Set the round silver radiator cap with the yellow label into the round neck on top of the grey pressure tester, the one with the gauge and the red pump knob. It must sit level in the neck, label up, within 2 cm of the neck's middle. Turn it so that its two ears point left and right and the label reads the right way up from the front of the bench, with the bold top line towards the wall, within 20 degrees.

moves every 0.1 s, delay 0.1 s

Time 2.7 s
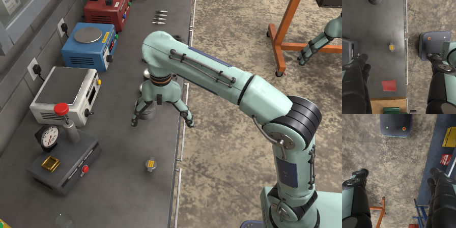C549 R649661461500600500401500510152t500408677i515590678m485590678e693630394 L494671395500600500600500490153t500592677i515409678m485409678e567616347

hold
L499503499501499501500t500496500i500504500m500504500
L498508499502497502500t500493500i500508500m500508500
L495517498505494505500t500490500i500510500m500510500
L492527498509490507500t500490500i500510500m500510500
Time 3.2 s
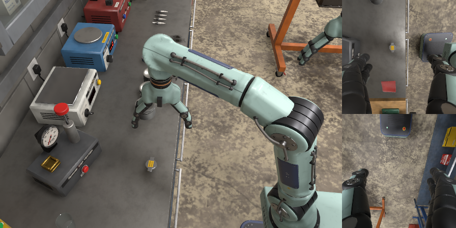C549 R649661461500600500401500510152t500408677i515590678m485590678e692630394 L493675395497600503600504495145t500585677i515417678m485417678e569616344

L491532498511488509500t500491500i500510500m500510500
L491534498513488509500t500493500i500510500m500510500
L491536497514487509500t500494500i500511500m500511500
L490537497514487509500t500494500i500511500m500511500
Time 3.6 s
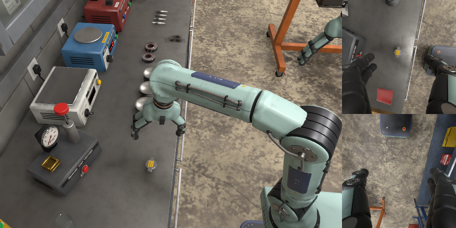C549 R649661461500600500400500510152t500408677i515590678m485590678e692630394 L489690395483597518598515514122t500574677i515430678m485430678e576614336

L491537497514487509500t500493500i500511500m500511500
L491537497515488508500t500493500i500511500m500511500
L492537497516488508500t500492500i500511500m500511500
L493538498516489507500t500492500i500511500m500511500
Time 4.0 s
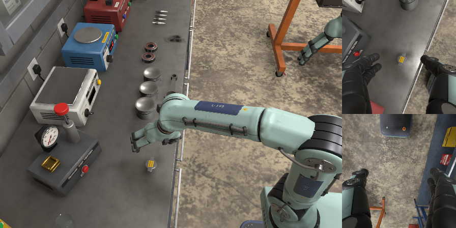C549 R649661461500600500400500510152t500408677i515590678m485590678e692630394 L484707394466588534591520537097t500565677i515445678m485445678e580614331

L494538498516489507500t500491500i500512500m500512500
L496534498514490506500t500491500i500510500m500510500
L498528497512492505500t500491500i500505500m500505500
L499520498509494503500t500491500i500503500m500503500
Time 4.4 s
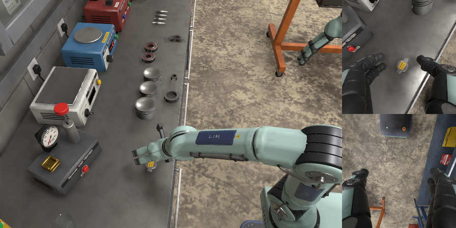C549 R649661461500600500400500510152t500408677i515590678m485590678e692630394 L482720394455577545584518552076t500554677i515455678m485455678e577616325

L500512499505497502500t500491500
L500505500502499501500t500499499i500503499m500503499
Lt500489498i500510498m500510498
L501500500t500498500i500501500m500501500
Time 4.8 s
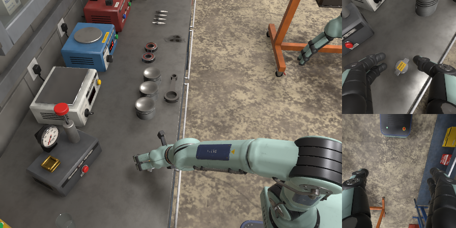C549 R649661461500600500401500510152t500408677i515590678m485590678e692630394 L482722394453575546582518554066t500548676i515459677m485459677e574618322

Lt500495500i500502500m500502500
Lt500501501i500495501m500495501
L500501500t500499500i500501500m500501500
L500506500t500496500i500505500m500505500
L501514499t500492500i500509500m500509500
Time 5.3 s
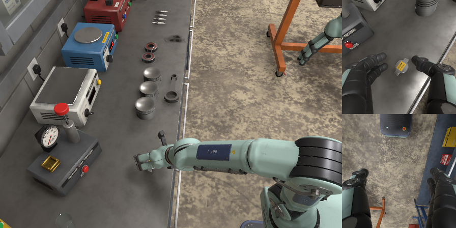C549 R649661461500600500400500510152t500408677i515590678m485590678e692630394 L482723394453575546582518554062t500544677i515459678m485459678e574618322

L501520499t500489500i500511500m500511500
L501523500t500489500i500511500m500511500
L500518500t500489500i500505500m500505500
L500511500t500495500i500504500m500504500
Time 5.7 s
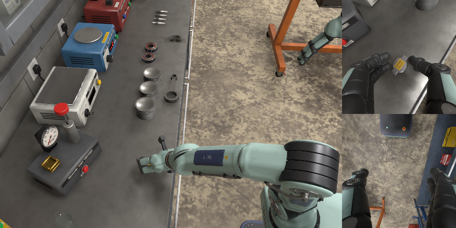C549 R649661461500600500400500510152t500408677i515590678m485590678e692630394 L482732394454575547582518554038t500532677i515472678m485470678e567620320

L500505499500500500500t500498499i500501500m500502499
Lt500495498i500503499m500508498
Lt500491497i500505498m500510497
Lt500489497i500506498m500511497
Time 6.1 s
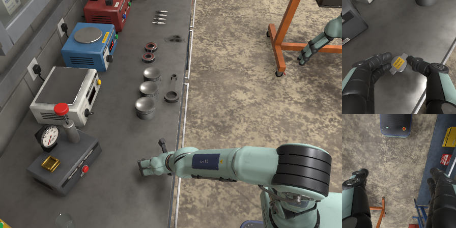C549 R649661461500600500400500510152t500408677i515590678m485590678e692630394 L482733393454575547582518554037t500531677i515474677m485469678e566621320

Lt500492498i500504499m500510498
L500500500t500496499i500499501m500508499
Lt500498499i500497501m500507498
hold
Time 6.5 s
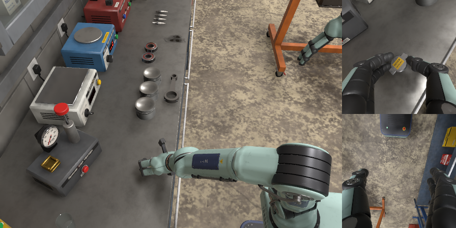C549 R649661461500600500400500510152t500408677i515590678m485590678e692630394 L482733393454575547582518554035t500530676i515477677m485469678e566621320

Lm500507498
L500498500t500496499m500506499
L500492500
L496481499
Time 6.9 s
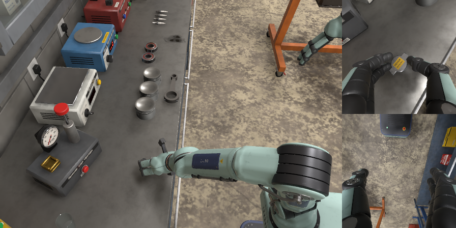C549 R648661461500600500400500510152t500408677i515590678m485590678e692630394 L482731393454575547582518554036t500531676i515476677m485469678e567620320

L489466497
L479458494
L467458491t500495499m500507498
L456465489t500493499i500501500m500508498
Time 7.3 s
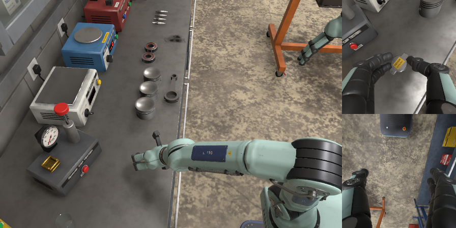C549 R649661461500600500401500510152t500408677i515590678m485590678e692630394 L474716391453575546582518554036t500531676i515476677m485469678e573618322

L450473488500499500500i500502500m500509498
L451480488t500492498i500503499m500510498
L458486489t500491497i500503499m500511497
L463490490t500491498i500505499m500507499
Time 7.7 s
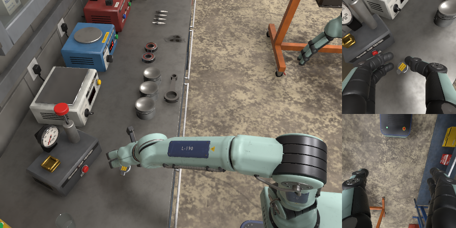C549 R649661461500600500401500510152t500408677i515590678m485590678e693630394 L454707386454576546582517554023t500524675i515478676m485478676e563620326

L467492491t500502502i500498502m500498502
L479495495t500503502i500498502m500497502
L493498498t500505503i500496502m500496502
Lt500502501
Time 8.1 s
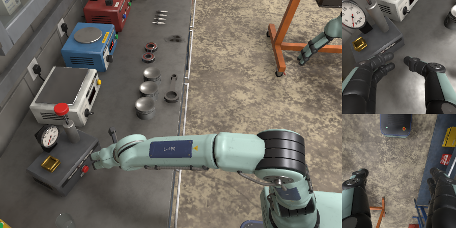C549 R648661461500600500400500510152t500408677i515590678m485590678e693630394 L445705384454576546582517554025t500524676i515477678m485477678e558622329

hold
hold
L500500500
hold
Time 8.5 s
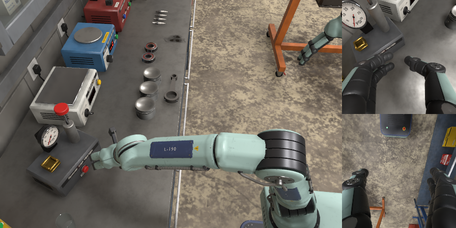C549 R649661461500600500400500510152t500408677i515590678m485590678e692630394 L445705383453575546582518555027t500525677i515476678m485477678e558622329

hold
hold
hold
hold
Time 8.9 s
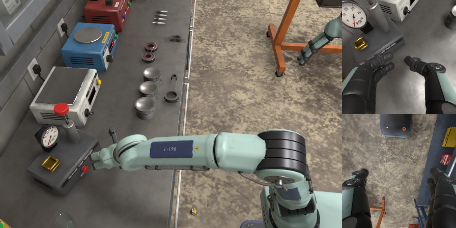C549 R649661461500600500400500510152t500408677i515590678m485590678e692630394 L445705383453575546582518555027t500525677i515476678m485477678e558622329

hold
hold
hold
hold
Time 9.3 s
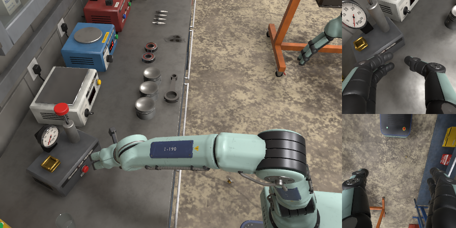C549 R649661461500600500400500510152t500408677i515590678m485590678e692630394 L445705383453575546582518555027t500525677i515476678m485477678e558622329

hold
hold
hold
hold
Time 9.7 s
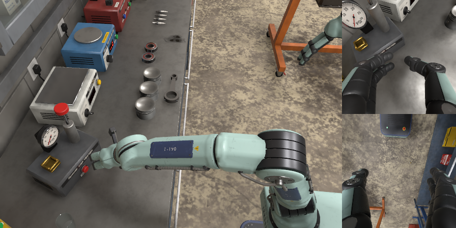C549 R649661461500600500400500510152t500408677i515590678m485590678e692630394 L445705383453575546582518555027t500525677i515476678m485477678e558622329

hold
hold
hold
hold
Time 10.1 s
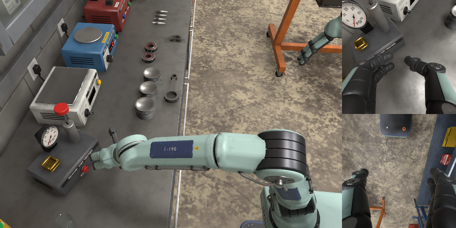C549 R649661461500600500400500510152t500408677i515590678m485590678e692630394 L445705383453575546582518555027t500525677i515476678m485477678e558622329

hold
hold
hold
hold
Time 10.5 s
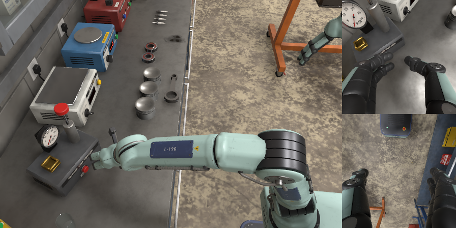C549 R649661461500600500400500510152t500408677i515590678m485590678e692630394 L445705383453575546582518555027t500525677i515476678m485477678e558622329

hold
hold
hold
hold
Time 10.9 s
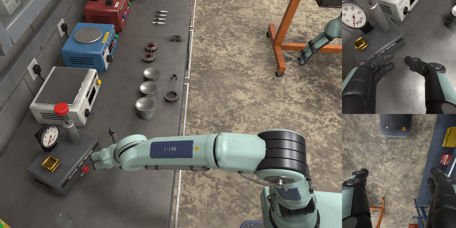C549 R649661461500600500400500510152t500408677i515590678m485590678e692630394 L445705383453575546582518555027t500525677i515476678m485477678e558622329

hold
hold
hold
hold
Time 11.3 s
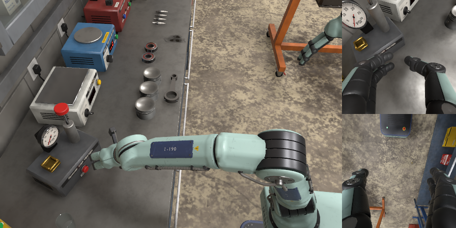C549 R649661461500600500400500510152t500408677i515590678m485590678e692630394 L445705383453575546582518555027t500525677i515476678m485477678e558622329

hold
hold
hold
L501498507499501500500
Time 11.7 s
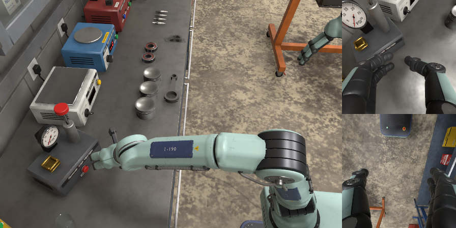C549 R649661461500600500400500510152t500408677i515590678m485590678e692630394 L445705384453575546582518555027t500525677i515476678m485476678e558622329

L502496516499502500500
L505492535497504500500
L509489552496505501500
L515488564495506501500
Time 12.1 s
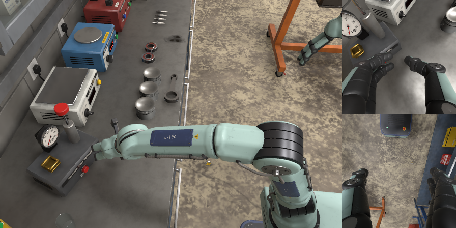C549 R649661461500600500401500510152t500408677i515590678m485590678e692630394 L448701400456577545585520549027t500525677i515476678m485476678e558620338

L520488566494507501500
L524488565494507500500
L528489564495507500500
L533490563495508501500
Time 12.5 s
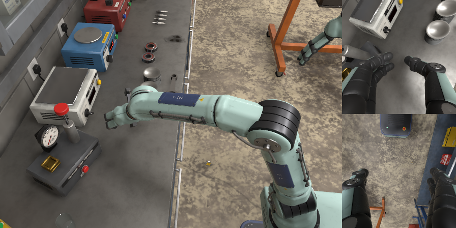C549 R649661461500600500400500510152t500408677i515590678m485590678e692630394 L457697424459581543589524539027t500525677i515476678m485476678e559619349

L536491561495508501500
L540493559495507500500
L542496557495508500500
L544498555496508501500
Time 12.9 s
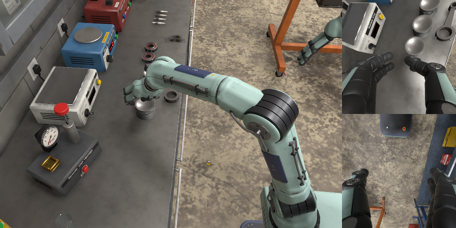C549 R649661461500600500400500510152t500408677i515590678m485590678e692630394 L473694449463583541592527527027t500525677i515476678m485476678e559620358

L547500553496508500500
L549501552496508500500
L550504550495508500500
L552508547495508500500
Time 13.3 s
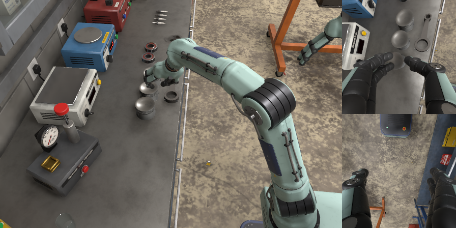C549 R649661461500600500401500510152t500408677i515590678m485590678e692630394 L496696474468586539595529513027t500525677i515476678m485476678e561621369

L553511545496508500500
L555514543496508500500
L555518541496508500500e516505532
L556522538496508500500e518506532
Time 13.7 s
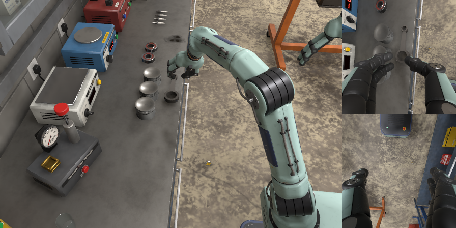C549 R649661461500600500400500510152t500408677i515590678m485590678e692630394 L519702492472589537595530500027t500525677i515476678m485476678e566623382

L555526535496509500500e518507531
L554531531497509500500
L553536528497508499500
L551542523497508499500
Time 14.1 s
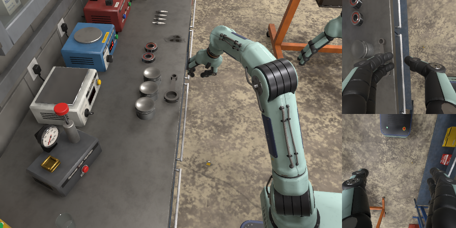C549 R649661461500600500400500510152t500408677i515590678m485590678e692630394 L542716505477591535595529487027t500525677i515476678m485476678e573626396

L548547520497509500500
L545551517497509500500
L541555513497508499500
L536559509497508499500
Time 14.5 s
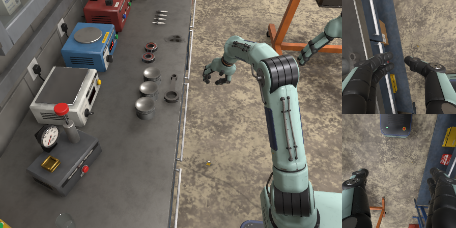C549 R649661461500600500401500510152t500408677i515590678m485590678e693630394 L558736511481593533593528475027t500525677i515476678m485476678e580633409

L532562506497509499500
L527564504497509499500
L523566502498509499500
L518568499498509499500
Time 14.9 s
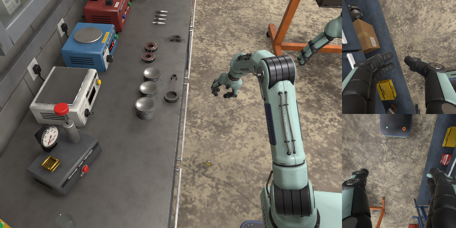C549 R649661461500600500400500510152t500408677i515590678m485590678e693630394 L572766513486594530588526461027t500525677i515476678m485476678e585643421

L514569497498509499500
L511569497498509499500
L508570496498509499500
L504569495498509499500
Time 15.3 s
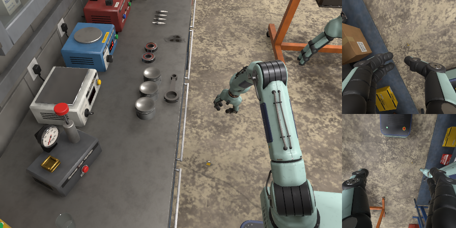C549 R649661461500600500400500510152t500408677i515590678m485590678e693630394 L577796512491596528583523449027t500525677i515476678m485476678e585659434

L501568494498508499500
L500561495499507499500e486544518
L499554495499507499500e486541514
L497540497500506499500
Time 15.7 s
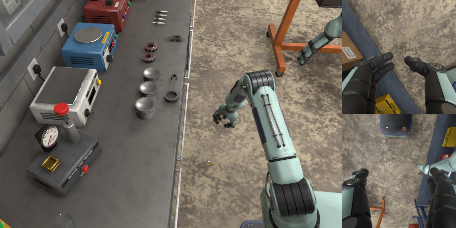C549 R649661461500600500400500510152t500408677i515590678m485590678e692631394 L577818510494596526578520440027t500525677i515476678m485476678e581678442

L498529498500504499500
L498516499
L499508499
L499502500
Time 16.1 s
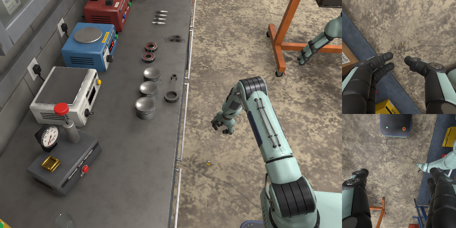C549 R648661461500600500400500510152t500408677i515590678m485590678e692631394 L576827509496597526576520438027t500525677i515476678m485476678e579685444

hold
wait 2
L500500500
R500503500 L500502500
R500506500e501506500 L500506500e499507500
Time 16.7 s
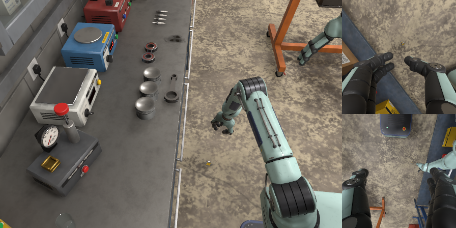C549 R649662461500600500401500510152t500408677i515590678m485590678e693630394 L576827509496597526576520438027t500525677i515476678m485476678e579685444

R500510500e499512500 L500510500e499511500
R500513500e499515500 L500513500e499514499
R500516499e500517500 L500515500e500516500
R501519499e500520500 L500519500e500519500
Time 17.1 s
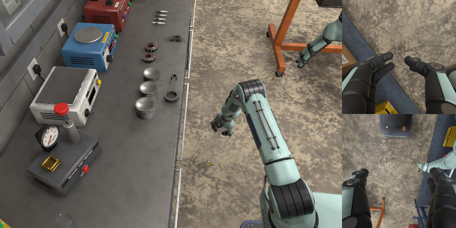C549 R648666461500600500400500510152t500408677i515590678m485590678e693636394 L576832509496597526576520438027t500525677i515476678m485476678e579691444

R501523500e501521500 L501522500e500522500
R500525500e503520499 L501525500e500524501
R500526500e504519499 L500526500e501526501
R500524500e503520499 L500525500e501524501
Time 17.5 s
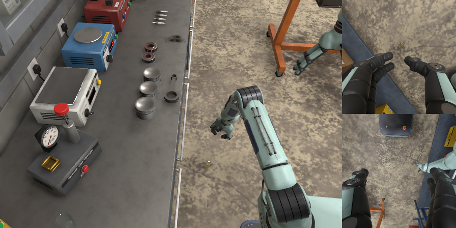C549 R648676461500600500400500510152t500408677i515590678m485590678e694645394 L576842509496597526576520438027t500525677i515476678m485476678e579701444

R501521500e501521500 L500521500e500521500
R500519500e499521500 L500520500e500520500
R500520500e500520500 L500520500e500520500
R500522500e501520499 L500521500e500521500
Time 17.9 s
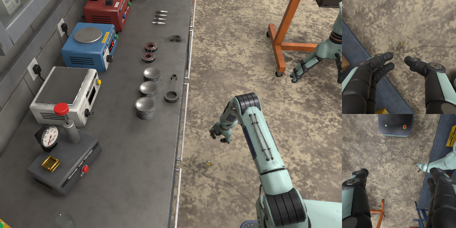C549 R648686461500600500400500510152t500408677i515590678m485590678e694653394 L576852509496597526576520438027t500525677i515476678m485476678e579710444

R501520500e500521500 L500520500e500520500
R500520499e500521500 L500520500e500521500
R500520500e500521500 L500520500e500520500
R500520500e499521500 L500520499e500520500
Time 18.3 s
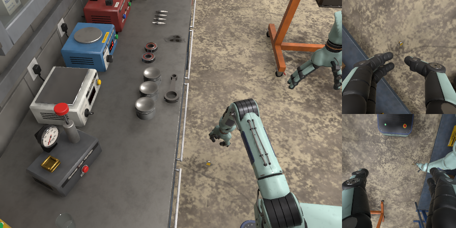C549 R649694461500600500400500510152t500408677i515590678m485590678e694662394 L576860509496597526576520438027t500525677i515476678m485476678e579719444

R500521500e500521500 L500521499e500521500
R500521500e500521500 L500521500e500521500
R501521500e500521500 L500521500e500521500
R500520499e499521500 L500520500e500520500
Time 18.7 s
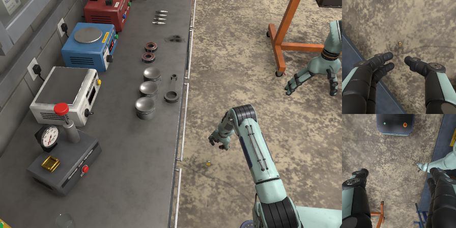C549 R649704461500600500400500510152t500408677i515590678m485590678e694671394 L576870509496597526576520438027t500525677i515476678m485476678e579728444

R500520499e499522500 L500519500e500520500
R500522500e500522500 L500521500e500522500
R500522500e500522500 L500522500e500522500
R500523500e501521500 L500523500e500523500
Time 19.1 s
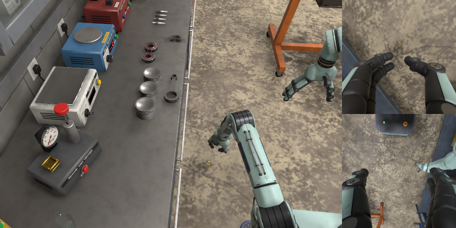C549 R649712461500600500400500510152t500408677i515590678m485590678e694680394 L576878509496597526576520438027t500525677i515476678m485476678e579737444

R500522500e500521500 L500521500e500522500
R501521500e500522500 L500521500e500521500
R500521500e500522500 L500522500e500522500
R500521500e500522500 L500521500e500522500
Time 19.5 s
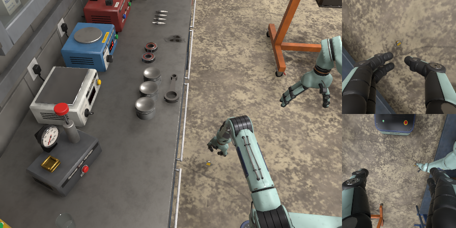C549 R649721461500600500400500510152t500408677i515590678m485590678e694689394 L576887509496597526576520438027t500525677i515476678m485476678e579746444

R500522500e500521500 L500522500e500522500
R500521500e500521500 L500520500e500521500
R500519500e499521500 L500519500e500520500
R500520500e500521500 L500520500e500520500
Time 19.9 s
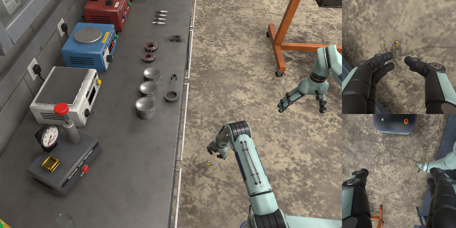C549 R649731461500600500401500510152t500408677i515590678m485590678e694698394 L576897509496597526576520438027t500525677i515476678m485476678e579754444

R500521500e501521500 L500521500e500521500
R500521500e501521500 L500522500e500522500
R500520499e500521500 L500520500e500521500
R500521499e500521499 L500521500e500521500
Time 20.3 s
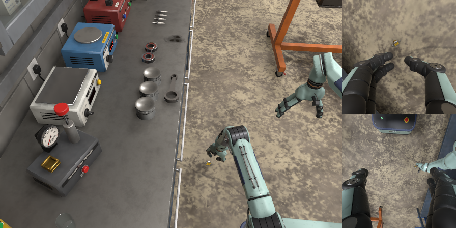C549 R649740461500600500401500510152t500408677i515590678m485590678e694707394 L576906509496597526576520438027t500525677i515476678m485476678e579763444

R500522500e500521500 L500521500e500521500
R500521500e500521500 L500521500e500521500
R500520500e499521500 L500520500e500520500
R500520500e500521500 L500520500e500521500
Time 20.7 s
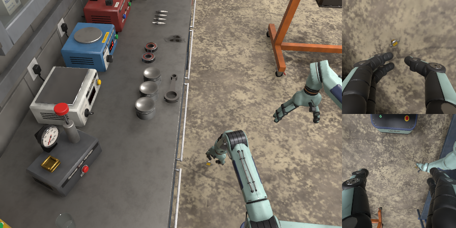C549 R649748461500600500401500510152t500408677i515590678m485590678e694716394 L576914509496597526576520438027t500525677i515476678m485476678e579772444

R500520500e500521500 L500520500e500520500
R501520500e500521500 L500520500e500520500
R500518500e498522500 L500518500e500519499
R500515500e495523501 L500515500e500516499
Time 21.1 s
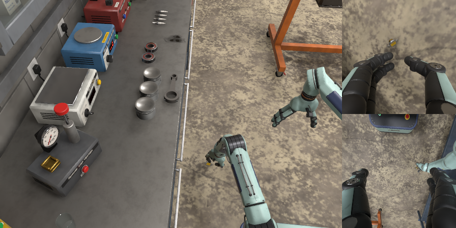C549 R649757461500600500401500510152t500408677i515590678m485590678e694725394 L576923509496597526576520438027t500525677i515476678m485476678e579781444

R500512500e496519501 L500511500e500513499
R500509500e498512501 L500508500e500509499
Re500505500 L500505500e500505500
R500502500 Le500502500
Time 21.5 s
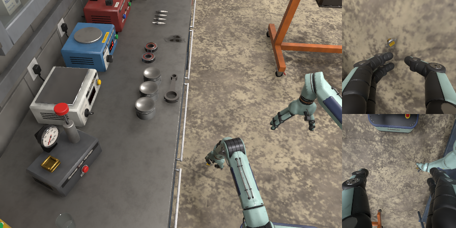C549 R649761461500600500400500510152t500408677i515590678m485590678e692730394 L576927509496597526576520438027t500525677i515476678m485476678e579784444

hold
hold
hold
L499502503t500501500m500499500
L498506506500502500500t500504500i500496500m500496500
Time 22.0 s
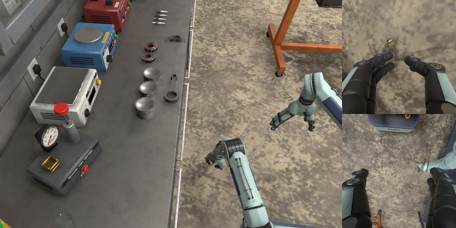C549 R649761461500600500400500510152t500408677i515590678m485590678e692730394 L576927509496597526576520438027t500525677i515476678m485476678e579785444

L497513512500511502500t500507500i500493500m500492500
L495519517501521505500t500510500i500490500m500490500
L494525519501528507500t500509500i500491500m500491500
L494529517500533508500
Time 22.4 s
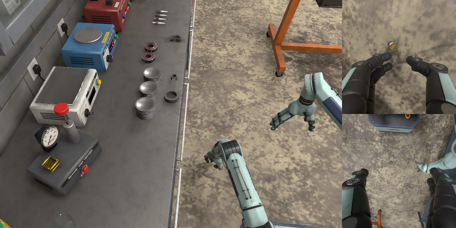C549 R649761461500600500400500510152t500408677i515590678m485590678e693730394 L575933515497596527560523424043t500534677i515468678m485468678e574796445

L496532512499535508500
L498533507499534508500
L499531503499525506500
L500527501500515504500
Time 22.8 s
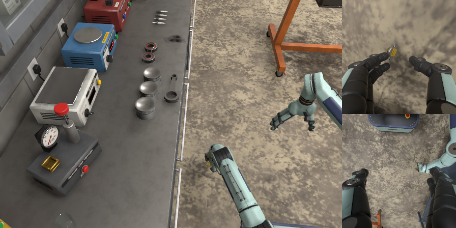C549 R649761461500600500400500510152t500408677i515590678m485590678e693730394 L573947519499597526515526404051t500538677i515464678m485464678e568813444

L500520501501507502500
L500514500
L500508501
L501505501500500500500
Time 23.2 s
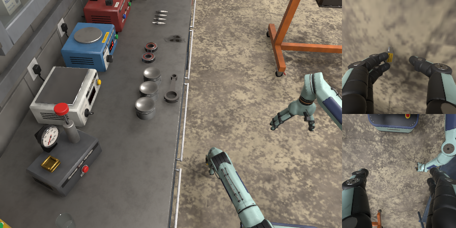C549 R649761461500600500400500510152t500408677i515590678m485590678e692730394 L573954519499597526505526404051t500538677i515464678m485464678e569820444

L500502504
L499500509
L499499512
L500499512
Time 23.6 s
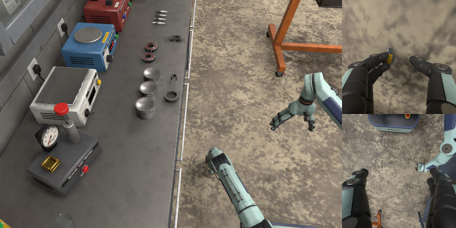C549 R649761461500600500400500510152t500408677i515590678m485590678e692730394 L573955523499597526505526404051t500538677i515464678m485464678e569823444

L500499512
L499500512
L499502511
L499503510
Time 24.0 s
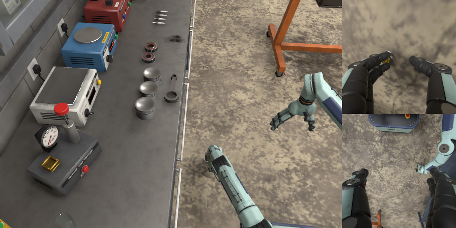C549 R649761461500600500401500510152t500408677i515590678m485590678e692730394 L573955527499597526505526403051t500538677i515464678m485464678e571828444

L500504509
L500504508
L499503505
L499501503
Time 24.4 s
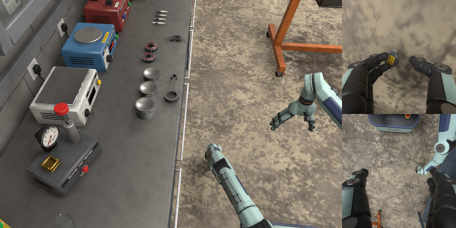C549 R649761461500600500400500510152t500408677i515590678m485590678e692730394 L573957530499597526505526403051t500538677i515464678m485464678e573834443

L500498501
L501494499
L500489496
L500485494
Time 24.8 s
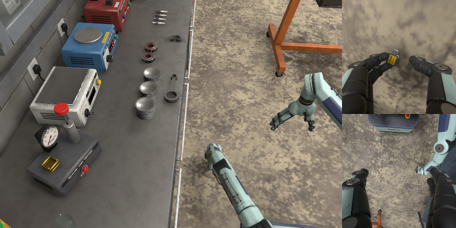C549 R649761461500600500400500510152t500408677i515590678m485590678e692730394 L573955530499597526505526404051t500538677i515464678m485464678e572830444

L500483493
L501483493
L500487495
L500492498
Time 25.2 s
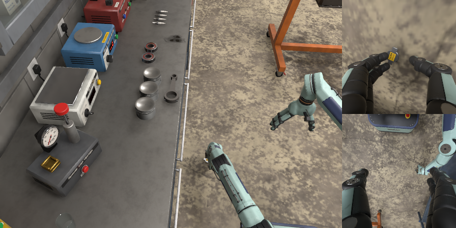C549 R649761461500600500400500510152t500408677i515590678m485590678e692730394 L573948528499596526505526404051t500538677i515464678m485464678e569820445

L501497499
hold
hold
L500500500
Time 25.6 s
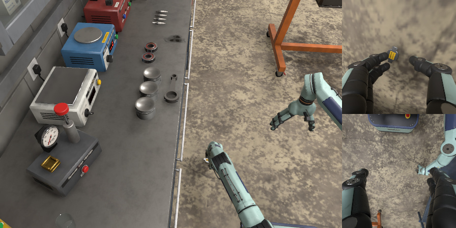C549 R649761461500600500400500510152t500408677i515590678m485590678e692730394 L573947527499597526505526404051t500538677i515464678m485464678e569819445

hold
L500500500500502501500t500503500i500497500m500497500
L500500502501505503500t500506500i500493500m500493500
L500500505503511508500t500507500i500493500m500493500
L499500509505519514500
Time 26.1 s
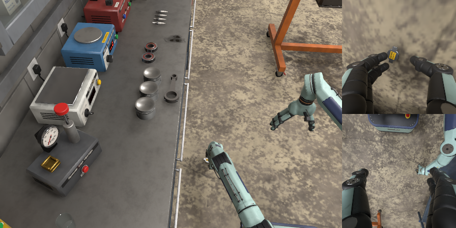C549 R649761461500600500400500510152t500408677i515590678m485590678e692730394 L573947528496596528496528404061t500543677i515459678m485459678e571819445

L499499511506525519500
L499500512506528522500
L499499512505527523500
L500500511503524522500
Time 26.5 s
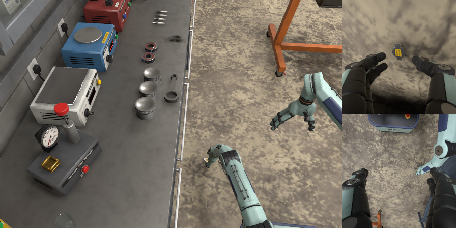C549 R649761461500600500400500510152t500408677i515590678m485590678e692730394 L572947534480589541448526419065t500545677i515457678m485457678e585817448

L500499510502519518500e537507504
L499499508501514514500
L499499505501509510500
L501500503501505505500
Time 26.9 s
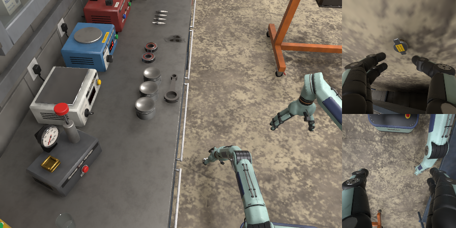C549 R649761461500600500400500510152t500408677i515590678m485590678e692731394 L572947537473584547430516431065t500545677i515457678m485457678e598819449

hold
L499500500500500501500
hold
hold
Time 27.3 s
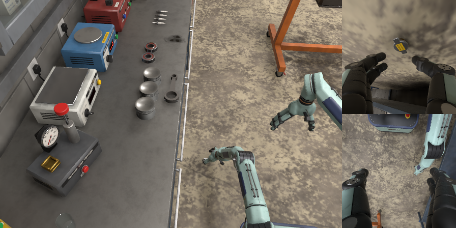C549 R649761461500600500400500510152t500408677i515590678m485590678e692731394 L571947537472584547429515431065t500545677i515457678m485457678e599819449

L499507500t500498500i500502500m500502500
L499516500t500495500i500506500m500505500
L499524499t500491500i500509500m500509500
L500524500t500489500i500511500m500511500
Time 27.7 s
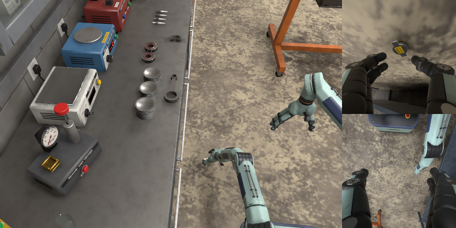C549 R649761461500600500400500510152t500408677i515590678m485590678e692731394 L571953537472584547429515431057t500540677i515462678m485461678e598825449

L501518501t500489500i500511500m500512500
L500510501t500489500i500507500m500511500
L500504501t500496499i500504499m500503499
Lt500494498i500506498m500503499
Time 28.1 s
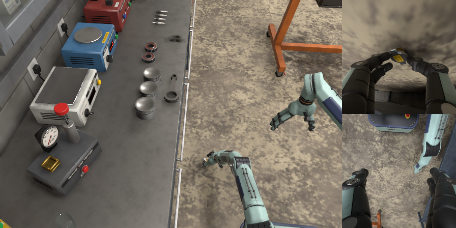C549 R649761461500600500400500510152t500408677i515590678m485590678e692731394 L571957537472584547429515431037t500530677i515469679m485474678e597831448

Lt500491497i500510497m500504498
Lt500491497
Lt500490497i500512497m500505498
hold
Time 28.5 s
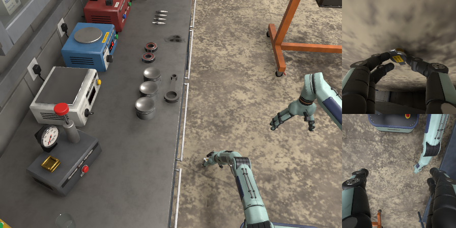C549 R649761461500600500400500510152t500408677i515590678m485590678e692731394 L571958537472584547429515431033t500529676i515469678m485478676e597832448

hold
L501497499m500501500
L501490497
L501477491500498501500
L502464485500497500500
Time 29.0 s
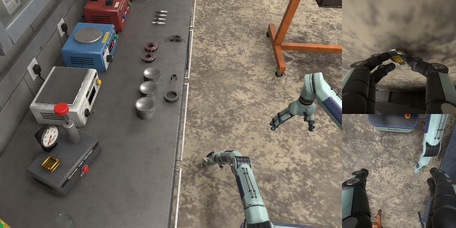C549 R649761461500600500401500510152t500408677i515590678m485590678e692731394 L571955536472584547429515431033t500529676i515469678m485479676e601826449

L504455478500495500500
L503452473500492500500
L503450472500490501500
L502450473499490501500
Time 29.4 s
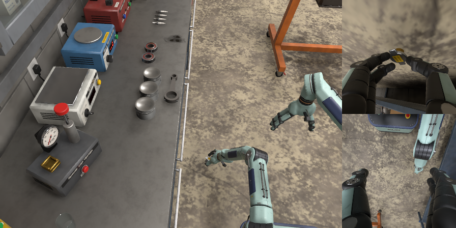C549 R649761461500600500401500510152t500408677i515590678m485590678e692731395 L573937527469584545435516425033t500529676i515469678m485479676e622806447

L503449475499490501500
L502448477499490500500
L502448479499491500500e481439489
L501447482499491500500e474441487
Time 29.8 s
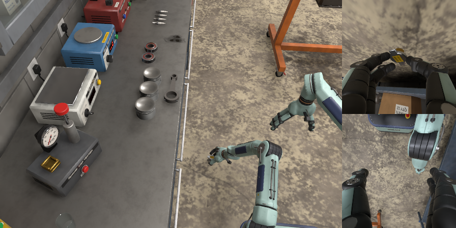C549 R649761461500600500400500510152t500408677i515590678m485590678e692731395 L573913516462583540447516416033t500529676i515469678m485479676e623782442

L502446485499491500500
L501445487499490500500
L500445489499490500500
L499445490499491500500
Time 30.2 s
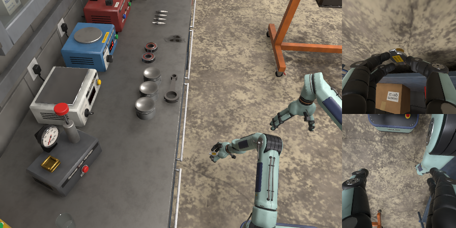C549 R649761461500600500400500510152t500408677i515590678m485590678e692731394 L574890511457583534459516410033t500529676i515469678m485479676e614761434

L498444492499491500500
L498444493499491500500
L498444495499490500500
L498443496499490500500
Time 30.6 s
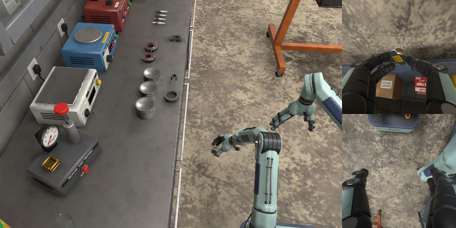C549 R649761461500600500400500510152t500408677i515590678m485590678e692731395 L573867507453584528471516406033t500529676i515469678m485479676e607746425

L497443496499491500500
L497443497500492501500
L497444497500494501500
L496444498
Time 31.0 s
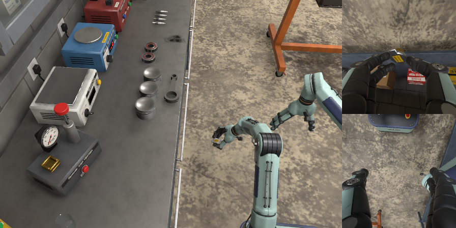C549 R649761461500600500400500510152t500408677i515590678m485590678e692731395 L572846506450584524480516403033t500529676i515469678m485479676e603736415

L495446498499499500500
L495449499
L497458499
L498468499
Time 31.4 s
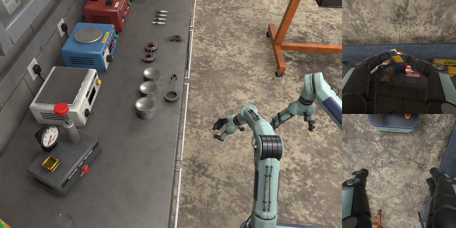C549 R649761461500600500400500510152t500408677i515590678m485590678e692731395 L570823505450584522482515403033t500529676i515469678m485479676e599730408

L498481499
L499491500
L499496500
hold
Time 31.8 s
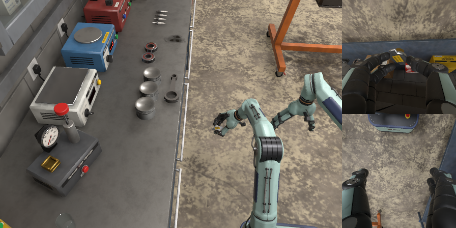C549 R649761461500600500400500510152t500408677i515590678m485590678e692731394 L569817505450584522482515403033t500529676i515469678m485479676e599729406

hold
hold
R500499500
R500497500e500496499 L501497500e498497500
R500494500e501492499 L501493500e498493500
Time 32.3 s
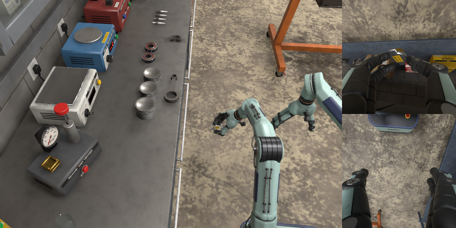C549 R649761461500600500401500510152t500408677i515590678m485590678e692730394 L569817505450584522482515403033t500529676i515469678m485479676e598728406

R500490499e501489500 L500489500e499490500
R500487499e500487500 L499487500e500487500
R500483500e500484500 L500484500e500483500
R500480500e500480500 L500480500e500480500
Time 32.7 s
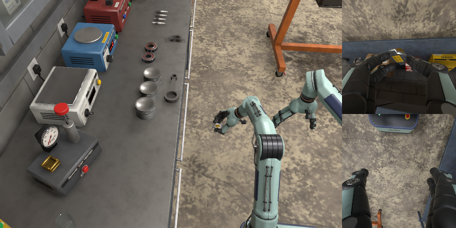C549 R649754461500600500400500510152t500408677i515590678m485590678e692725394 L569810505450584522482515403033t500529676i515469678m485479676e598723406

R500478500e499479501 L500478500e500478500
R500475500e497480501 L500475500e500478499
R500473500e495481502 L501473500e500478498
R500475500e496481501 L500475500e500478499
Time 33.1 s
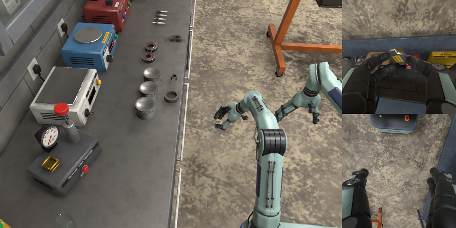C549 R649745461500600500401500510152t500408677i515590678m485590678e691716395 L569801505450584522482515403033t500529676i515469678m485479676e598714406

R500478500e499479500 L500478500e500479500
R500480500e501478500 L500480500e500479500
R500479500e501478500 L500479500e500479500
R500479500e500478500 L500479500e500478500
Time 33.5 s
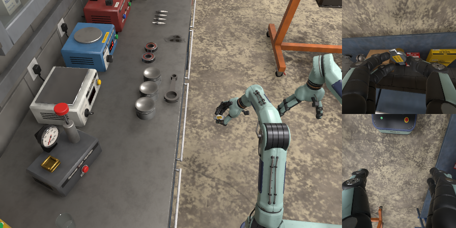C549 R649736461500600500400500510152t500408677i515590678m485590678e691707395 L569792505450584522482515403033t500529676i515469678m485479676e598705406

R500478500e500478500 L500478500e500478500
R500477500e500478500 L500478500e500478499
R500477500e499479500 L500477500e500478499
R500478500e500479500 L500478499e500478499
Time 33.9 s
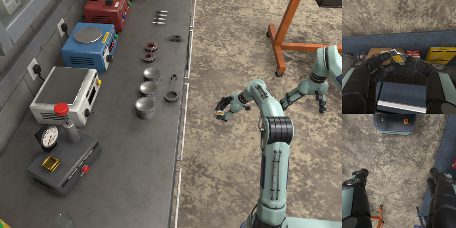C549 R649726461500600500400500510152t500408677i515590678m485590678e691698395 L569783505450584522482515403033t500529676i515469678m485479676e598695406

R500480500e501478500 L501479500e500478500
R501478500e501478500 L501478500e500478500
R501478500e500478500 L500478500e500478500
R500477500e499479500 L499477500e500478499
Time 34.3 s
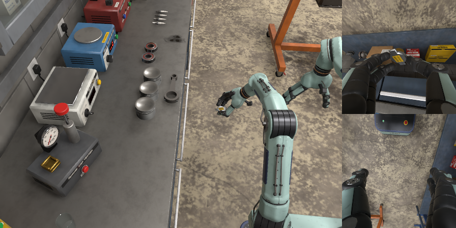C549 R649716461500600500401500510152t500408677i515590678m485590678e691689395 L569772505450584522482515403033t500529676i515469678m485479676e598686406

R500478500e499479500 L500478500e500478500
R500479500e500478500 L501478500e500478500
R500480500e502478500 L501479500e500478500
R500478500e500478500 L500478500e500478500
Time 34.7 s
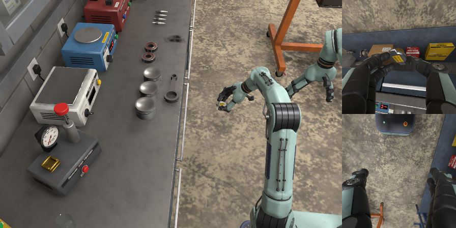C549 R649708461500600500400500510152t500408677i515590678m485590678e691680395 L569764505450584522482515403033t500529676i515469678m485479676e598677406

R500478500e500478500 L500478500e500478500
R500477499e499478500 L500477500e500478499
R500478500e500479500 L500478500t500492498i500513496e500478499
R500479500e501478500 L500479500e500478500
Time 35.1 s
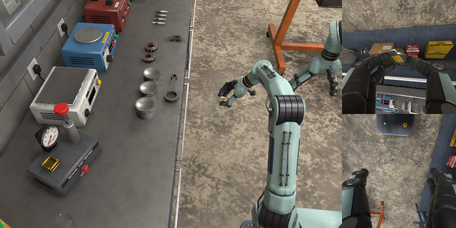C549 R649698461500600500400500510152t500408677i515590678m485590678e691671395 L569754505450584522482515403033t500529676i515469678m485479676e598668406

R500479500e501478500 L500479500e500478500
R500477500e500478500 L500478500e500478499
R500477500e499478500 L500477499e500478499
R500478500e500478500 L500477499e500478499
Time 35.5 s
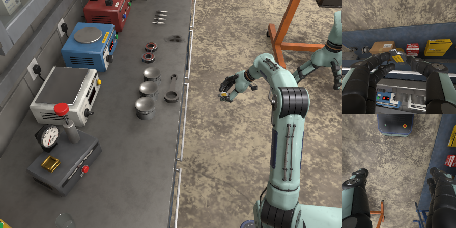C549 R649690461500600500401500510152t500408677i515590678m485590678e691661395 L569746505450584522482515403033t500529676i515469678m485479676e598659406

R500479500e500478500 L500478500e500478500
R500478500e500478500 L500477500e500478500
R500478500e501478500 L500479500e500478500
R500478499e501478500 L500479500e500478500
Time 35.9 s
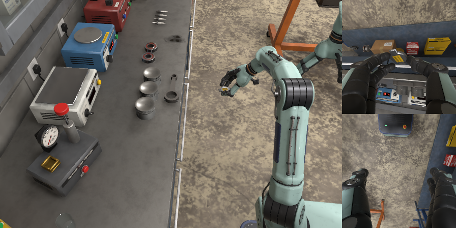C549 R648680461500600500400500510152t500408677i515590678m485590678e691652395 L569737505450584522482515403033t500529676i515469678m485479676e598649406

R501478500e500478500 L500478500e500478500
R500477500e499478500 L500477500e500478499
R500477500e499478500 L500477500e500478499
R500479500e501478500 L501478500e500478500
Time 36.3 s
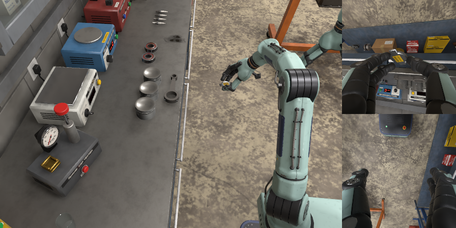C549 R649670461500600500400500510152t500408677i515590678m485590678e691643395 L569726505450584522482515403033t500529676i515469678m485479676e598640406

R500480500e502477499 L501479500e500479500
R500482500e504477499 L500482500e501479501
R500484500e505477498 L500485500e501480501
R500488500e503483499 L500488500e500485500
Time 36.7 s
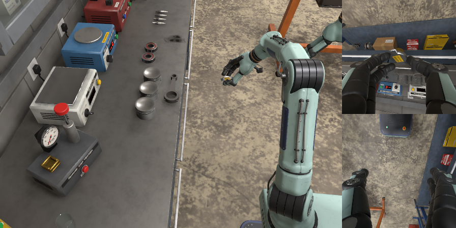C549 R649664461500600500401500510152t500408677i515590678m485590678e692633395 L569720505450584522482515403033t500529676i515469678m485479676e598631406

R500491500e501490499 L500491500e500491500
R500495499e500496500 L500495499e500495499
L500497500
hold
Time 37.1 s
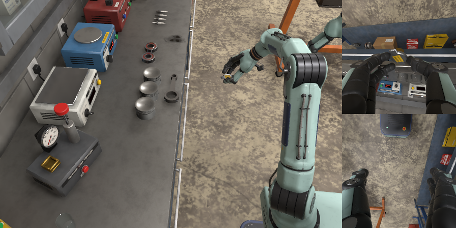C549 R649661461500600500400500510152t500408677i515590678m485590678e693630394 L569718505450584522482515403033t500529676i515469678m485479676e598629406

hold
hold
L497497498500499500500
R500500500 L491495496500498500500
L478490490500495500500
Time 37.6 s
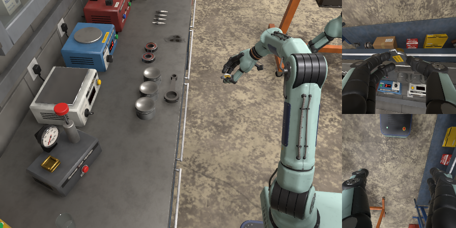C549 R649661461500600500401500510152t500408677i515590678m485590678e693630394 L567717504450584521483515403033t500529676i515469678m485479676e598628406

L466486484500492500500
L458483478500490500500
L454483474500490500500
L454484471500489500500
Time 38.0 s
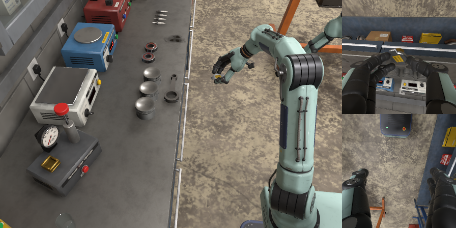C549 R649661461500600500400500510152t500408677i515590678m485590678e693630394 L548710494447584514498515401033t500529676i515469678m485479676e591625400

L454486469500489500500
L455489467499489500500
L456490466499489500500
L457491464500488501500
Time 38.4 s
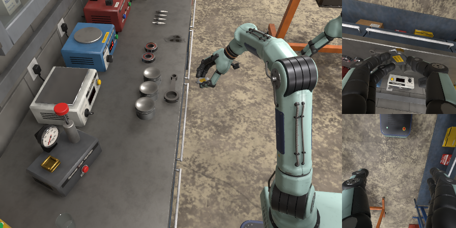C549 R649661461500600500400500510152t500408677i515590678m485590678e693630394 L530705479446584505514515402033t500529676i515470678m485479676e583622393

L458492463500488501500
L459494462500489500500
L459496461499489500500
L460497460499489500500
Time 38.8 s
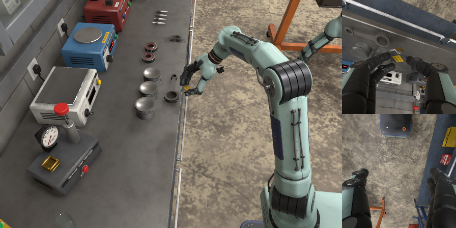C549 R649661461500600500401500510152t500408677i515590678m485590678e693630394 L514703465446584498528515405033t500530676i515470678m485479676e575620384

L461497460500489500500
L461498458500489500500
L462500458499488501500
L463501458499488501500
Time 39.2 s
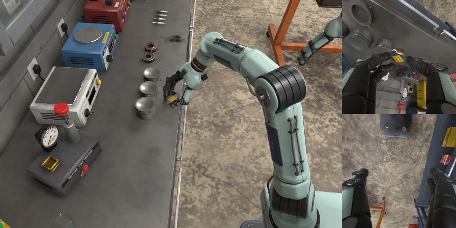C549 R648661461500600500400500510152t500408677i515590678m485590678e693630394 L496703445447584487545515412033t500530676i515470678m485479676e569620377

L464502457500489500500
L464503456500489500500
L464504455500489500500
L466506456500489500500
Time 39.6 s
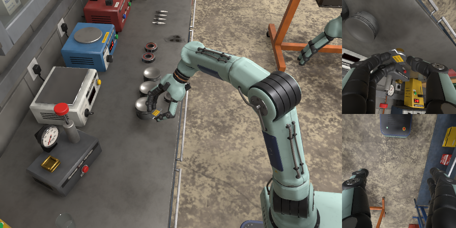C549 R648661461500600500400500510152t500408677i515590678m485590678e693630394 L483704428449584480557515419033t500530676i515470678m485479676e564620371

L467507455499489501500
L467508455499489501500
L467510455500489500500
L468512455500489500500
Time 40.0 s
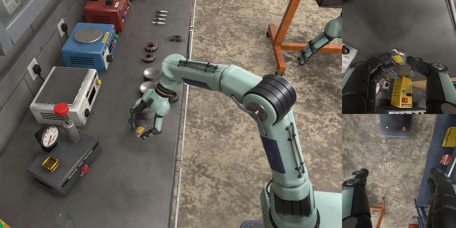C549 R649661461500600500401500510152t500408677i515590678m485590678e693630394 L469708409453584472569515429033t500530676i515470678m485479676e561621370

L470515455500489500500
L471518456500489501500
L472521457500490501500
L476524460500493500500
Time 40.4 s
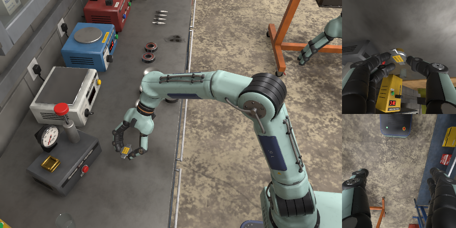C549 R649661461500600500400500510152t500408677i515590678m485590678e693630394 L455717388459584464580514442033t500530676i515470678m485479676e558624375

L480527465
L486529475501499501500
L492528484501500501500
L497523493
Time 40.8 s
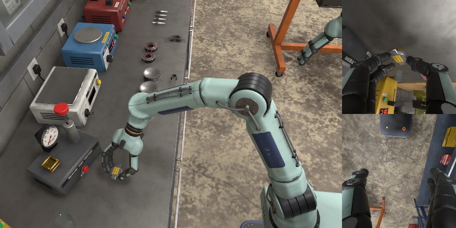C549 R649661461500600500400500510152t500408677i515590678m485590678e693630394 L450729378460584463582515444033t500530676i515470678m485479676e553628380

L499517497
L500510500
L501504500
hold
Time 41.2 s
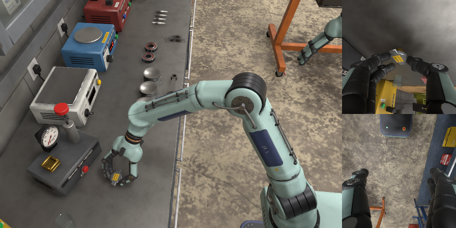C549 R649661461500600500400500510152t500408677i515590678m485590678e693630394 L449733378459584463581515444033t500529676i515469678m485479676e552630382

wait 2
L500500500t500493498i500510498
Lt500498499i500503499
Lt500501500i500499500
Lm500499500
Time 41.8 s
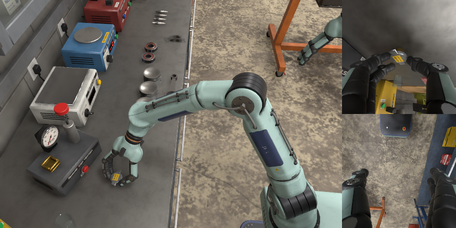C549 R649661461500600500400500510152t500408677i515590678m485590678e692630394 L450733377459584464581515444034t500530676i515468678m485479676e552629382

Lt500501500i500499500m500498500
Lt500501500
Lt500503500i500497500m500496500
Lt500504500i500497500
L500500500t500503500m500496501
Lt500501500i500499500m500493501
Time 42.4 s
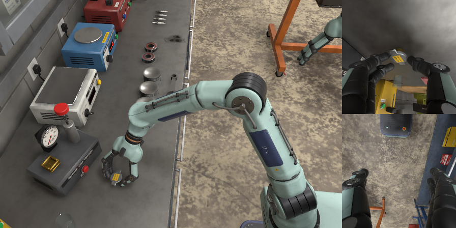C549 R649661461500600500400500510152t500408677i515590678m485590678e692630394 L449733377459584464581515444042t500534676i515465678m485475676e552629382

Lt500501500m500492502
L500497500t500505500i500497500m500489501
L500493500t500508500i500493500m500488501
L500489500t500509500i500492500m500489501
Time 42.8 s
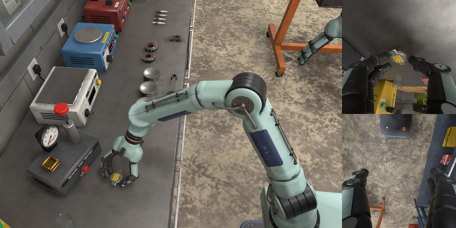C549 R649661461500600500400500510152t500408677i515590678m485590678e692630394 L449732378459584464581515444051t500538676i515463678m485466677e552629381

L500486500503499500500e505495493
L501484499517493502500e508487476
L501484497531487504500i500499500e510481455
L501485495537485503500e508482444
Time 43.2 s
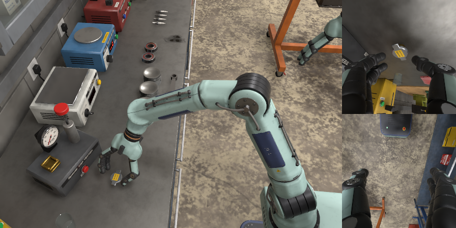C549 R649661462500600500401500510152t500408677i515590678m485590678e692630394 L450726378459588474584525452066t500545676i515457678m485457678e555624372

L500487496537485501500e505487440
L500488498536486500500e502492439
L500487497535486498500e501497438
L502490499535487496500e498503437
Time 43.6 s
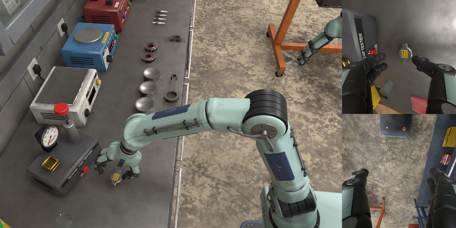C549 R649661461500600500400500510152t500408677i515590678m485590678e692630394 L450720378459590517590542494066t500545676i515457678m485457678e557620348

L501496499535487494500e494509440
L501503500534488492500e491513444
L501506500530490492500
L500508499524492493500
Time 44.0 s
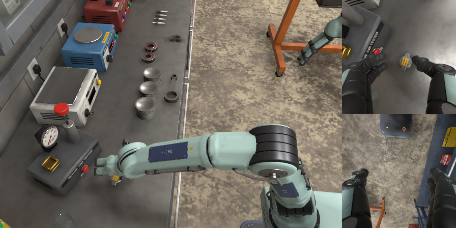C549 R649661461500600500401500510152t500408677i515590678m485590678e693630394 L450720379461580547592530525066t500545676i515457678m485457678e553625325

L500506499516495495500
L501503500509498498500
L501501500504499500500
hold
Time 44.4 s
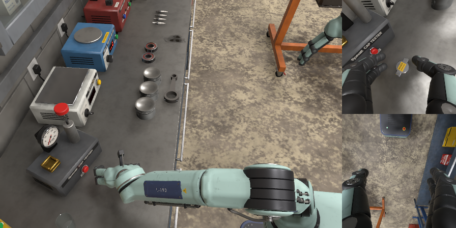C549 R649661461500600500400500510152t500408677i515590678m485590678e693630394 L450722379462571560592519536066t500545676i515457678m485457678e551631313

hold
hold
L500507500t500497500i500503500m500503500
L500515500t500494500i500506500m500507500
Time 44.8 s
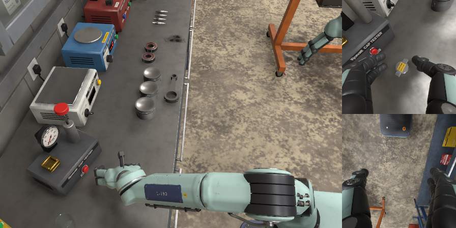C549 R649661461500600500401500510152t500408677i515590678m485590678e693630394 L450722379462570560591519536066t500545676i515457678m485457678e551631312

L500522500500499499500t500491500i500510500m500510500
L500524500t500489500i500511500m500511500
L500518499500499500500t500489500i500512500m500511500
L500510499t500489500i500510500m500506500
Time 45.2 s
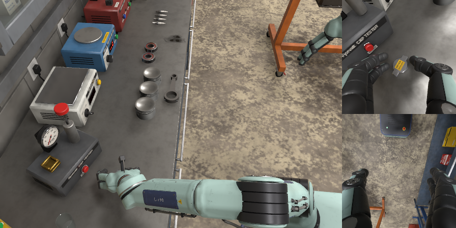C549 R649661461500600500400500510152t500408677i515590678m485590678e693630394 L450731379462571560591518537045t500535676i515467678m485467678e546636309

L501504500t500501500i500505500m500499500
Lt500499500i500501500m500504499
Lt500495499i500502499m500508498
Lt500490497i500505498m500511497
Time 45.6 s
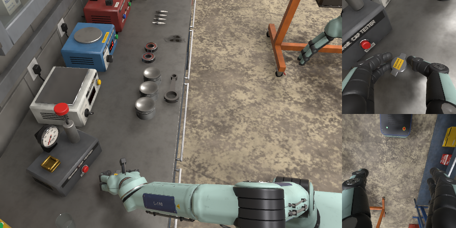C549 R649661461500600500400500510152t500408677i515590678m485590678e693630394 L450733379462571560591518537038t500531677i515474678m485469679e546636308

Lt500489497i500506498m500511498
Lt500489496i500506498m500512497
Lt500490497
Lm500513497
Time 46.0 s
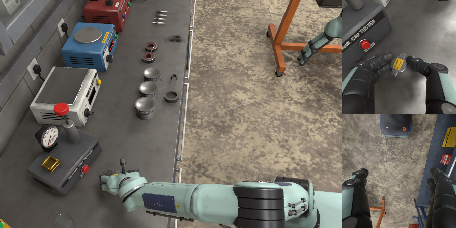C549 R649661461500600500400500510152t500408677i515590678m485590678e693630394 L450733379462571560591518537032t500529676i515480676m485469679e546636308

Li500501500
hold
hold
L500495499
L499487499
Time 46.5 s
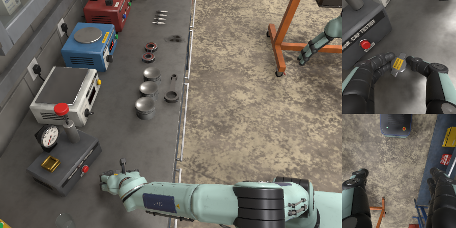C549 R648661461500600500400500510152t500408677i515590678m485590678e693630394 L450732379462571560591518537032t500529676i515481676m485469679e546636309

L496473499500499500500
L491460499
L481455498500498500500
L472458496500497500500
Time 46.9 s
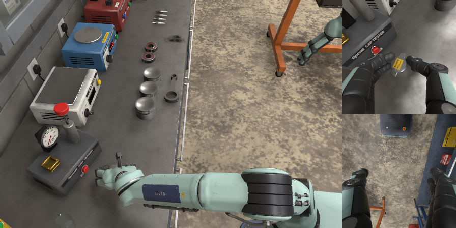C549 R649661461500600500401500510152t500408677i515590678m485590678e693630394 L446718378460571559590518539032t500529676i515481676m485469679e550630315

L464465495
L459471493500498500500e479513504
L455477492500497501500e472522493
L453482491500497501500e468529488
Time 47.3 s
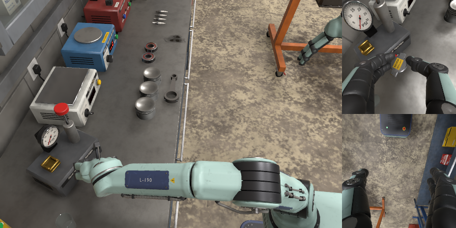C549 R649661461500600500400500510152t500408677i515590678m485590678e693630394 L427704374458571557589518542032t500529676i515481676m485469679e542634318

L454486492501497501500e465534489
L455489492e465536494
L457491493500497501500e466533504
L460494495500497501500
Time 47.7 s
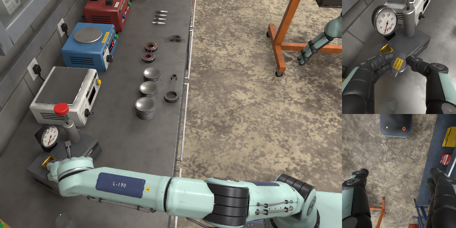C549 R648661461500600500400500510152t500408677i515590678m485590678e693630394 L410700371457571556588518544032t500529676i515481676m485469679e527649316

L466497498500497501500
L474501500
L483502501
L491502501
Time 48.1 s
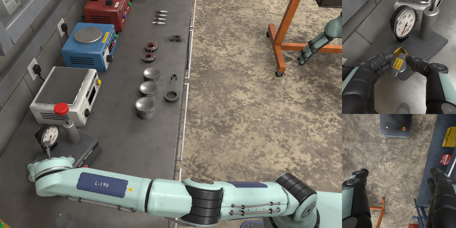C549 R648661461500600500400500510152t500408677i515590678m485590678e693630394 L399701371456571555587518546032t500529676i515481676m485469679e517660322

L496500501
hold
hold
hold
L499500504
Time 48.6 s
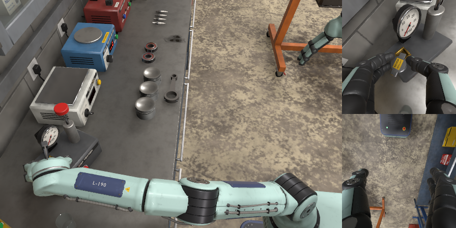C549 R649661461500600500400500510152t500408677i515590678m485590678e693630394 L398701371455570555586518547032t500529676i515481676m485469679e517661323

L497501509
L495502513499501501500
L494502514
L494502515499502501500
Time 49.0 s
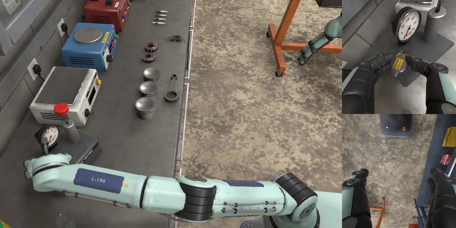C549 R649661461500600500400500510152t500408677i515590678m485590678e693630394 L396702376455571555587519546032t500529676i515481676m485469679e514663326

L494502515
L495503515499501501500
L496503512499501501500
L497504507
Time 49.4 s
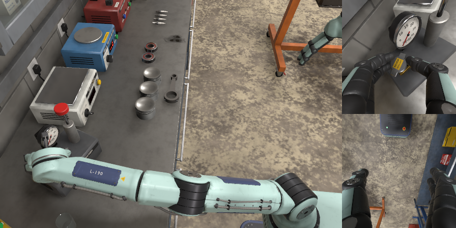C549 R649661461500600500400500510152t500408677i515590678m485590678e693630394 L393703382456571555588521543032t500529676i515481676m485469679e511666331

L499506502
L500507499
L501507499
L501507500t500491498m500514496
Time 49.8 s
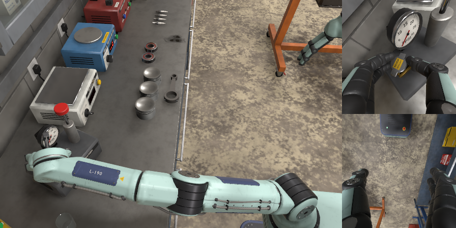C549 R649661461500600500400500510152t500408677i515590678m485590678e692630394 L393706382456571555588521543032t500529676i515481676m485469679e511667330

L500506500
hold
hold
hold
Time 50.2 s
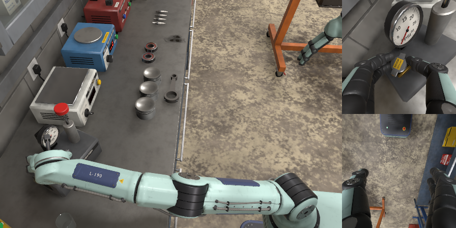C549 R649661461500600500400500510152t500408677i515590678m485590678e692630394 L393708382456571555588521543032t500529676i515481676m485469678e511667329

hold
Lt500493498m500510497
Lt500498499m500504499
Lt500501500m500499500
Li500499500
Lt500501500i500498500m500499500
Lm500499500
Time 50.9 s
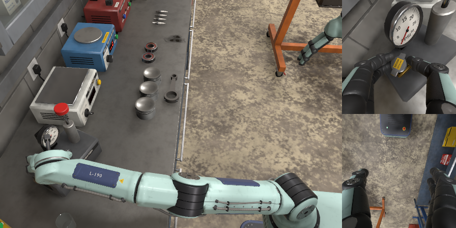C549 R649661461500600500401500510152t500408677i515590678m485590678e693630394 L393708382456571555588521543035t500531677i515481676m485467679e511667329

Lt500503500i500496500m500497500
Lt500504500i500492501m500496500
Li500489502m500498500
Li500490502m500500499
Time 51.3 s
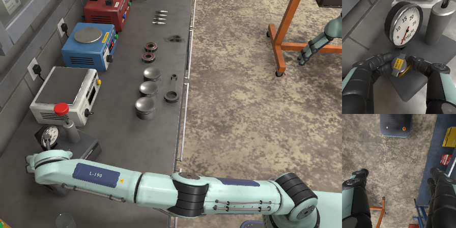C549 R649661461500600500401500510152t500408677i515590678m485590678e693630394 L393707382456571555588521543044t500535677i515473677m485464679e511667329

L500498500i500493501
L500490500t500504500i500493501m500498500
L501481500i500494500
L506475497
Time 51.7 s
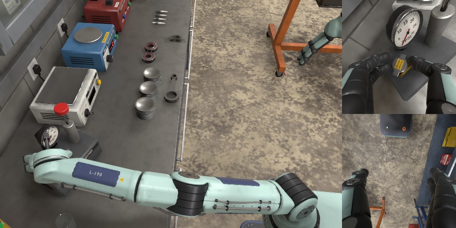C549 R648661461500600500400500510152t500408677i515590678m485590678e692630394 L393704382456571555588521543052t500538677i515464678m485463678e511667331

L511473492i500498500m500499500
L520476483e520470487
L528479476e531458483
L533483472e536456484
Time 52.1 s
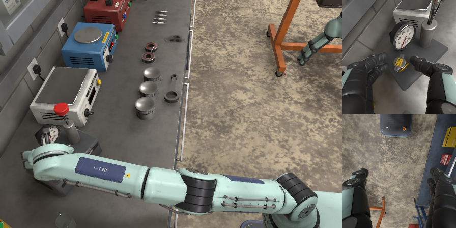C549 R648661461500600500400500510152t500408677i515590678m485590678e692631394 L401694376455571555587522544054t500539677i515462678m485462678e519655327

L533488473e534463485
L531493475e531470486
L529494477e528476488
L524495481e522482492
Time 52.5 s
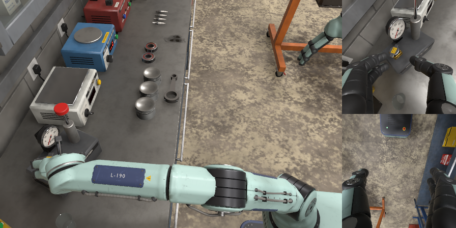C549 R649661461500600500400500510152t500408677i515590678m485590678e692630394 L414690365455571555587522544054t500539677i515462678m485462678e534640321

L517497486
L508499493
hold
hold
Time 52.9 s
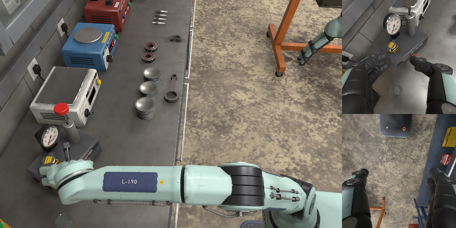C549 R649661461500600500401500510152t500408677i515590678m485590678e693630394 L418689362455571555587521544054t500539677i515462678m485462678e538637320

hold
hold
hold
hold
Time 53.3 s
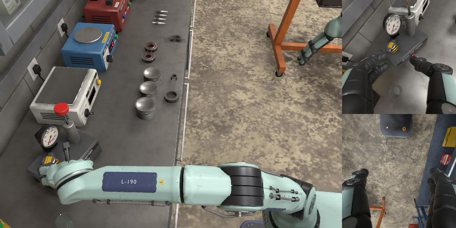C549 R649661461500600500401500510152t500408677i515590678m485590678e693630394 L418689362456571555588521543054t500539677i515462678m485462678e538637320

hold
hold
hold
hold
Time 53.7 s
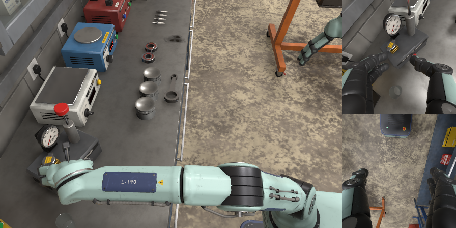C549 R649661461500600500401500510152t500408677i515590678m485590678e693630394 L418689362456571555588521543054t500539677i515462678m485462678e538637320

done
